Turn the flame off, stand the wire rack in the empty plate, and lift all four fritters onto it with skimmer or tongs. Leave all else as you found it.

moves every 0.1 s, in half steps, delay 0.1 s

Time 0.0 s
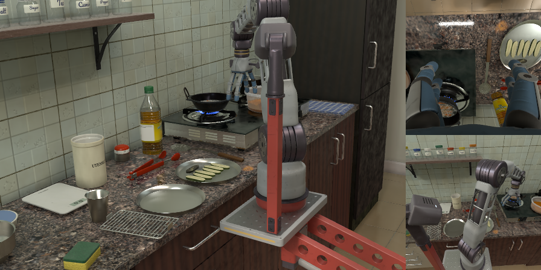C518 R536616749500600501444500417126t518426647i518574647m482574647r482426647e552529659

hold
R504502500500504502500t500504500i500496500m500496500r500504500
R510506499503510506500t500507500i500493500m500493500r500507500
R518512500505518510500t500510500i500491500m500491500r500509500
R526516501507528513500t500510500i500490500m500490500r500510500
R530522501508534517500t500508500i500490500m500490500r500510500
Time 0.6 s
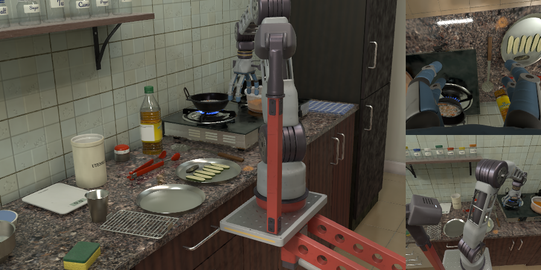C518 R539618749494600504435499424110t518437647i518563647m482563647r482437647e554528658

R534522501508536519500t500506500i500489500m500489500r500511500
R534524503506536521500t500505500i500489500m500489500r500511500
R534522503506536521500t500506500i500489500m500489500r500511500
R534524501506536521500t500507500i500489500m500489500r500511500
R534522501504536522500t500507500i500489500m500489500r500511500
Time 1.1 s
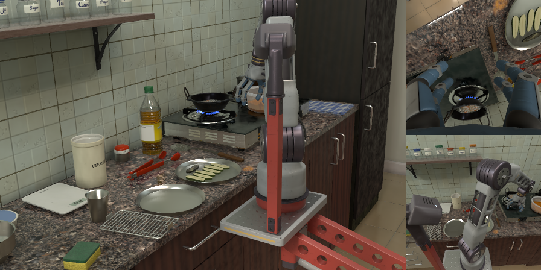C518 R547624750479597514416489447083t518447647i518547647m482547647r482453647e559527655

R534524503502536522500t500508500i500489500m500489500r500511500
R534524503502536524500t500508500i500489500m500489500r500511500
R534526501500534524500t500509500i500489500m500489500r500511500
R534526503499534526500t500509500i500488500m500488500r500512500
R533528507495532527500t500509500i500488500m500488500r500512500
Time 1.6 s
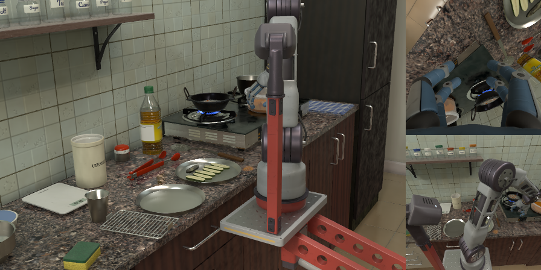C518 R555630751465591523408471474054t518461647i518530647m482530647r482470647e564527655

R531530511491530529500t500510499i500488499m500488499r500512499
R529532513487526529500t500510500i500488500m500488500r500512500
R530532515485526532500t500511500i500488500m500488500r500512500
R528530515485526532500t500511500i500495500m500495500r500505500
R526532516485524532500t500511500i500495500m500495500r500505500
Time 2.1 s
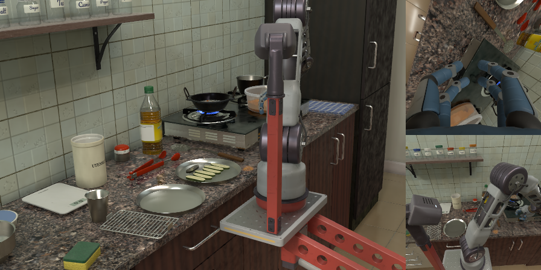C518 R562637754448582524416446500021t518477647i518514647m482514647r482486647e572532666

R524532516485524530500t500511500
R524532516483524532500t500501499i500496499m500496499r500504499
R524530516483522532500t500507497i500487495m500487495r500513495
R526530516483522532500t500502500i500499500m500499500r500501500
R524530516483524532500t500503501
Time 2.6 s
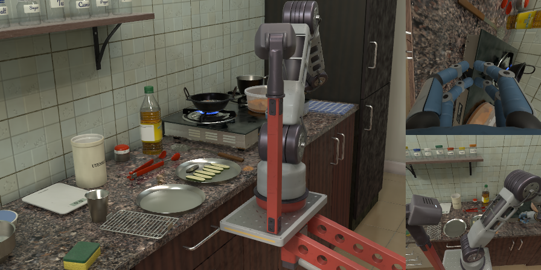C518 R568645758432569525436428524001t518488645i518505645m482507645r482493645e582540677

R522530516483524532500t500501501
R522530516485522532500t500505498i500493497m500492497r500508497
R521530514485522532500t500501500i500501500m500501500r500499500
R523530514483524532500t500500501
R523530514483524532500
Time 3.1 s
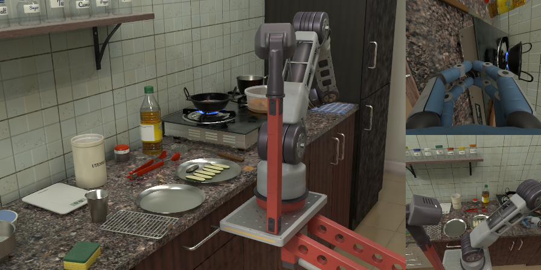C518 R573652762421552531464419546003t518490646i518508646m482509646r482491646e592550686

R523530514483524532500
R521532514483522532500
R521532514483522532500
R521532514483524530500
R523530514483524530500
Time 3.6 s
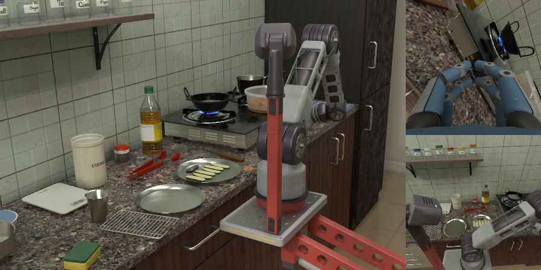C518 R578658765416537539494421561005t518489647i518510646m482510647r482490647e600559692

R522532516483524532500
R522534516485522532500
R521532514485522530500
R519528512486520525500
R515520511490514519500
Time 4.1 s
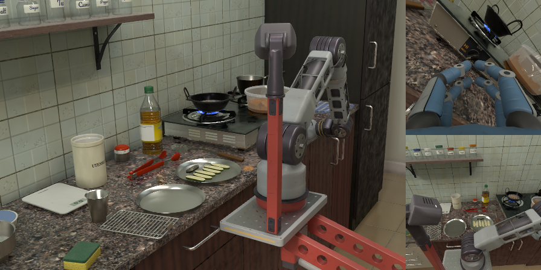C518 R584666770417520553528434570005t518489647i518510646m482510647r482490647e609572698

R509512507495508511500
hold
hold
R498500500
R482498502508498495500
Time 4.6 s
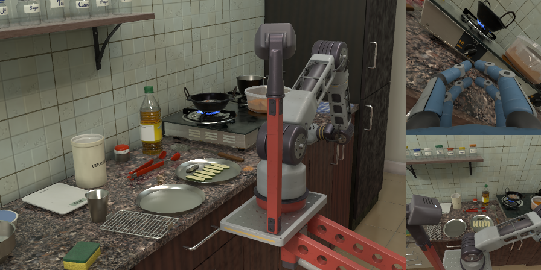C518 R585668771418517555534437570005t518489647i518510646m482510647r482490647e611574699

R462496506517496488500
R445494510524496484500
R437494512526496481500
R439498514523496484500
R447500517515496488500
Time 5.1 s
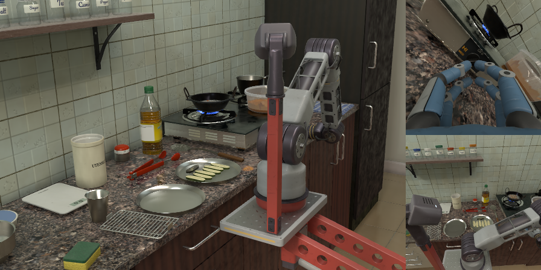C518 R573666773419518556523422558005t518489647i518510646m482510647r482490647e603571702

R460502518
R472504517500500500500
R485504510487502509500
R494502505470506521500
R496502502447512535500i500502501
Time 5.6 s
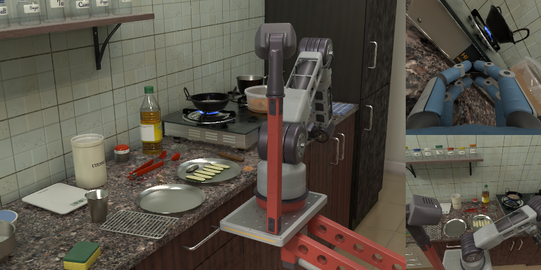C518 R567667776418517555526427562002t518489647i518508645m482510647r482490647e599572704

R498502502430516547500i500504502
R498500502423516552500i500506503
R498500502421518554500i500508504
R498500502421518554500i500509504
R498500502421518554500i500511505
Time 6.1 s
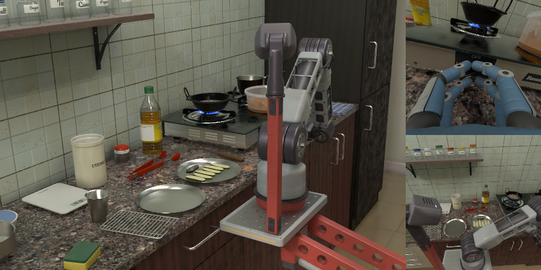C518 R566667776418517555555493583000t518489647i518505644m482510647r482490647e599572704

R498500504421516554500i500511505
R498500504419518554500i500511504
R496502504419518554500i500511504r500499500
R496502504419518552500t500502499i500509503
R496502504419516552500
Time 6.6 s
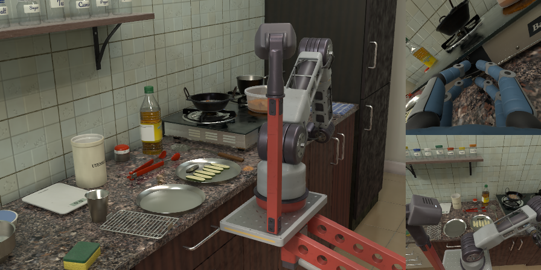C518 R567667776418517555553561559010t518488647i518514648m482510647r482490646e599572704

R496502504419516554500i500503500
R496502502421518554500t500503499i500498499
R498502502421518552500i500494498r500499501
R500500502421518552500t500504499i500493498
R500500502421518552500i500492497
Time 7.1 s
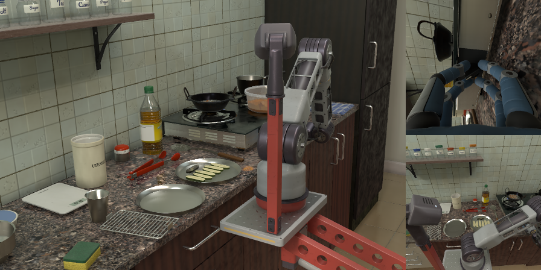C518 R566667776418517555514599491013t519487647i518517649m482510647r482491646e599572704

R500500504425516550500i500491497r500497502
R500502504432516545500t499505498i500490496
R500502504451512533500t499505498i500489496r500496503
R501502506470508519500t499504498i500488495r500495503
Rt500501500i500487495
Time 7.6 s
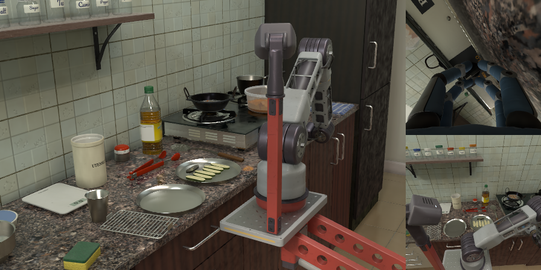C518 R566667776418516555481582446008t518492646i518516649m482510647r482491645e599572704

R501502506t500498501i500486494
R504502504502502496500i500485494r500494504
R510500499507500491500t500498501i500484493
R518498494517498486500i500484493r500494503
R525494489524496482500i500483492r500495502
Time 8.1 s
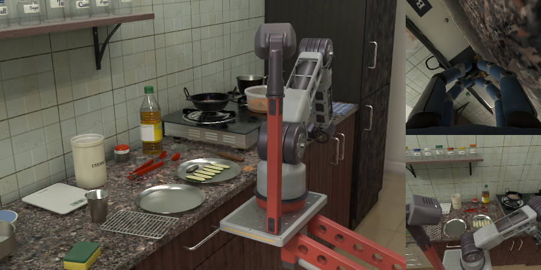C518 R567667775418517554484585449006t518490647i518512647m482510647r482488648e600572704

R528484483530496479500
R528478479530496479500i500503502
R522470476530494479500i500507504r500502499
R522464476532492479500i500508503r500503498
R520458476532492479500i500505502r500504498
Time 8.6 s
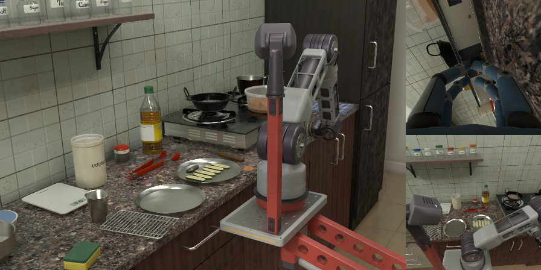C518 R574661770419518555503596473002t518490647i518508646m482510647r482487648e603567698

R520458476532492479500
R520458476532494479500
R520460476530494479500
R516462476528494481500
R516464480526494481500
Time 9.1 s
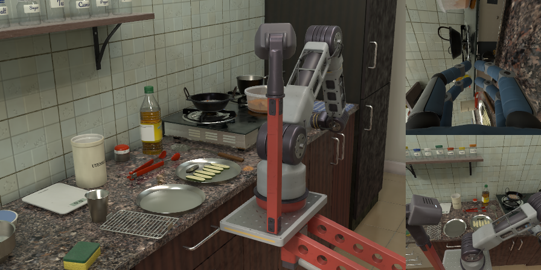C518 R578651764419518556521598500005t518490647i518510646m482510647r482489647e603558690

R513472485523494486500
R509480489515496490500
R505490493508498495500
R502496498
hold
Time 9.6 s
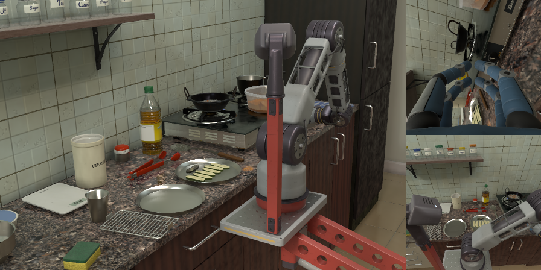C518 R580646761419518555529595512005t518490647i518510646m482510647r482489647e603555686

hold
hold
Rt500499500i500501500m500501500r500499500
Rt500486504i500514504m500514504r500486504
Rt500456504i500545504m500545504r500455504
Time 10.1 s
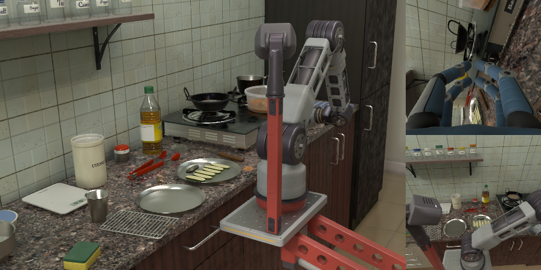C518 R580647761419518555529595512011t518486648i518513647m482513648r482486648e603555687

Rt500428491i500574492m500564497r500436496
Rt500432480i500571482m500572482r500427480
Rt500456479i500551477m500553477r500447477
Rt500479485
hold
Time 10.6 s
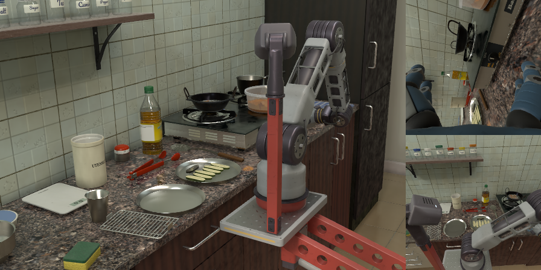C518 R580647761419518555529595512126t518407634i518596634m482595635r482404634e603555687

hold
Rt500496496
Rt500498497m500501499
E505501
E524504
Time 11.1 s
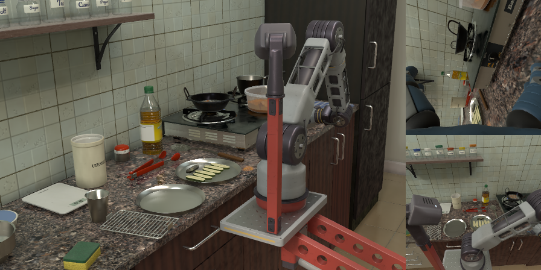C518 R580647761419518555529595512126t518400628i518602629m482602629r482398629e603555687

E556509
E592515
E622520
E641523
E644523
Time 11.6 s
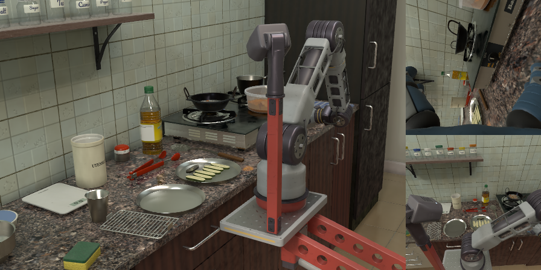C518 R580647761419518555529595512126t518400627i518602629m482602628r482398629e603555687

E632521
E604516
E567511
hold
hold
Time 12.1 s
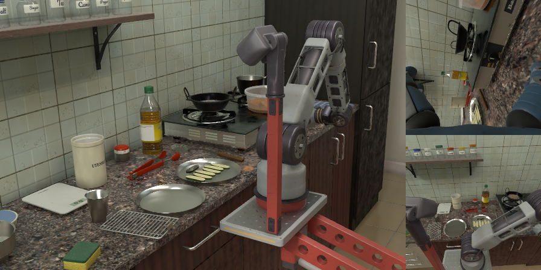C518 R580647761419518555529595512126t518400627i518602629m482602628r482398629e603555687

hold
hold
hold
hold
R489498491496500495500t500502501i500499500m500498501r500501500
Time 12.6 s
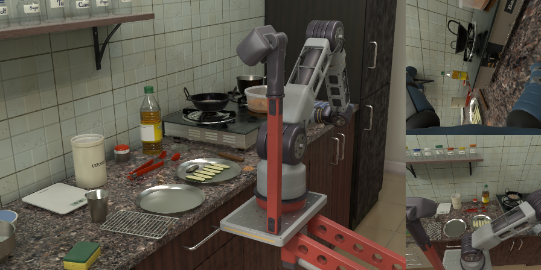C518 R580647761419518555529595512126t518400627i518602629m482602628r482398629e603555687

R476498481492500488500t500505504i500495503m500494503r500505503
R457494465487500479500t500508507i500491505m500491505r500509505
R444496456482498473500t500510509i500490506m500490506r500511507
R432492448478498468500t500511509i500489507m500491506r500511507
R429494445476498465500t500511508i500489508m500489508r500511508
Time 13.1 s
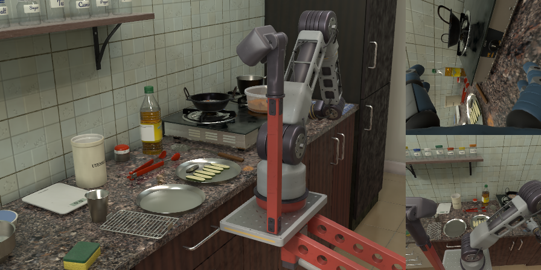C518 R570646753423538552545589501126t518411637i518590636m482590636r482410636e591543677

R427492442477496464500t500510507i500489508m500489508r500511508
R425492443480496464500t500504502i500495503m500495503r500505503
R424492441480494464500t500503501i500495503m500495503r500506503
R422492440480492464500t500500499i500495502m500495502r500506502
R420492440480488464500t500508503i500483506m500483506r500518506
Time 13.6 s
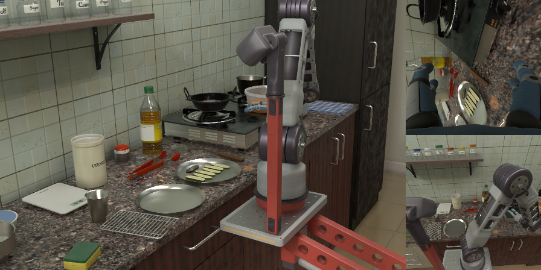C518 R553646739436565542568573490126t518420643i518580643m482580643r482420643e574531662

R420492440483488465500t500499500i500499501m500499501r500501501
R420490440484486466500t500502502i500499501m500499501r500500501
R420490440484486466500t500498500i500507498m500507498r500492498
R421490441486484468500
R422492443486484468500
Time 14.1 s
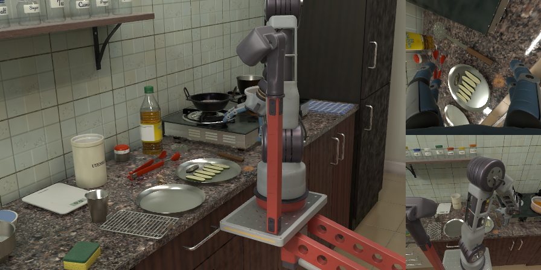C518 R532644722458588524589545490126t518422644i518577645m482577645r482423645e558524640

R424492441487482469500r500499499
R423492437488480471500
R421492428488478471500
R417494424489476472500
R418494420491474474500
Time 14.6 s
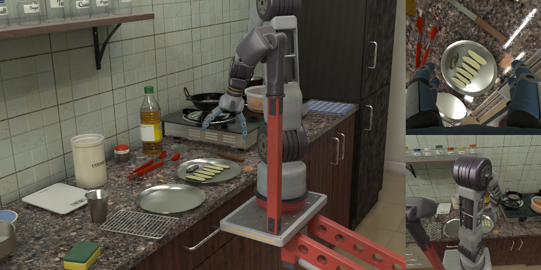C518 R512642705480597510598520504126t518422644i518578645m482578645r482422644e555523632

R422496414492474478500
R425498409492474481500
R427498405494472484500
R431500404495470488500
R434500401497470490500
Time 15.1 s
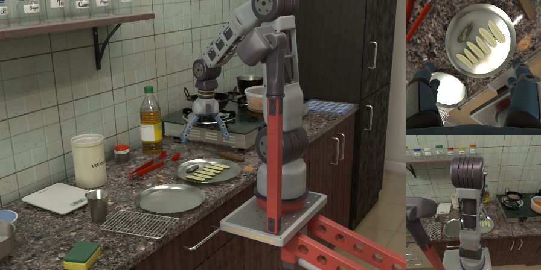C518 R494642682495600503596504527126t518422644i518578645m482578645r482422644e553523629

R437502399496472493500
R439502397496470495500
R443502396496470498500
R445504395496470498500
R446506394497470500500
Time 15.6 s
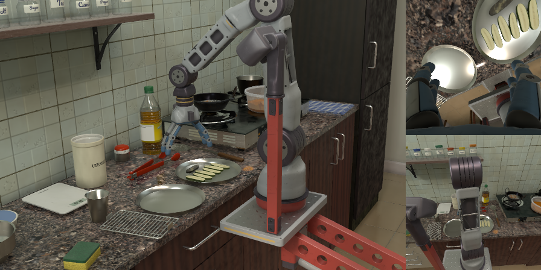C518 R480642657500600501587499550126t518422644i518578645m482578645r482422644e549523628

R446508394497468500500
R449508394498468501500
R449512394498470501500
R449518394498470501500
R449524394497470500500
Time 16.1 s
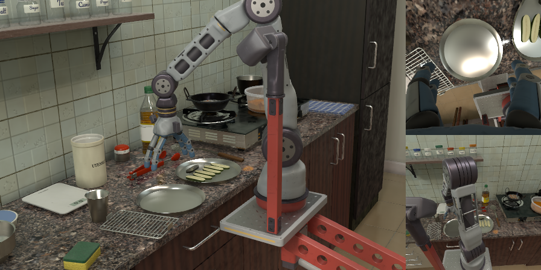C518 R467644630500600502570499571126t518422644i518578645m482578645r482422644e541524625

R450528395496470501500
R451532397496470501500
R453538398497470500500
R455544401497472500500
R459548406498474501500
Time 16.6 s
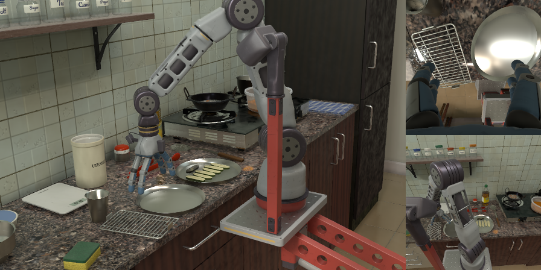C518 R455653604501600501549499587126t518422644i518578645m482578645r482422644e524528618

R464548415498476501500
R471540432498480501500
R480528454498486501500
R491516477
hold
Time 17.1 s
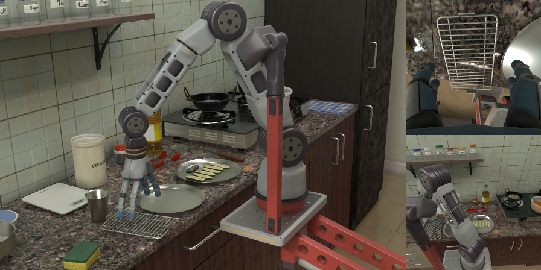C518 R449661589500600501536499593126t518422644i518578645m482578645r482422644e513533610

hold
hold
R496514498
R490530495
R489548493
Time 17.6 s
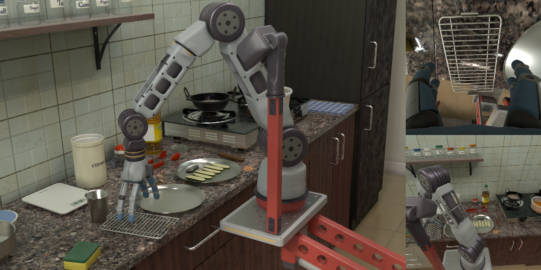C518 R448663589500600500536500593126t518422644i518578645m482578645r482422644e513534610

R495550494
R497546497
R500536500
R500530500
R500524500
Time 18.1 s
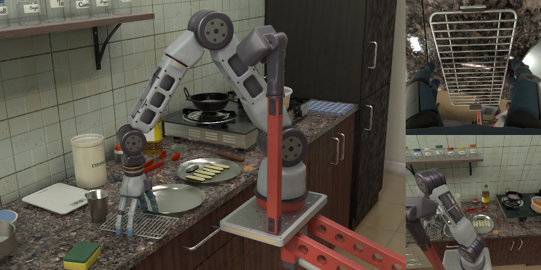C518 R447674588500600500536500593126t518422644i518578645m482578645r482422644e505539607

R500514500
hold
hold
R500500500
hold
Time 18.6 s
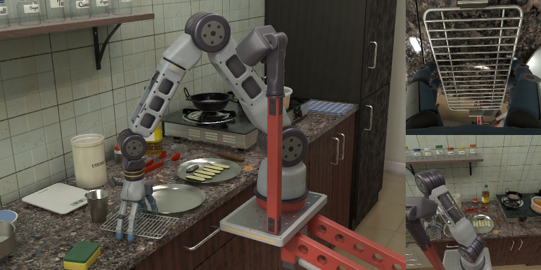C518 R447676588500600500536500593126t518422644i518578645m482578645r482422644e503540606

R501502502t500506503i500495502m500495502r500503502
R501502504t500509503i500492502m500492502r500506503
R501502504t500511502i500489502m500489502r500509503
Ri500494500m500494500r500511501
Rt500496499i500498501m500498501r500502501
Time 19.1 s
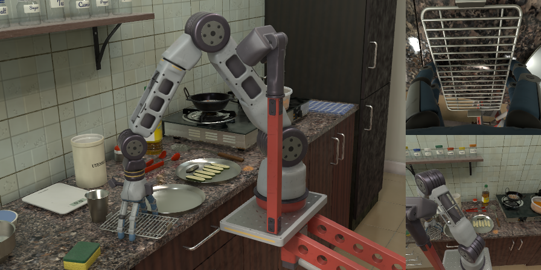C518 R447677589500600500536500593126t518429646i518572645m482572646r482428646e502540606

Rt500502502i500486505m500486505r500510504
R500492500t500511504i500474506m500474506r500520506
R500478500t500519505i500470505m500469505r500530506
R504460507i500473504m500472504r500531506
R508446519t501519505
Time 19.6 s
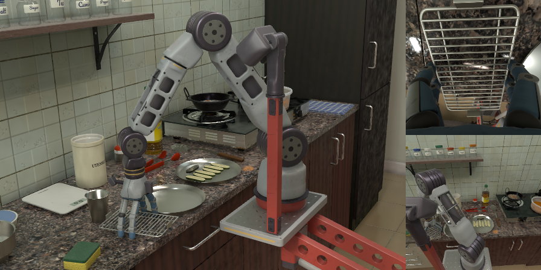C518 R447674589500600500536500593125t517427646i518568647m482568647r482427646e504539607

R519448541499502498500
R530466569499504498500m500473505
R541484591500506500500
R546496600500506500500
R549502600500506500500
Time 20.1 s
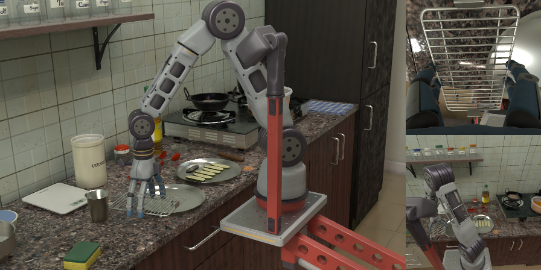C518 R455666606500600500539501592125t518427646i518568647m482569647r482428647e516532617

R547506602502506499500
R546508597502506499500
R544510594
R536510579500504500500
R527508559
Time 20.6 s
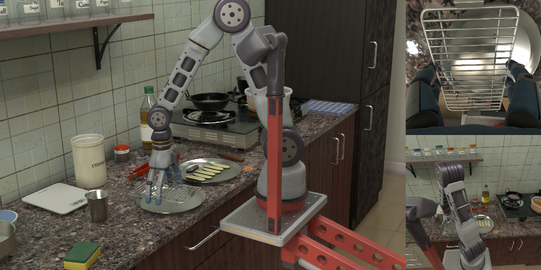C518 R466668630500600499543501590125t518427646i518568647m482569647r482428647e522529627

R516506534503502500500
hold
hold
hold
hold
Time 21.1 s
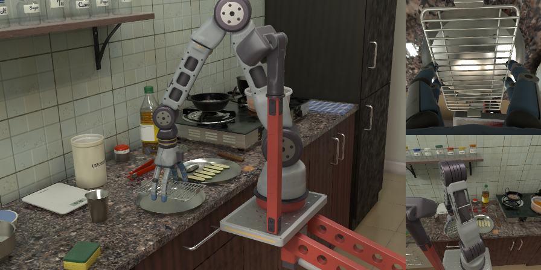C518 R468669634500600500544500590125t518427646i518568647m482569647r482428647e522529628

R500510500t501520505i500475504m500473504
R500522500
R501530502
R501530502
R500524500
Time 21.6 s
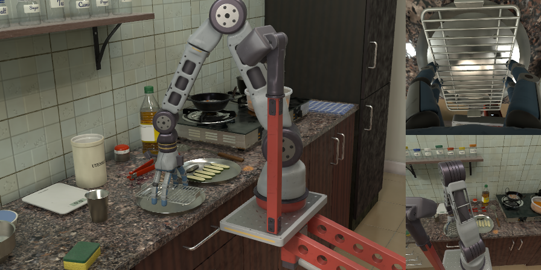C518 R468674634500600500544500590125t518427647i518569647m482569647r482428647e517531629

R500518500
hold
hold
R500502500t501518505
hold
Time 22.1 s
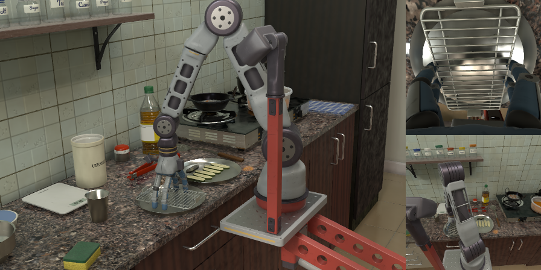C518 R468676634500600500544500590125t518427647i518569647m482569647r482428647e515532629

hold
Rt501510503i500487503m500487503r500515504
R500500500t500501500i500500501m500500501r500500501
Rt500499500i500500501m500500501r500499500
R500498500i500500501m500500501
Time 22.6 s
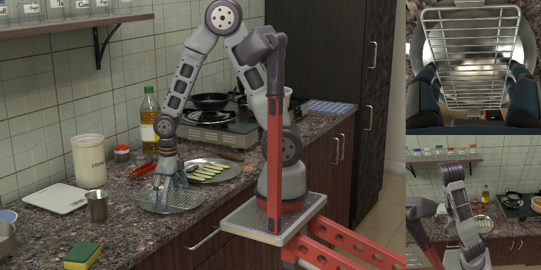C518 R468676634500600500544500590126t518426646i518571647m482572647r482426647e515532629

R500490500t500499500r500500501
R500478500i500499500m500500501r500499500
R500462500t500496498i500504499m500504499r500496498
R499452498t500493496i500510495m500509495r500493495
R500452500t500495497i500509496r500495497
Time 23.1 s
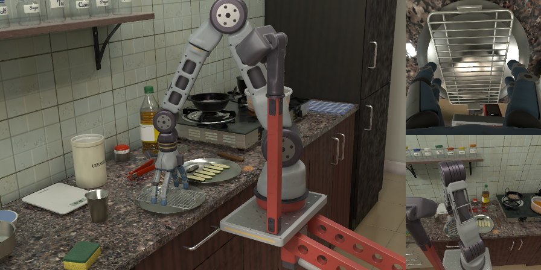C518 R468670634500600500544500590126t518423645i518573647m482574647r482424646e519530629

R500462500r500497498
R500480500t501500500
hold
R500500500
hold
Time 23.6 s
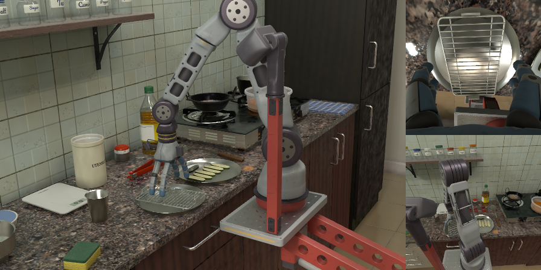C518 R468664634500600500544500590126t519419643i518580643m482581642r482419643e526527628

hold
R496494511500494500500t500505503i500496502m500498501r500504502
R493488522500486500500t500509504i500492504m500495504r500507504
R487480540500476500500t500511503i500489503m500491504r500510503
R483476551500468500500t500510501i500488502m500489503r500511502
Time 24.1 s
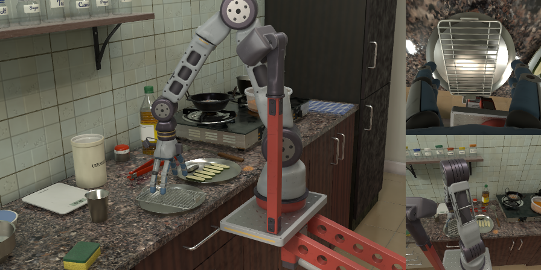C518 R467662638500600500536500593126t519428647i518573646m482577645r482426646e527527629

R478472561500464500500t500505500i500490500m500488501r500510500
R478472564500460500500i500491500m500490500r500510500
R476474568500460500500t500501500i500491500m500490500r500510500
R477476569500460500500t500505500i500490500m500490500r500510500
R476480570500460500500t500508500i500489500m500490500r500511500
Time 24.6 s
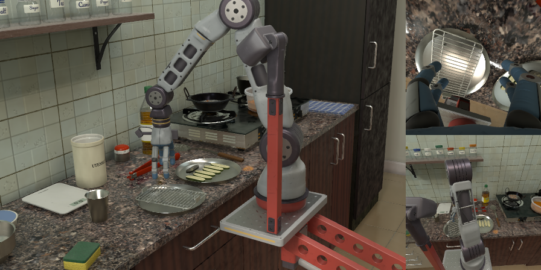C518 R461655654500600500503500600106t519435647i518557647m482559647r482443646e527528634

R476484570500460500500t500510500i500489500m500489500r500511500
R474488572500460500500t500510500i500495500m500489500r500506500
R474490572500458500500t500509500i500495500m500495500r500506500
R474494575500458500500t500509500m500496500
R474498575500460500500t500501500i500498500r500502500
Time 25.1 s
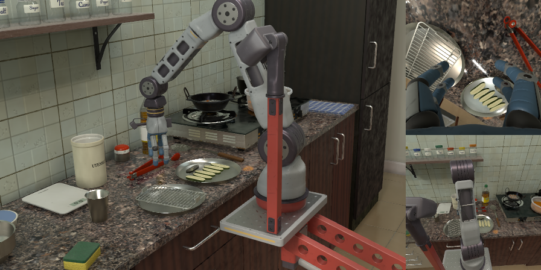C518 R456652670500600499471501596083t519449647i518547647m482547646r482453646e523530640

R474502575501460502500t500502500i500490500m500489500r500510500
R474504575501460502500t500499500i500499500m500499500r500501500
R474510575502460499500t500503500r500499500
R476514573502460499500t500504500
R476520573500458500500
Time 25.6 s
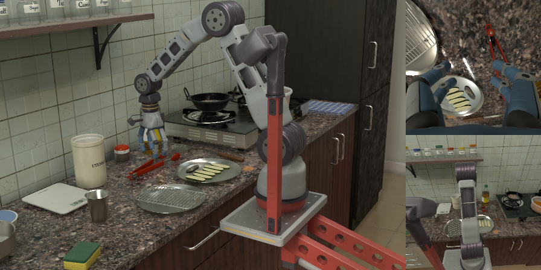C518 R449654691501600500438501578075t519453647i518544647m482544647r482456646e514536651

R477524572501460502500
R475528569501462502500
R478528564501464502500
R482524550500472500500
R490518535500480500500
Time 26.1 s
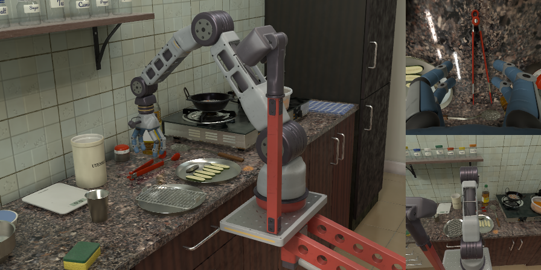C518 R443660707500600500417500555074t519455647i518545647m482545646r482455646e506544662

R495508515
hold
hold
hold
R499516498t500502500i500498500m500498500r500502500
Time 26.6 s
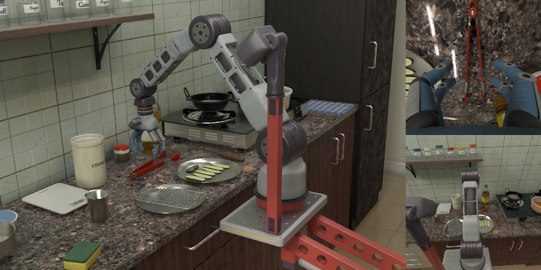C518 R443661709500600500414500551074t519455647i518545647m482545646r482455646e505545663

R496534498t500505500i500495500m500495500r500505500
R496556498r500505500
R497566497t500505500i500495500m500495500r500505500
R499560498t500505500i500495500m500495500r500505500
R499544498t500505500i500495500m500495500r500505500
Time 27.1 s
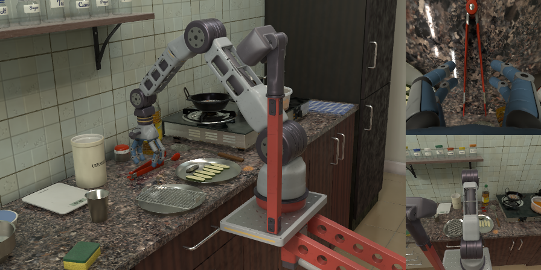C518 R442673709500600500414500552061t519461647i518539647m482539646r482462646e500550667

R500522500t500505500i500495500m500495500r500505500
R500510500t500505500i500495500m500495500r500505500
Rt500505500i500495500m500495500r500505500
Rt500505500i500495500m500495500r500505500
Rt500506500i500495500m500495500r500505500
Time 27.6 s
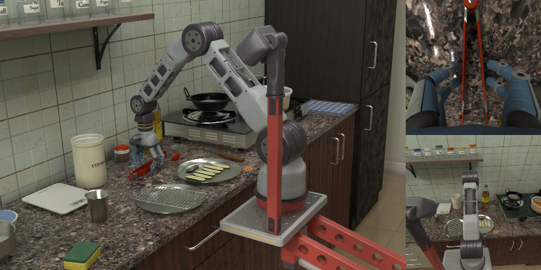C518 R442676709500600500414500552046t519469647i518532647m482531647r482469647e499552667

Rt500506500i500495500m500495500r500505500
Rt500506500i500495500m500495500r500505500
Rt500506500i500495500m500501500r500499500
Rt500501500i500495500m500501500r500499500
Rt500502500i500499500m500498500r500501500
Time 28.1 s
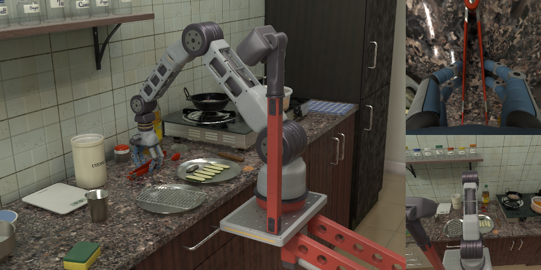C518 R442676709500600500414500552034t519476647i518526647m482530647r482471647e499552667

Rt500509497i500489497m500486497r500513497
Rt500517494i500479492m500476493r500523493
Rt500521491i500471488m500471489r500529489
R500496500t500516493i500478490m500480492r500520492
R500484500t500514495i500481493m500488496r500514495
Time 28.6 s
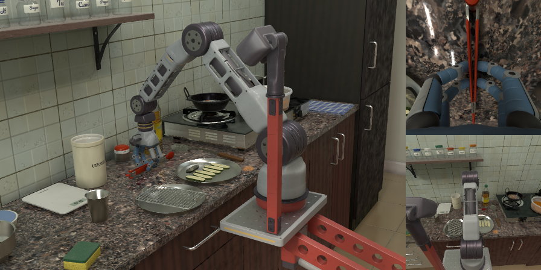C518 R442676709500600500414500552009t519488643i518512642m482512642r482488642e499552667

R500466500t500508498i500489497m500496500r500506499
R498438501497504500500r500505499
R500416503493506501500m500495498
R504404505484512503500t500510496i500485494m500491497r500508497
R507406505475518505500t500512495i500482492m500488495r500511495
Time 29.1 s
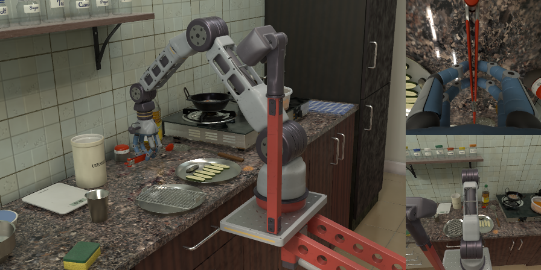C518 R442661709499600495416502555009t519488644i518513644m482513644r482488643e505546665

R506410508468522506500t500514494i500480491m500486494r500514494
R506414508467522507500m500487494
R508418509465520509500
R509422508467520510500
R509426508466518513500
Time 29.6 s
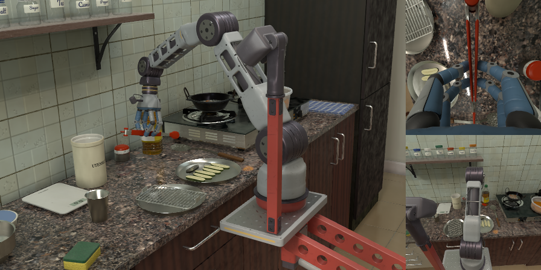C518 R444639710489594468427514567008t519489644i518513644m482512644r482488643e513544669

R510426505467516517500
R508428506467514520500
R508428506468512522500
R511430507470510523500
R511430507470510526500
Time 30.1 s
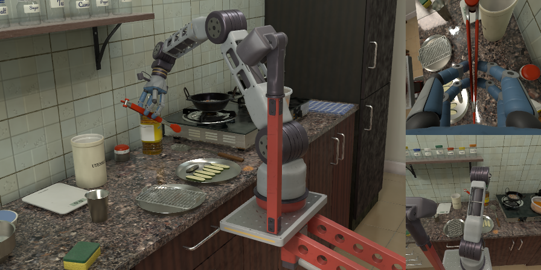C518 R445623711471581449432520570008t519489644i518513644m482512644r482488643e518543673

R511430507471508527500
R510430505473506531500
R510430505475506532500
R510430505476504534500
R510428505479502534500
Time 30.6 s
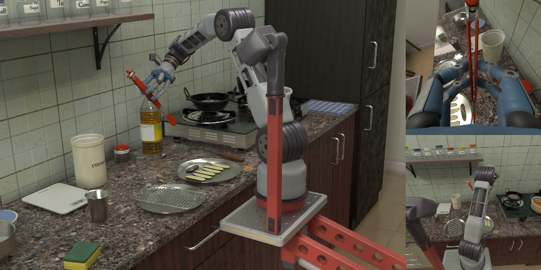C518 R447603712448554434430519569008t519489644i518513644m482512644r482488643e527542676

R508424503481502537500
R508424503481502537500
R508426503483502536500t500514493i500480490r500512495
R508426503486500536500
R507430502487500534500
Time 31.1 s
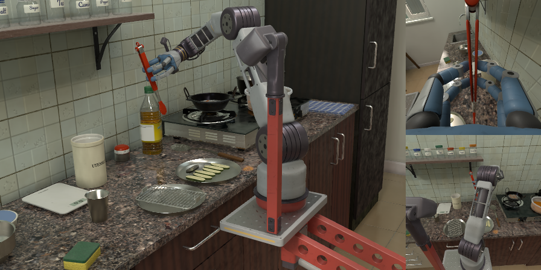C518 R449583712435526428427507568008t519489644i518513644m482512643r482488643e531541677

R505446503489500528500
R504464502491500518500
R501482502495500510500
hold
hold
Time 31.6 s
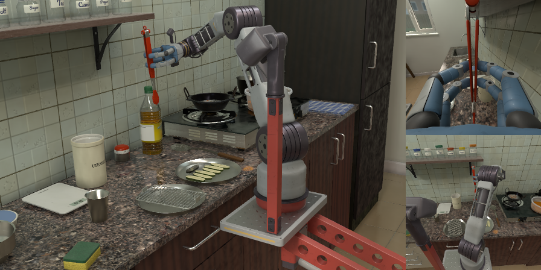C518 R450574713432512427427500568008t519489644i518513644m482512643r482488643e532540677

hold
hold
B500496500
Rm500488495 B500488500
R501500502 B500479500
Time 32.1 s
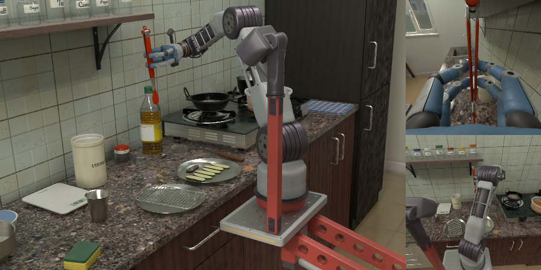C518 R451574714433512427427500568008t519489644i518513644m482512644r482488643e533541679

B500470500
B500462500
B500453500
B500446500
B500440500
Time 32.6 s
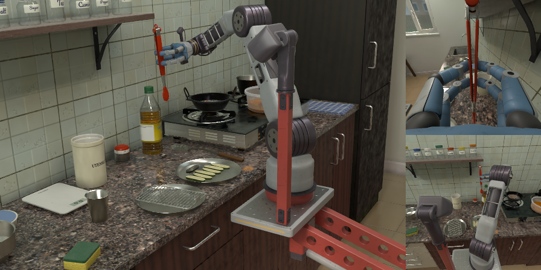C518 R462574730432512427427500568008t519489644i518513644m482512644r482488643e544541695

B500435500
B500431500
B500427500
B500424500
B500422500
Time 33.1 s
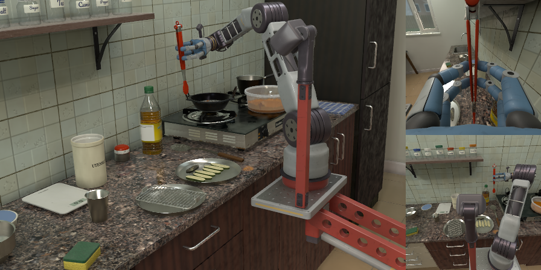C518 R481574759432512427427500568008t519489644i518513644m482512644r482488643e564541724

B500423500
B500424500
B500426500
B500428500
B500432500
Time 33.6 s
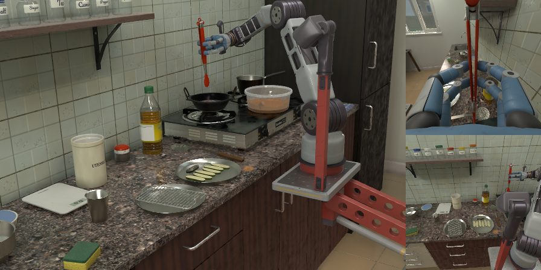C518 R503574790432512427427500568008t519489644i518513644m482512644r482488643e585541755

B500437500
Ri500479489m500489495 B500443499
B500450499
B500457500
B500465500
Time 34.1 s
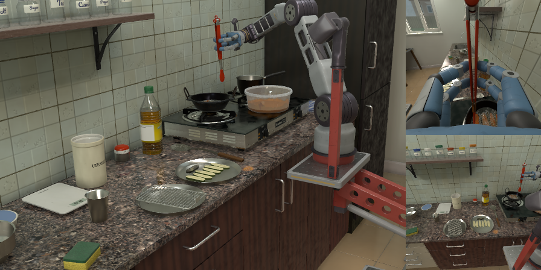C518 R517574812432512427427500568008t519489644i518512644m482512644r482488643e598541775

B500473500
B500483500
B500492500
hold
hold
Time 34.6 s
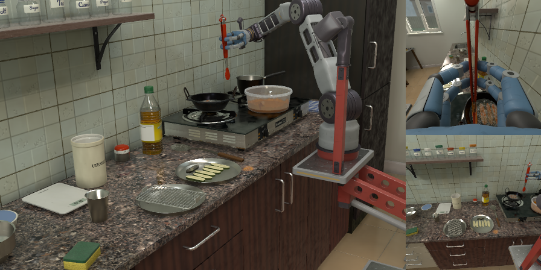C518 R523574820432512427427500568008t519489644i518512644m482512644r482488643e605541785

R483504499498496501500
R471506496498494501500t500509496i500486494m500495499r500505499
R472508498498494501500t500506497i500490496m500500501r500500501
R485504497t500504498i500493497m500503501r500497501
R469522498498494501500t500503499i500496498m500505501r500496501
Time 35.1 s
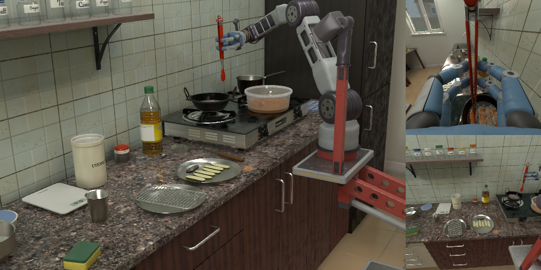C518 R518575819435511425424500566009t519488645i518513644m482513645r482487645e602543786

R444544493497490503500t500502499i500497499m500505501r500495501
R439570494497490503500t500501500i500498500m500501500
R458578494498494501500i500498499r500497500
R478568495t500502499i500497499m500499499
R487548498i500497499m500500499
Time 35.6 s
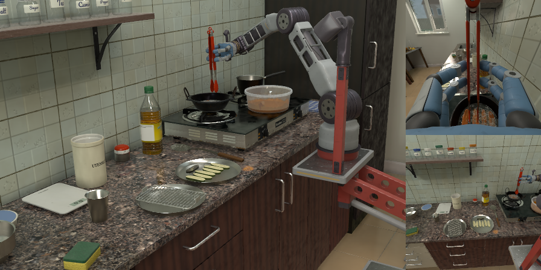C518 R507591818440509421421500561019t519483646i518518646m482519646r482480646e592552793

R496522498i500497499
R497510500500500500500t500503499
R500500500i500497499
Rr500501500
hold
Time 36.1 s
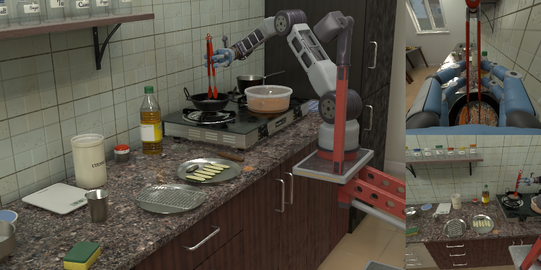C518 R507594818440509421421500561021t519482646i518519646m482521646r482479646e591553794

R500500500t500503499
R499502498r500501500
R492512491500498500500i500497499m500498500
R486522483
R487532485500498500500
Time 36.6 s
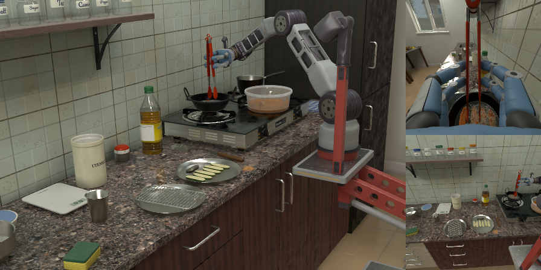C518 R505596816440509420420500560022t519482646i518520646m482522646r482478646e590553794

R494534490500498500500
R499532496
R500526497
R500522500
R500520500
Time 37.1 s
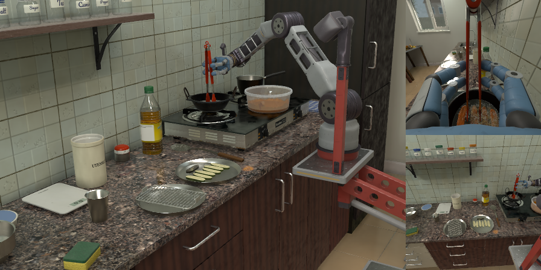C518 R505603815441509420419500559023t519482646i518520646m482522646r482478646e589555795

R500512500
hold
hold
hold
Rt500506498i500491498m500492497r500505499
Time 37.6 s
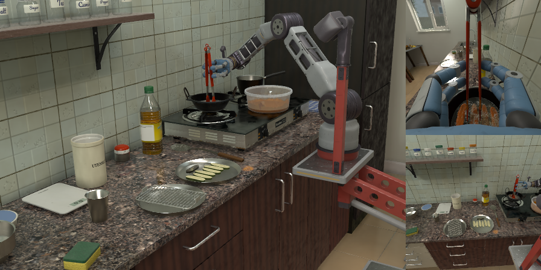C518 R505605815441509420419500559023t519482646i518520646m482522646r482478646e588556796

Rt500509497i500487496m500488495r500509497
Rm500488496r500509497
Ri500490497m500491497
R500490500
R500480500
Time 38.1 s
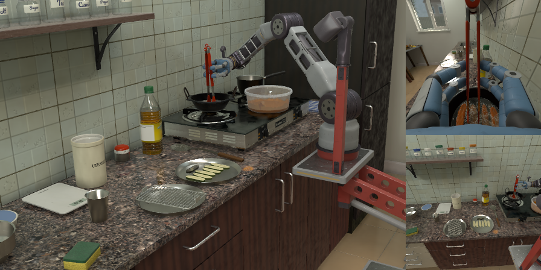C518 R504604815441509420419500559019t519483646i518518646m482519645r482480646e588556796

R500468500
R500460500
R500446500
R500440500
R500446500
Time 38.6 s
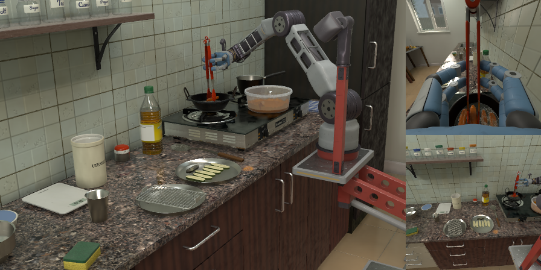C518 R505595815441509420419500559019t519483646i518518646m482519645r482480646e590553794

R500462500
R500480500
hold
hold
hold
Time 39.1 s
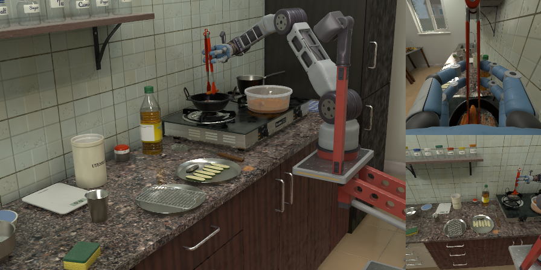C518 R505588815441509420419500559019t519483646i518518646m482519645r482480646e591551792

hold
hold
hold
hold
hold
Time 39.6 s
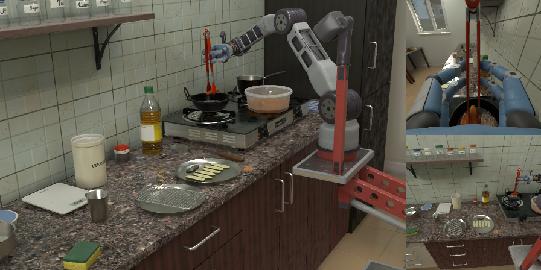C518 R505588815441509420419500559019t519483646i518518646m482519645r482480646e591551792

hold
hold
hold
hold
hold
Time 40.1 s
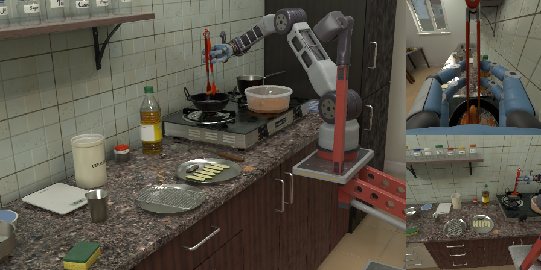C518 R505588815441509420419500559019t519483646i518518646m482519645r482480646e591551792

hold
hold
R498480494
R494460484m500490497r500507499
R489440459
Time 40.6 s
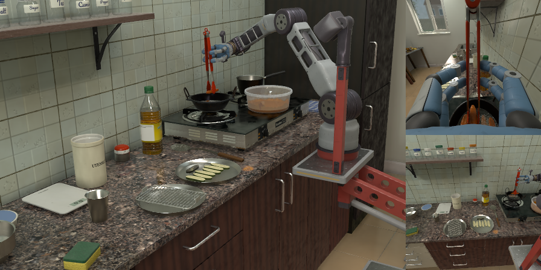C518 R504585814441509420419500559019t519483646i518518646m482519645r482480646e591550790

R481438438500498500500
R473450410500496500500
R466476395500496500500
R465494385500496500500
R465504385500496500500
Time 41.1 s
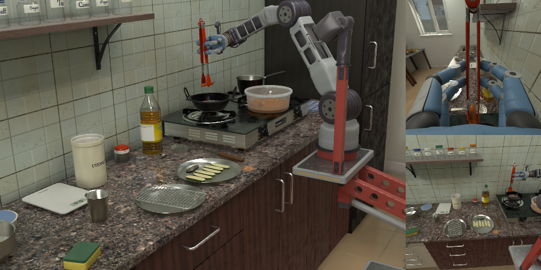C518 R497576792443509418418500557019t519483646i518518646m482518645r482480646e592540776

R465512385500496500500
R465520385500496500500
R465524385500496500500
R466528387500496500500
R466530387500496500500
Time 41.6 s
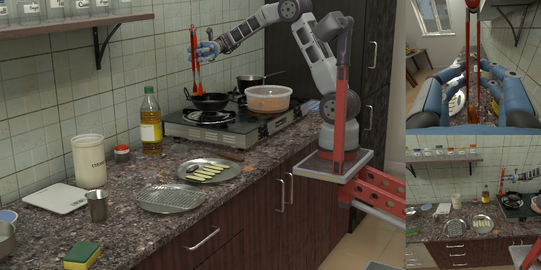C518 R490580766446508417416500555019t519483646i518518646m482518645r482480646e591536765

R468532388500496500500
R468532388
R466534390502496499500
R465534388
R465536388500496500500
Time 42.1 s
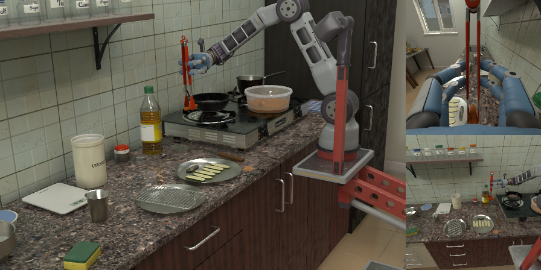C518 R481588738448509415414500552019t519483646i518518646m482518645r482480646e587535755

R468532388
R466534390500498500500
R468532388500498500500
R466536390500496500500
R468534388
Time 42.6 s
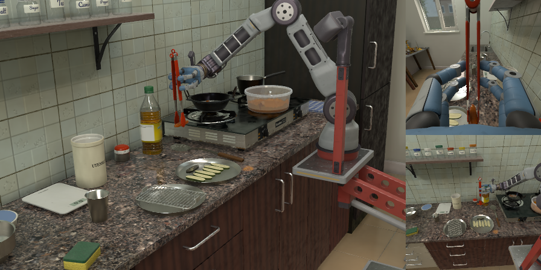C518 R472597707451508413413500549019t519483646i518518646m482518645r482480647e577538744

R466532390502496499500
R466532387
R465534388500498500500
R468534388500498500500i500491497r500508497
R466534390500496500500
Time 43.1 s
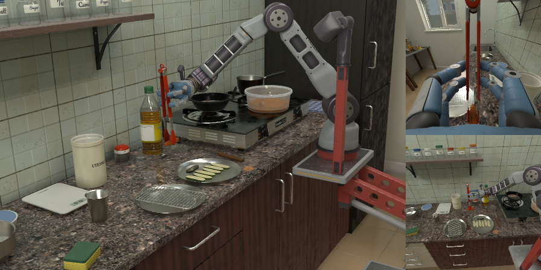C518 R463606679453509412412500547019t519483646i518518646m482518645r482480646e568543733

R466532390
R466536390500498500500
R467538391500498500500
R467546394500498500500
R473558410
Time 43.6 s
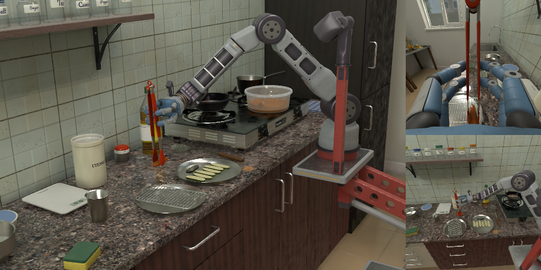C518 R455615651456509411410500544019t519483646i518518646m482518645r482480646e557553719

R479570429501498502500
R486568456
R492556475500500500500
R498538491
R500530497
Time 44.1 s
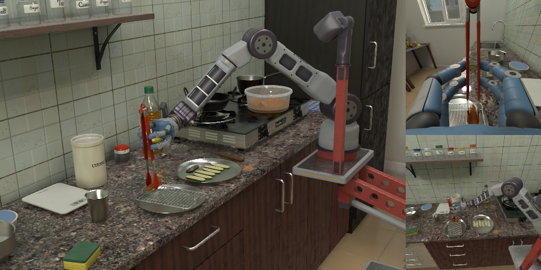C518 R452629640456509410410500544019t519483646i518518646m482518645r482480646e550562713

R500514500
hold
hold
hold
Rt500506499i500494499m500494498r500505499
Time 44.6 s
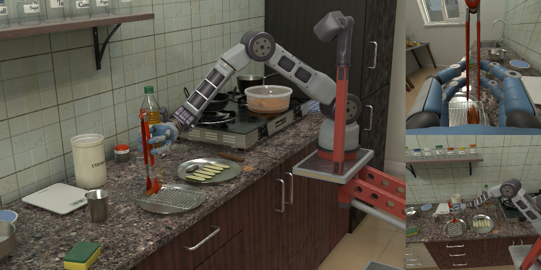C518 R452632640456509411410500544019t519483646i518518646m482518645r482480646e548565712

Rt500504499i500496499m500496499r500503499
Rt500503499i500497500m500498500r500501500
R500498500i500498500m500499500
R500486500t500502499r500500499
R500470503i500498499m500499499
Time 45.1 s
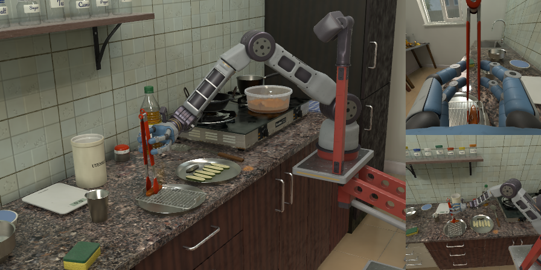C518 R452631640456509411410500544021t519482647i518519647m482520646r482479646e549564712

R505446512
R508432525i500498499m500499499r500501500
R519428550t500502499m500499500
R527434574500502500500
R535444596
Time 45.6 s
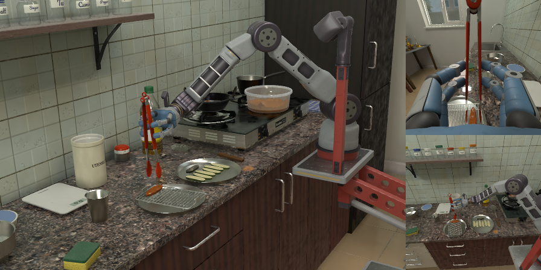C518 R455616649456509411410500544024t519481647i518521647m482523646r482477646e557554718

R539454604500504500500i500497499
R540464611500504500500
R541464610500504500500
R540466611500504500500
R541464610
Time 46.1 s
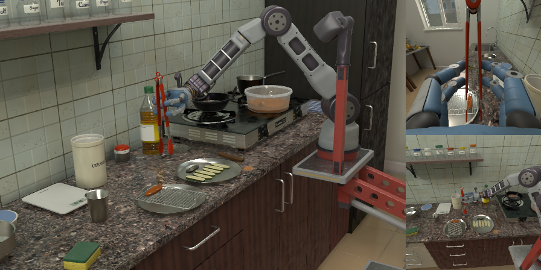C518 R465606676452509413412500548025t519481647i518521647m482523646r482477646e569543731

R540464611500504500500
R540464611500504500500
R541464610500504500500
R540466611500504500500
R540466611500504500500
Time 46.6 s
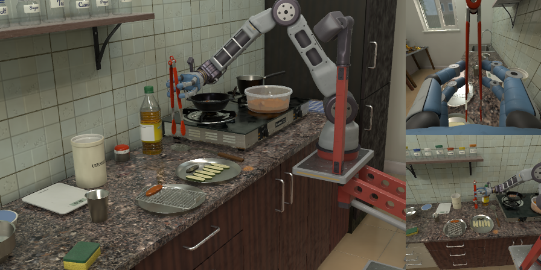C518 R475598704449509414414500551025t519481647i518521647m482523646r482477646e581536742

R540466611500504500500
R540466611500504500500
R540464611
R540464611498504501500
R541464610
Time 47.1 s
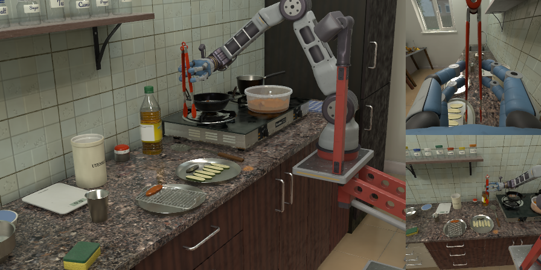C518 R485589732446509416416500554025t519481647i518521647m482523646r482477646e590533751

R541464610500504500500
R540466611500504500500
R540466611500504500500
R540468611500504500500
R540470611500504500500
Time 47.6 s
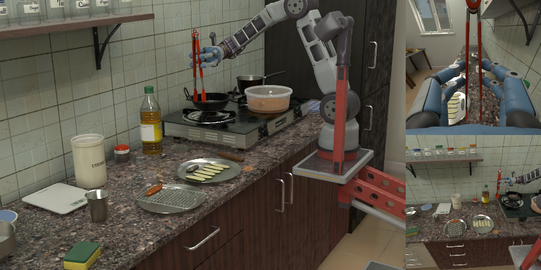C518 R494582757444509418418500557025t519481647i518521647m482523646r482477647e595532757

R540472611500504500500
R541476612498506501500
R542480614498506501500
R541490615499506498500
R541498612500506500500
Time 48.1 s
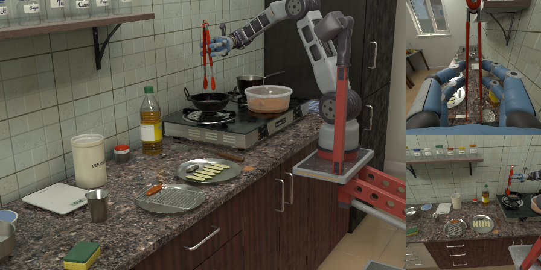C518 R504576785440508421420500560025t519481647i518521647m482523646r482477647e599534768

R539512607
R536532598500504500500
R528562576500504500500
R520580551
R508578525
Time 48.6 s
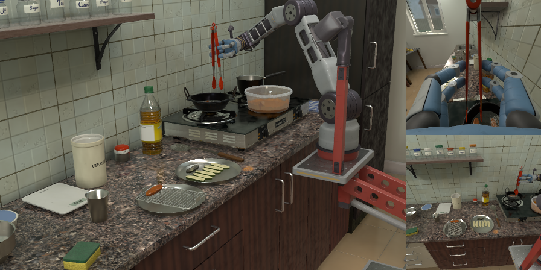C518 R513586810437509423423500564025t519481647i518521647m482523646r482477647e598543785

R503556510
R501528502
hold
hold
R499500498
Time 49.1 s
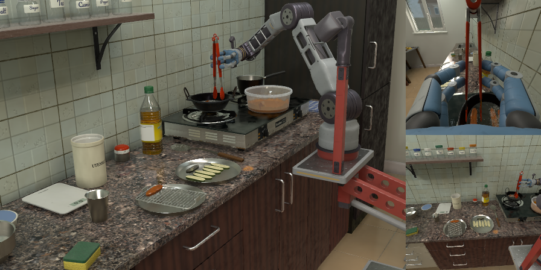C518 R514594811437509423423500564025t519481647i518521647m482523646r482477647e597545788

hold
R496508495500502500500t500504499i500495499m500495499r500503500
R489520491500508500500t500505499m500494498r500504499
R485532489500508500500
R488540495i500495499
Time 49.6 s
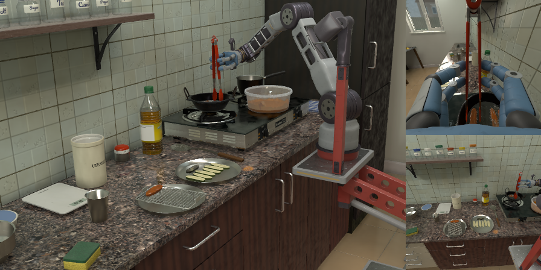C518 R512597809434509425425500566023t519482647i518520647m482521646r482478646e596545787

R488540505
R488532510
R489520509
hold
hold
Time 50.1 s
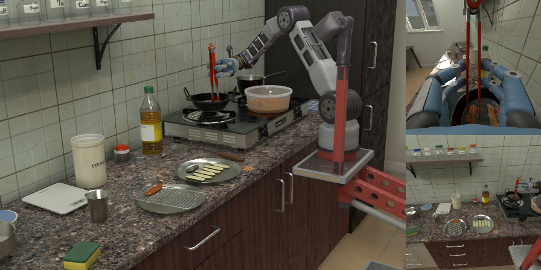C518 R509604811434509426425500566022t519482647i518520647m482521645r482479646e594549791

hold
hold
hold
Rt500505498i500494498m500494498r500504499
Rt500508497i500489496m500489497r500509498
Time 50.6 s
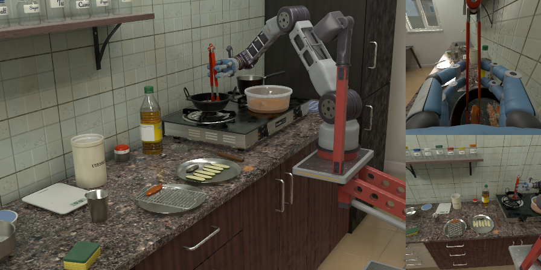C518 R509604811434509426425499567022t519482647i518520647m482521645r482479646e594549790

Rt500510496i500487495m500488496r500511497
R500498500t500509497
R500490500
R500480500
R500468500
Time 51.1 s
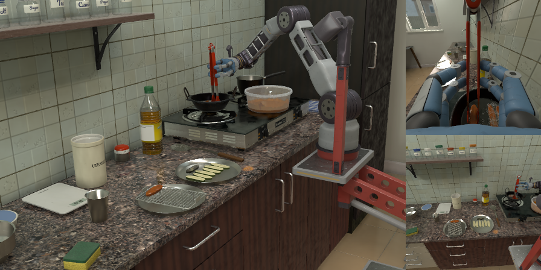C518 R509603811434509426425500567018t519483646i518518646m482518645r482481646e594548790

R500458500
R500446500
R500440500
R501448502
R500462500
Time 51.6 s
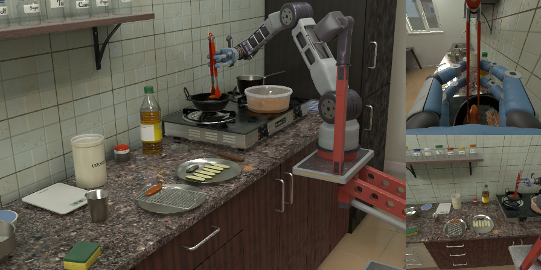C518 R509591811434509426425500566018t519483646i518518646m482518645r482481646e596545787

R500480500
hold
hold
hold
hold
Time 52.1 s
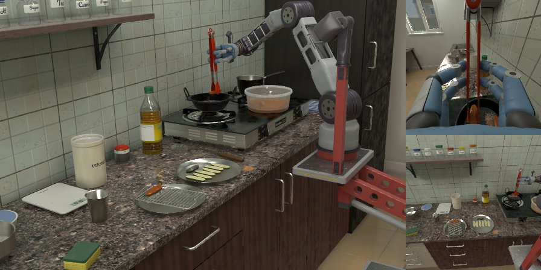C518 R509588811434509426425500566018t519483646i518518646m482518645r482481646e597544785

hold
hold
hold
hold
R498482494
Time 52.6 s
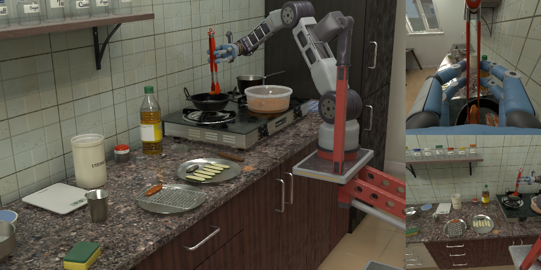C518 R509588811434509426425500566018t519483646i518518646m482518645r482481646e597544785

R494462481i500489497m500489496
R488440458500498500500
R482436436
R476452410500494500500
R471476393500494500500
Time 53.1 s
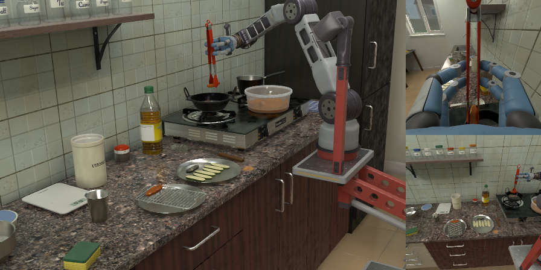C518 R507577801435509425425500566019t519483646i518518646m482518645r482481646e598539778

R466500387500492500500
R469508384500492500500
R468518385
R469520384500494500500
R469526387500494500500
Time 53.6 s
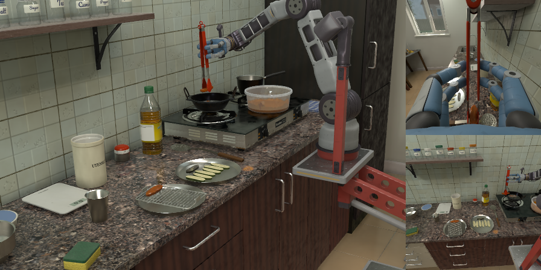C518 R499577773439509421421500561018t519483646i518518646m482518645r482481646e599533764

R468528388500494500500
R470530388500496500500
R470534388500496500500
R470534388500494500500
R469534387502494499500
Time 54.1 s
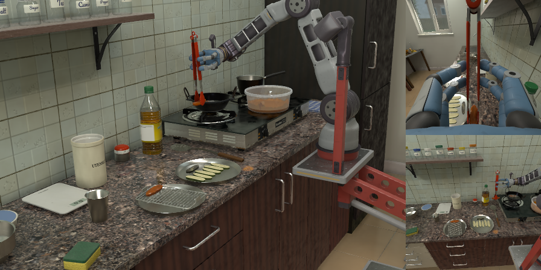C518 R491586742443508418418500557018t519483646i518518646m482518645r482481646e595531753

R469532387502494499500
R470530388
R469534390500496500500
R470532388500496500500
R469534387500494500500
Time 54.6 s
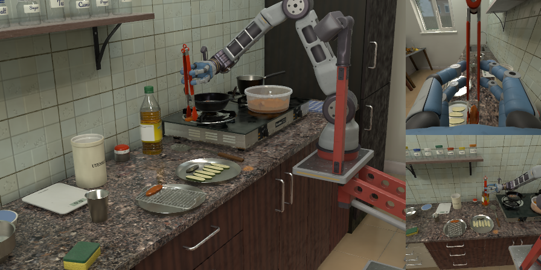C518 R483594714447509416416500554018t519483646i518518646m482518645r482481646e588532744

R470532388500494500500
R469534390
R470534388500496500500
R470534388500494500500
R469534390500494500500
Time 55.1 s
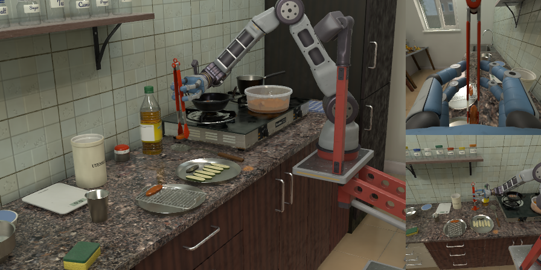C518 R475603685451509413413500550018t519483646i518518646m482518645r482481646e578537735

R469532390500496500500
R469532387500496500500
R469532387500496500500
R469534390500496500500
R470538391500496500500
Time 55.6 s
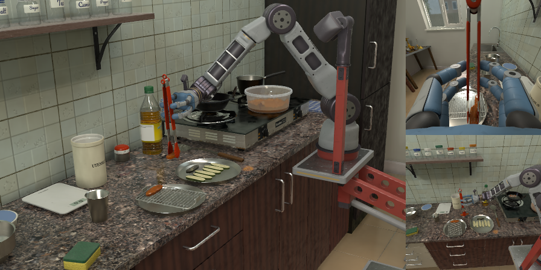C518 R468610660454509412411500546018t519483646i518518646m482518645r482481646e569542725

R471544396500496500500
R476558410
R481570429500498500500
R488568455
R493556477
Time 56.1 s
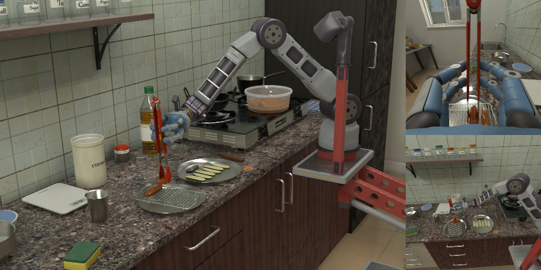C518 R462624638456509410410500544018t519483646i518518646m482518645r482481646e558554713

R496538493
R499528498
R502514499
hold
hold
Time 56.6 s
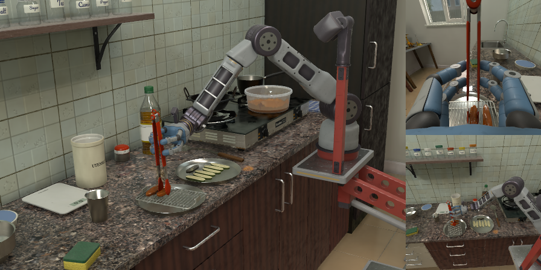C518 R462632635456509410410500544018t519483646i518518646m482518645r482481646e553560710

hold
Rt500507498i500491497m500490497r500506499
Rt500505498i500493498m500494498r500504499
Rt500504499i500495499m500496499r500502500
R500498500t500503499i500497499m500498499r500502499
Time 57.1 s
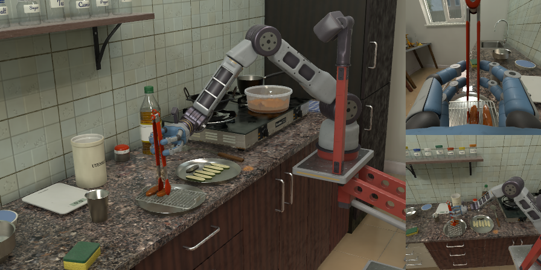C518 R462632636456509411410500544019t519483647i518518646m482518645r482480646e553560710

R500486500i500498499m500499500r500501499
R500470503t500502499i500499499m500500501r500500499
R502448511
R504434526m500500499r500501500
R510428552t500502499m500499499r500501500
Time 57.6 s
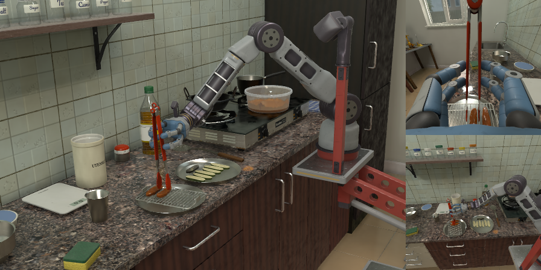C518 R462625637456509410410500544023t519482647i518520646m482521646r482478646e555557711

R515434576500502500500i500497499
R521444595
R522456605500504500500i500498500
R522462612
R524464614500504500500
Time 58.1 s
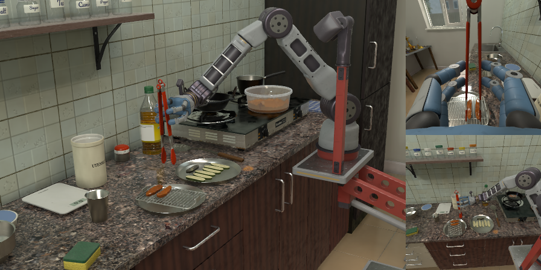C518 R467610661454509412411500546025t519481647i518521647m482522646r482477646e567544724

R524466614i500497499
R524466614500504500500
R522466615500504500500
R524466614500504500500
R524466614
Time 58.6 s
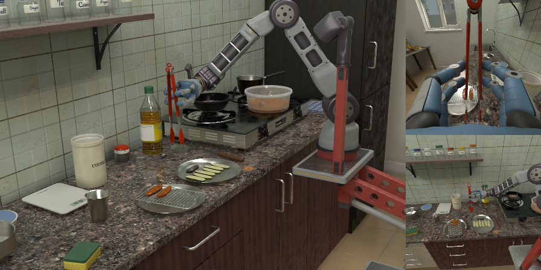C518 R473601690451509413413500549025t519481647i518521647m482523646r482477646e577537737

R524466614500504500500
R524466614
R522466612500504500500
R522466612500504500500
R524466614
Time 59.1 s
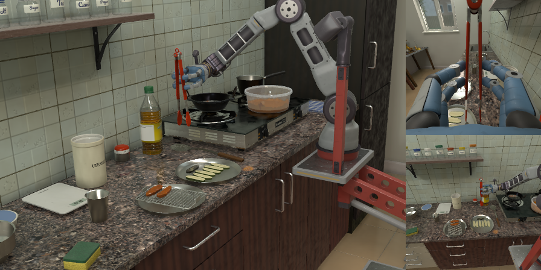C518 R478594715449509415414500552025t519481647i518521647m482523646r482477646e583535745

R524466614500504500500
R524466614
R522464612498504501500
R522468615498504501500
R524466614500504500500
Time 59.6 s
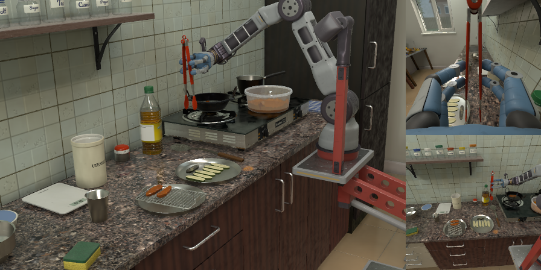C518 R485585747445508417416500555025t519481647i518521647m482523646r482477646e589534757

R524468614500504500500
R524468614500504500500
R522472615500504500500
R522474615500504500500
R524480617498506501500
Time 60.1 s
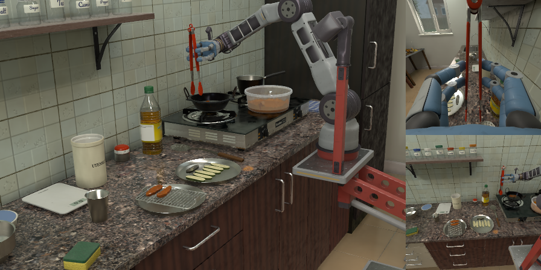C518 R490578773443509418418500557025t519481647i518521647m482523646r482477646e591536765

R526484617
R525490618500504500500
R524494617500504500500
R524502617500506500500
R523516610
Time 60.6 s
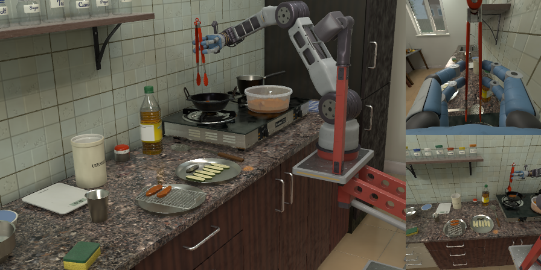C518 R497575805440509421420500561025t519481647i518521647m482523646r482477646e591545783

R519536599498504501500
R517562575498504501500
R512582551
R505576525
R501558510
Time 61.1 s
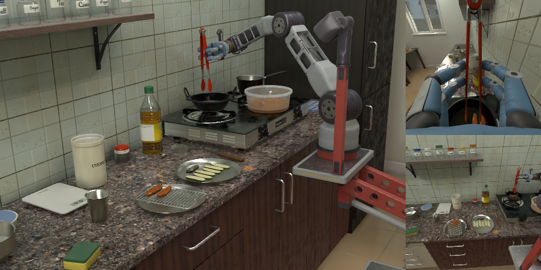C518 R500590822438508422422500562025t519481647i518521647m482523646r482477646e588556796

R501528502
hold
hold
hold
R496512493500502500500t500504499i500495499m500495499r500504499
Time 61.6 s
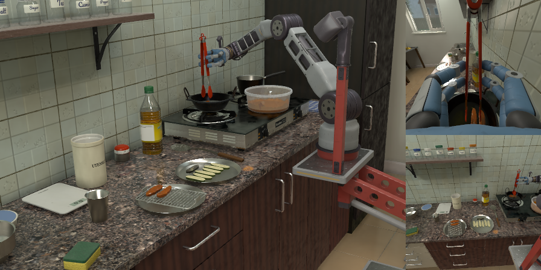C518 R500594823438508422422500563025t519481647i518521647m482523646r482477646e588557797

R494526487500506500500t500505499i500493498m500494498r500505499
R492532488m500493498
R498530494
R499528498
R500524500
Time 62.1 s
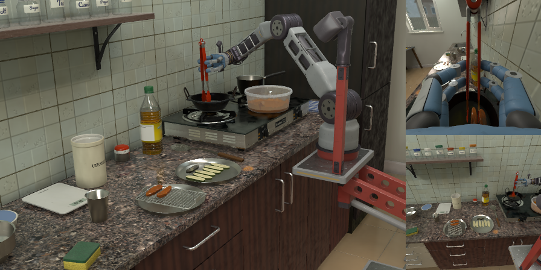C518 R499601821436508424424500565021t519482647i518519646m482519645r482479646e587557797

R500520500
R500518500
R500510500
R500504500
hold
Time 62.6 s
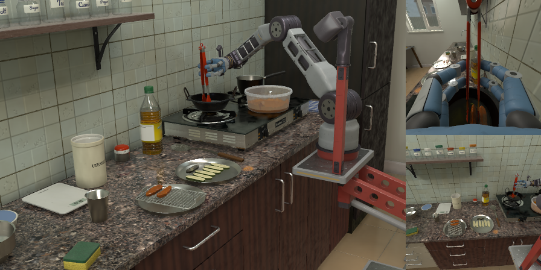C518 R499604821436508424424500565021t519482647i518519646m482519645r482479646e587559798

hold
hold
Rt500507498i500491498m500492498r500507498
Rt500510496i500487496m500488496r500511496
hold
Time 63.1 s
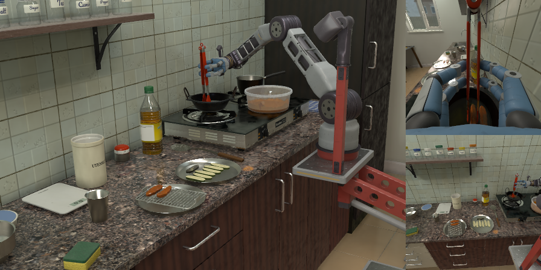C518 R499604821436508424424500565018t519484646i518518646m482518645r482481646e587559798

R500498500r500510497
R500490500i500488496
R500480500
R500468500
R500460500
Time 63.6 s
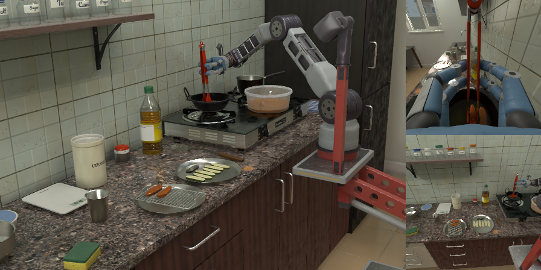C518 R499601821436508424424500565018t519484646i518518646m482517645r482481646e587558797

R500446500
R500440500
R500446500
R500464500
R500482500
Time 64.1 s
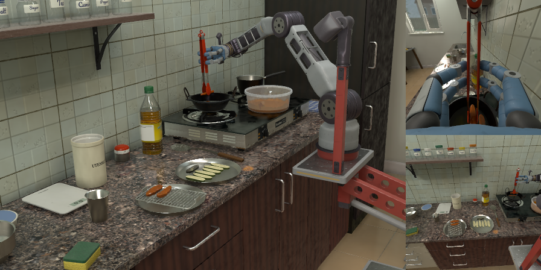C518 R499589821436509424424500565018t519484646i518518646m482517645r482481646e589554795

hold
R500498500
hold
hold
hold
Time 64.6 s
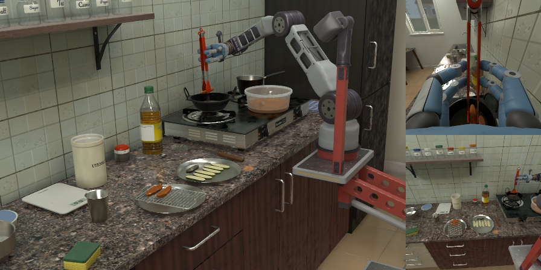C518 R499588821436508424424500565018t519484646i518518646m482517645r482481646e589554794

Rm500489496r500509498
hold
R499492496
R497474490
R496454474
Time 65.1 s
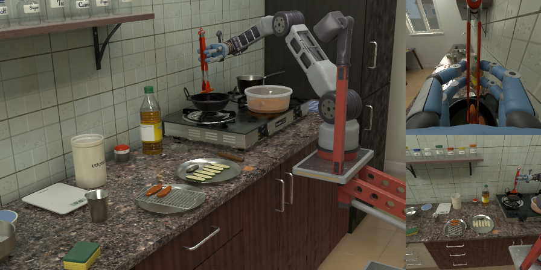C518 R499586820436508424424500565018t519484646i518517646m482517645r482481646e589553793

R494438453500498500500
R490440427500496500500
R483460404500494500500
R482482389500494500500
R481498382500494500500
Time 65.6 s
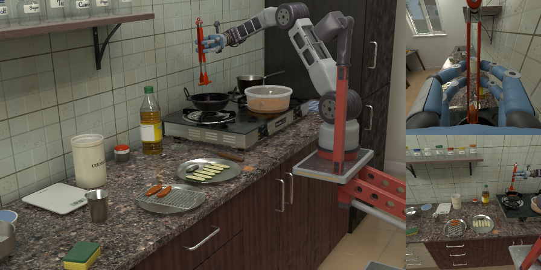C518 R496575801438508422422500562018t519484646i518517646m482517645r482481646e591543780

R484504382
R484512382500496500500
R484516382500494500500
R482522384502494499500
R482524384502494499500
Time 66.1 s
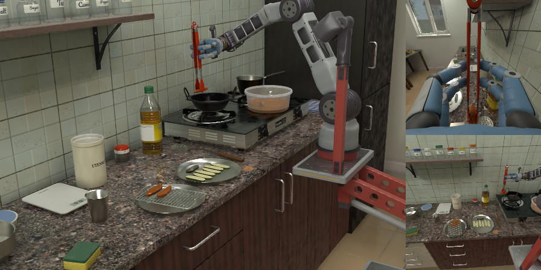C518 R491578771441508419419500559018t519484646i518517646m482517645r482481646e593535765

R483526385
R483532385500496500500
R485530387500496500500t500508497m500488495r500509497
R483532385500494500500
R483530385
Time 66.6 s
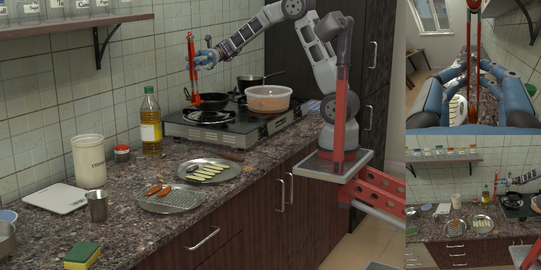C518 R488585745444508418417500556018t519484646i518517646m482517645r482481646e593533756

R483532385500496500500
R485532387502496499500
R483532388502494499500
R483532385
R482534387500496500500
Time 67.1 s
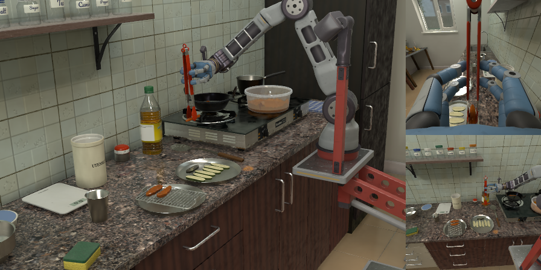C518 R483594714448509415415500552018t519484646i518517646m482517645r482481646e588532745

R483532385500496500500
R483532388500496500500
R485530387500496500500
R485532387500496500500
R483532385500496500500
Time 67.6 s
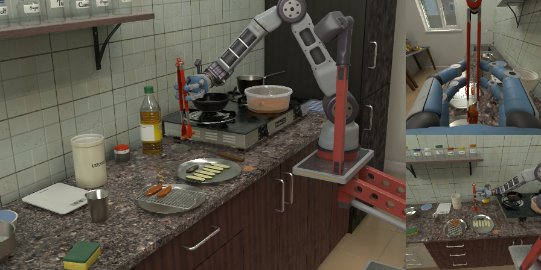C518 R480601688450509414413500550018t519484646i518517646m482517645r482481646e583534737

R482532387500496500500
R482532387500496500500
R485532387500496500500
R485532387500496500500
R483534388500496500500
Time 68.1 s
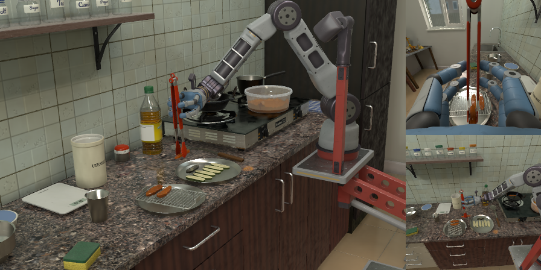C518 R475609659454509412412500547018t519484646i518517646m482517645r482481646e574539725

R482538389500496500500
R484550398500496500500
R488564415
R493570440
R497562466
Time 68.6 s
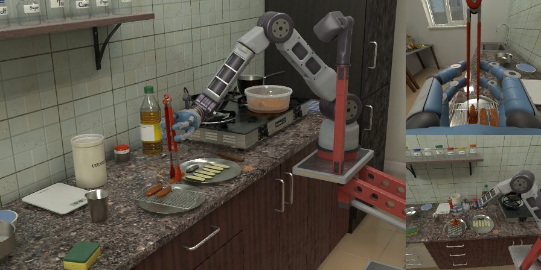C518 R472622634456509410410500544018t519484646i518517646m482517644r482481646e564549712

R498548483
R499534493
R500522497
hold
hold
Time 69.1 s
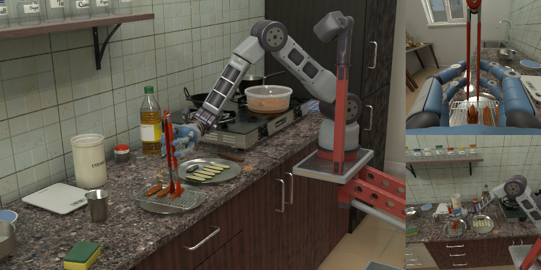C518 R471631631456508411410500544018t519484646i518517646m482517644r482481646e558555707

hold
hold
Rt500505498i500492498m500493497r500506498
Rt500504499i500495499m500496499r500504499
Rt500503499i500497499m500498499r500502499
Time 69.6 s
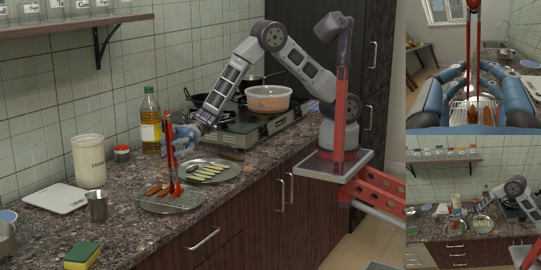C518 R471631631456508411410500544018t519483646i518517646m482517645r482481646e558556707

R500498500t500502499i500498499m500499500r500501499
R500488500m500500501r500500499
R500472503t500502499i500499499
R501448510t500502500i500498500m500500499r500501500
R502434524m500499499r500501500
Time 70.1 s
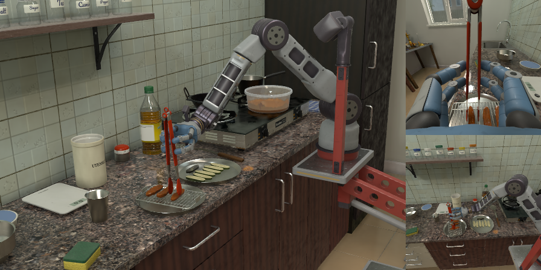C518 R471627632456509411410500544022t519482647i518520646m482521646r482478646e560553708

R508428549i500498499m500499499
R510436573500502500500t500502499i500497499
R511446596r500501500
R512456606500504500500m500498500
R513464613500504500500i500497499
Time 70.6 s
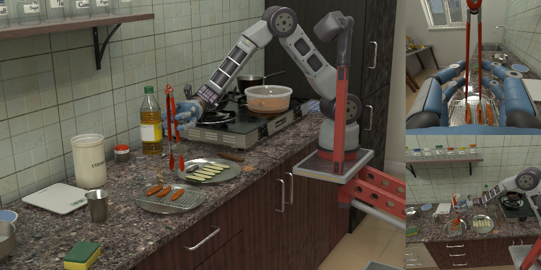C518 R474612651455509411411500546024t519481647i518521647m482522646r482477647e570543720

R514466612500504500500
R515468613500504500500
R515466613500504500500
R515468613500504500500
R513468613500504500500
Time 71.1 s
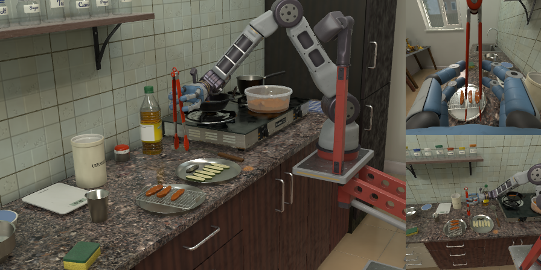C518 R477605676452509413413500549025t519481647i518521647m482523646r482477647e577537730

R514468612500506500500
R513466613
R514466612500504500500
R514468615500504500500
R515466613500506500500
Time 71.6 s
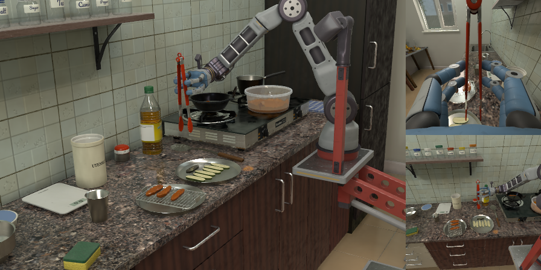C518 R481596707448509415415500552025t519481647i518521647m482523646r482477647e586533743

R513468613
R513466613500504500500
R513468613500506500500
R514466615498506501500
R514468612498504501500
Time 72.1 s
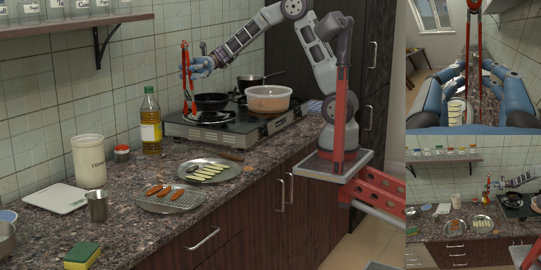C518 R484588736444509418417500556025t519481647i518521647m482523646r482477647e591533752

R514470615500504500500
R514468612500504500500
R514468615500506500500
R514470615
R514472615500506500500
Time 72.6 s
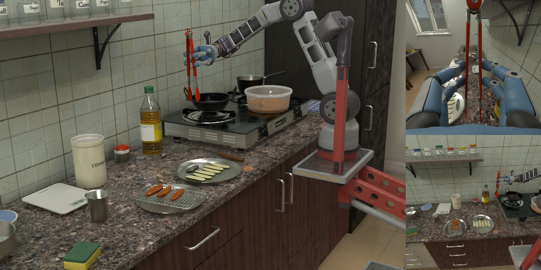C518 R488580764441509420419500559025t519481647i518521647m482523646r482477647e592535762

R512476616
R514480615498506501500
R514484617498506501500
R515488616498506501500
R514494617500506500500
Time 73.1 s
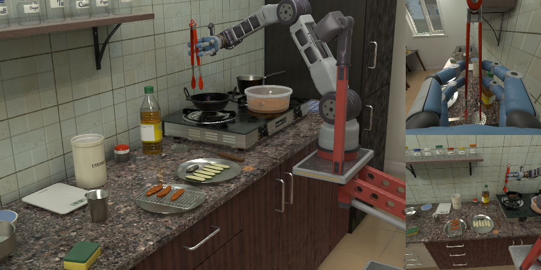C518 R491575794438509422422500563025t519481647i518521647m482523646r482477647e591541776

R515498616500506500500
R515502616
R514518609498504501500
R511540596498506501500
R509564572
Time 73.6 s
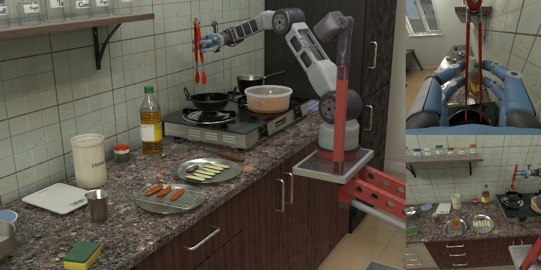C518 R494577819435509425424500565025t519481647i518521647m482523646r482477647e589551790

R505580549
R502576524
R502554509
R501528502
hold
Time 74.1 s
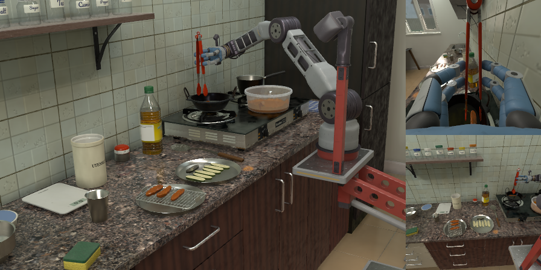C518 R495594828434508426425500566025t519481647i518521647m482523646r482477647e586561800

hold
hold
R499514496502498499500t500505499i500494499m500494499r500505499
R498530491502496499500i500493498m500493498
R499542490500496500500
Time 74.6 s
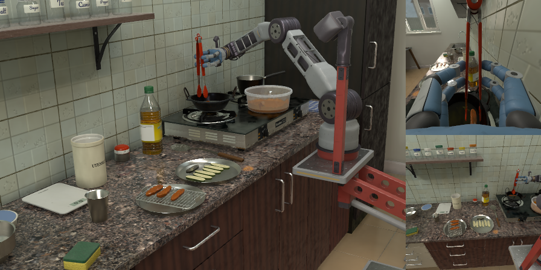C518 R495597827435509425425500566023t519482647i518520647m482521646r482478647e586562800

R505538490
R511532491500498500500
R512522490
R508512493
hold
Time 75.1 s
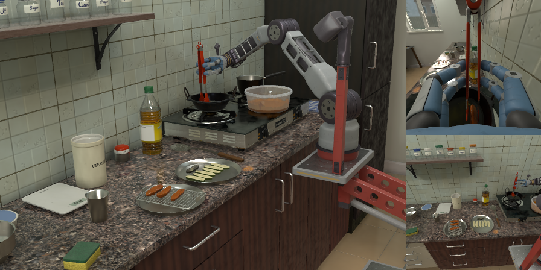C518 R497604825436509424424500564021t519482647i518519646m482520645r482479647e585562800

R500500500
hold
hold
hold
hold
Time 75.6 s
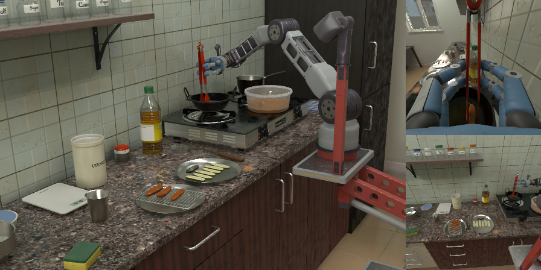C518 R497604825436509424424500564021t519482647i518519646m482520645r482479647e585562800

Rt500507497i500492498m500492497r500508497
Rt500510496i500487496m500488496r500513496
Rt500510496i500487496m500488496r500512496
R500498500r500510497
R500490500m500489496
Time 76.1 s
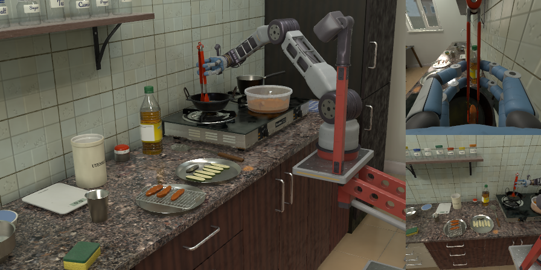C518 R497604825436509424424500564018t519484646i518518646m482518645r482481646e585562800

R500480500
R500468500
R500458500
R500446500
R500440500
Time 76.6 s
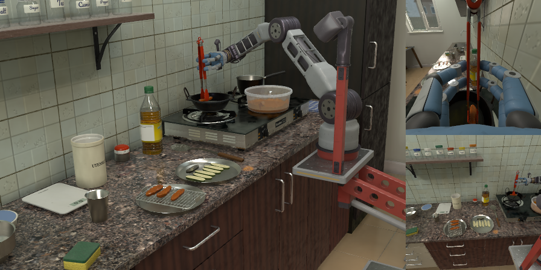C518 R497595825436509424424500564018t519484646i518517646m482517645r482481646e587559799

R500448500
R500462500
R500480500
hold
hold
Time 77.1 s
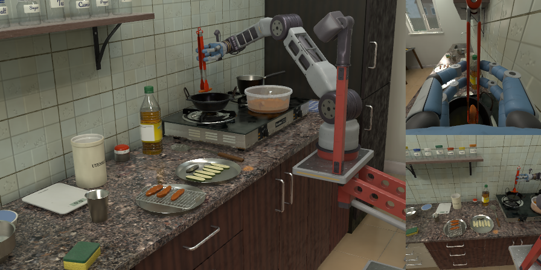C518 R497587825436509424423500564018t519484646i518517646m482517645r482481646e588557797

hold
hold
hold
R499482493
R499462480
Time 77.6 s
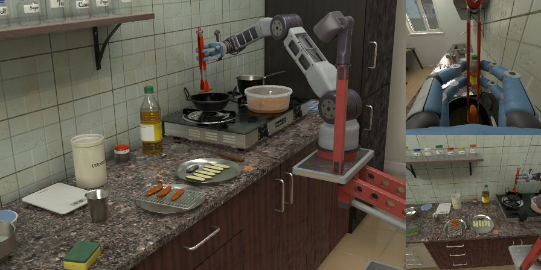C518 R497587825436509424424500564018t519484646i518517646m482517645r482481646e588557797

R495440454500498500500
R493438430
R491454403500496500500
R493476387500494500500
R491496379500494500500
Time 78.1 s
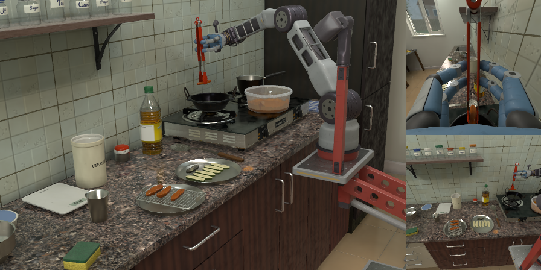C518 R495575809437509423422500563018t519484646i518517646m482517645r482481646e590548787

R491500376500494500500
R490508377
R488512379500494500500
R491518379500494500500
R489522380502494499500
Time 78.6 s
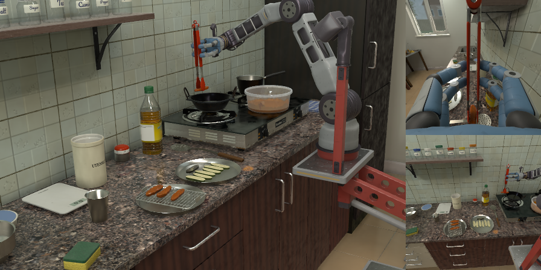C518 R493577775441508420419500559018t519484646i518517646m482517645r482481646e593536767

R492526380502496499500
R491530382500496500500
R491530382500496500500m500488495r500509497
R489530383500494500500
R491530382
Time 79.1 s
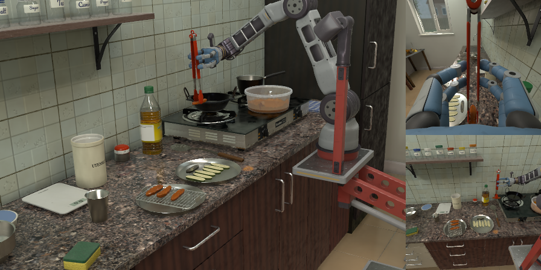C518 R491584748443508418418500557018t519484646i518517646m482517644r482481646e594532756

R491534382502496499500
R491532382502496499500
R489532383500494500500
R492532383
R492532383500496500500
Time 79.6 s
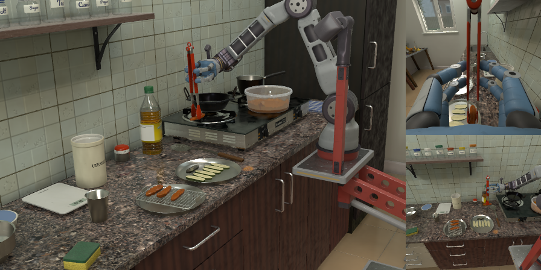C518 R488593716447508415415500553018t519484646i518517646m482517644r482481646e592531745

R492532383500496500500
R489532383500494500500
R491532382
R491532382502496499500
R491532382502496499500
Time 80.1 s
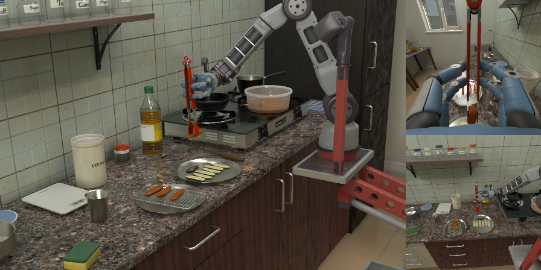C518 R486600689450508414413500550018t519484646i518517646m482517644r482481646e588532737

R489532383500496500500
R491532382500496500500
R492532383500496500500
R492530383500494500500
R489532383
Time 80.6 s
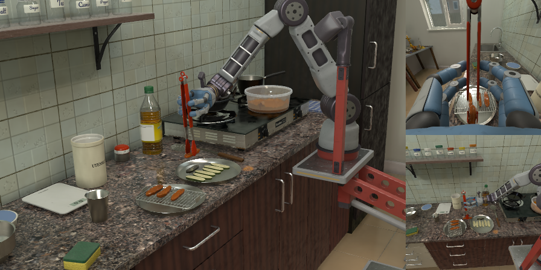C518 R484609656454509412411500546018t519484646i518517646m482517644r482481646e578537723

R489538383500496500500
R493542387500496500500
R493558403
R495568423
R495570451
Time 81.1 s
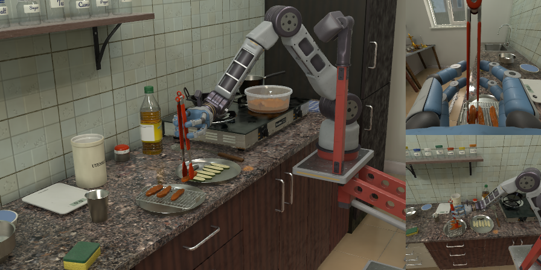C518 R482622630456509411410500544018t519484646i518517646m482517644r482481646e568546708

R498554473
R499540490
R500528497
R501516502
R501506502
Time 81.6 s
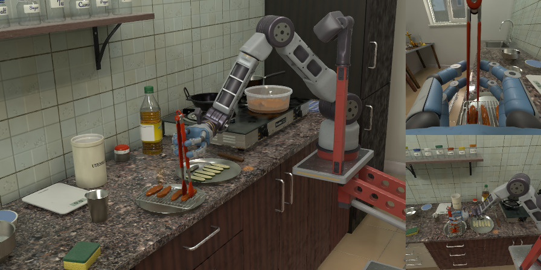C518 R481631627456509411410500544018t519484646i518517646m482517644r482481646e563552704

hold
hold
hold
hold
Rt500507498i500491497m500491497r500508498
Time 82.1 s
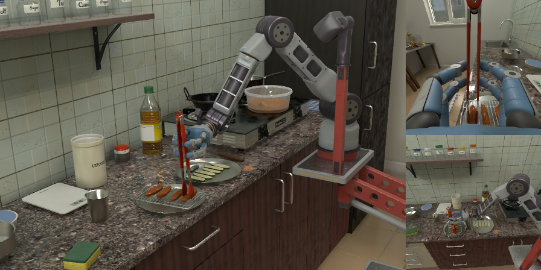C518 R481631627456509411410500544018t519484646i518517646m482517644r482481646e563552705

Rt500505498i500493498m500494498r500505499
Rt500503499i500496499m500497499r500503499
R499498498t500503499i500497499m500499500r500502499
R499488498t500502499i500498499m500499500r500501499
R500476500i500499499m500500501r500500499
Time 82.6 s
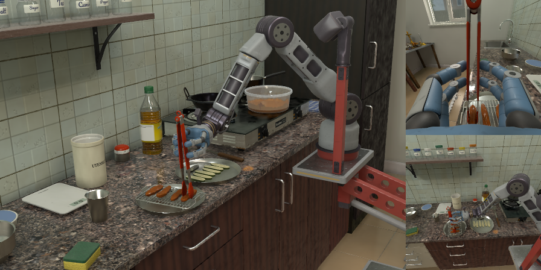C518 R481631627456509411410500544020t519483646i518518646m482518645r482480646e563551705

R500460500m500501500r500499500
R500450500t500502500i500498500
R500450500r500501500
R500460500i500497500
R500480500i500497499m500498500
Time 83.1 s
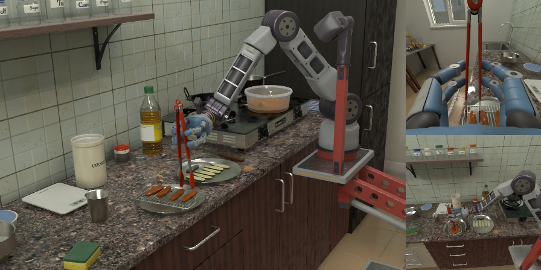C518 R481620627456509411410500544024t519481647i518521647m482522646r482477646e569546707

hold
R500500500t500502499
hold
hold
R493494514502492499500t500507498i500490497m500490497r500508498
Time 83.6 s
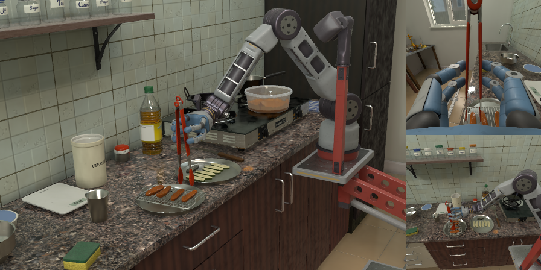C518 R481619627456509411410500544025t519481647i518521647m482523646r482477646e569546707

R483490530505486496500t500514495i500481493m500481493r500517495
R469484556508476491500t500520491i500472488m500473488r500526489
R462482569512470487500m500479491r500521491
R454484584517466486500t500516493i500479491r500517493
R455488586518466484500
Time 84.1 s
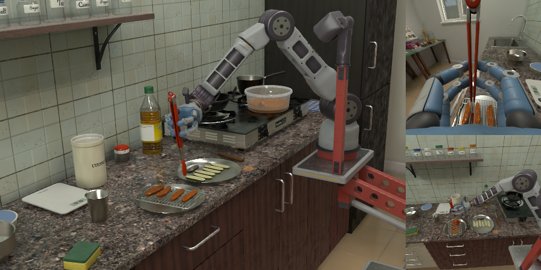C518 R476617638473517405404504528008t519488644i518512644m482510642r482487643e565547714

R455498589523468483500
R456506587525470484500m500484493
R457516585528474484500
R457528582533480483500
R460534576537484484500
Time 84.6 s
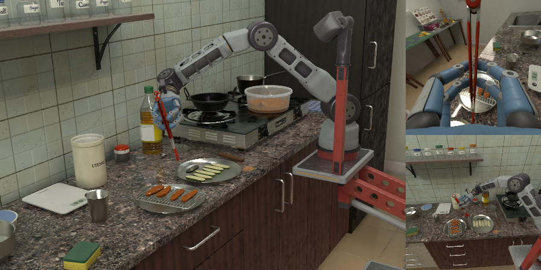C518 R465619660501539408401514505008t519489645i518513645m482511643r482488644e553557724

R460538574539488487500
R464538568539492487500
R467538565541496489500
R468540561542500490500
R470540557542504493500
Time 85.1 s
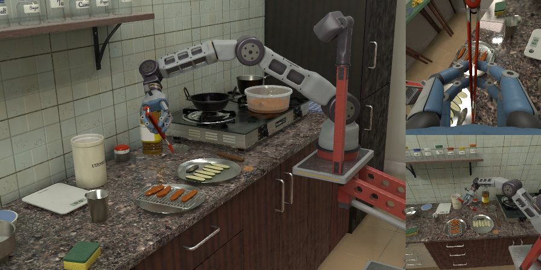C518 R456630679514569429403525505008t519489645i518513645m482511643r482488644e540573728

R472540553542506493500
R475542551541508496500
R475546548541510496500
R478546545541512499500
R478548542540516500500
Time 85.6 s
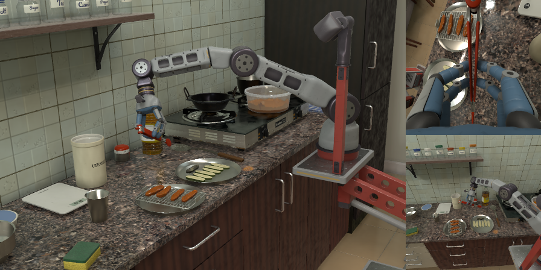C518 R450640692513587453405525520008t519489645i518513645m482511643r482488644e536581727

R480548538538516502500
R482550537539518503500
R482552534539518503500
R483550533539518506500i500478490m500483492r500515494
R483558533538518504500
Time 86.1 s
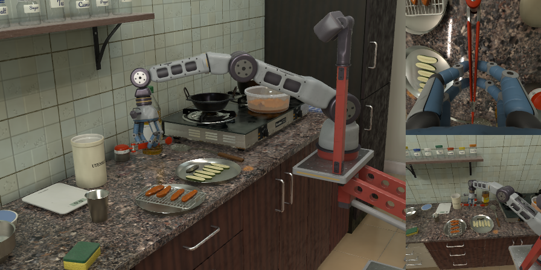C518 R445653702507598483409513540008t519489645i518513645m482511643r482488644e534585723

R487568527532516504500
R488582523527514503500
R495580512515508503500
R498564504507504502500
R500544503
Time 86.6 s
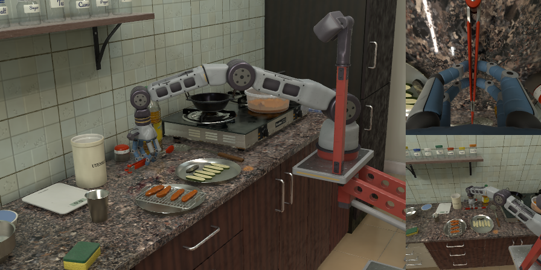C518 R442672709503600504414500552008t519488645i518512645m482510643r482487645e532593718

R500530500
R500512500
hold
hold
hold
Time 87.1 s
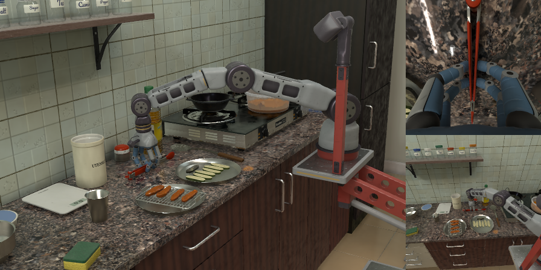C518 R441677709503600504415500552008t519488645i518512645m482510643r482487645e531594718

Rt500508497i500489496m500492497r500508497
R500498500t500500501i500499500m500499500r500501500
Rt500499500i500501500m500501500r500499500
hold
Rt500500499i500500499m500500499r500500499
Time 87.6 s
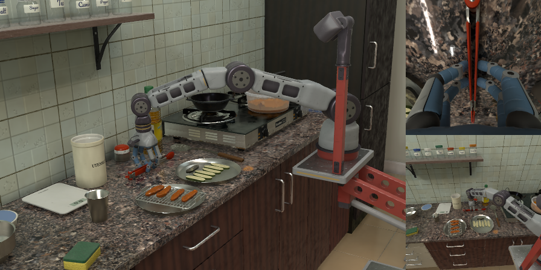C518 R441676709503600504415500552015t519485646i518516646m482515644r482484646e531594718

Ri500499499r500501499
Rt500497499i500502499m500501499r500497499
R500498500t500490499i500508500m500508500r500491500
R500486500t500485500i500514501m500514501r500486501
R500472500t500482500i500518500m500518501r500484500
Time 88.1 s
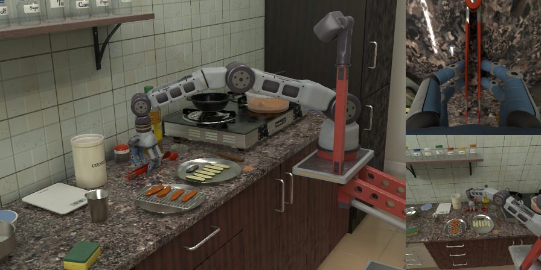C518 R442676709503600504415500552029t519477646i518522646m482523645r482475646e531594718

R502448499i500516500m500519500r500485499
R505430496t500491500i500511500m500514500r500488499
R520410486t500496501m500505501r500496501
R538406473i500502501m500498501r500501501
R558408461
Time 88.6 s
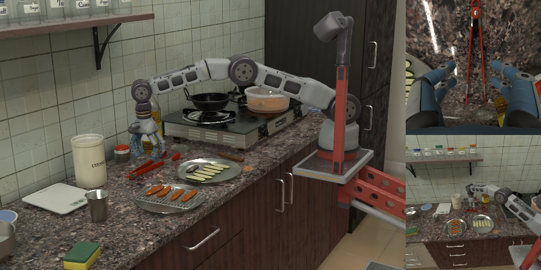C518 R445658706502600504415500552065t519460647i518540646m482542646r482458646e536583717

R570422453
R575432449
R569438451
R553452463
R537466476
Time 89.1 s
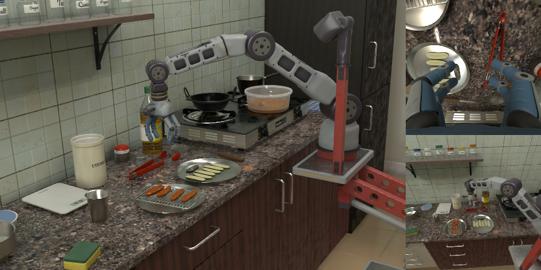C518 R462641695502600504415499552065t519460647i518541647m482540647r482460647e551561713

R519486489
hold
R500502500
hold
hold
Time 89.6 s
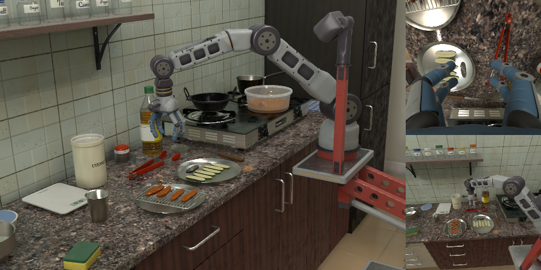C518 R464639693503600504415500552065t519460647i518541647m482540647r482460647e553559713

hold
hold
hold
hold
hold
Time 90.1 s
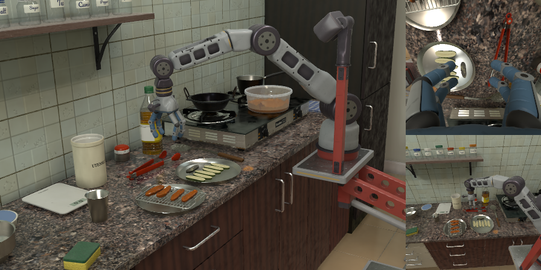C518 R464639693503600504415500552065t519460647i518541647m482540647r482460647e553559713

hold
hold
hold
hold
hold
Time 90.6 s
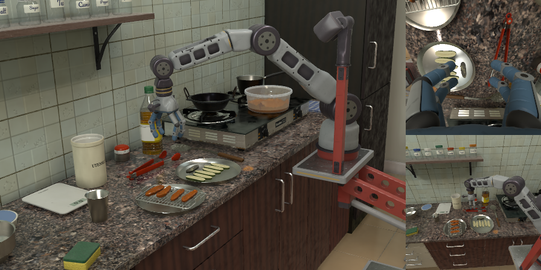C518 R464639693503600504415500552065t519460647i518541647m482540647r482460647e552559713

hold
hold
hold
hold
hold
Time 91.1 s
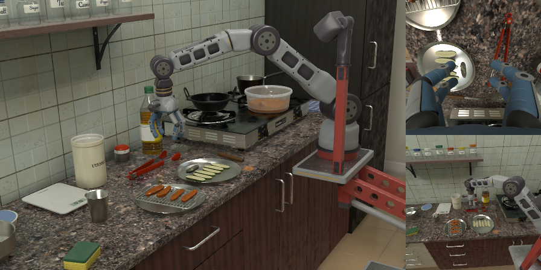C518 R464639693503600504415500552065t519460647i518541647m482540647r482460647e552559713

done
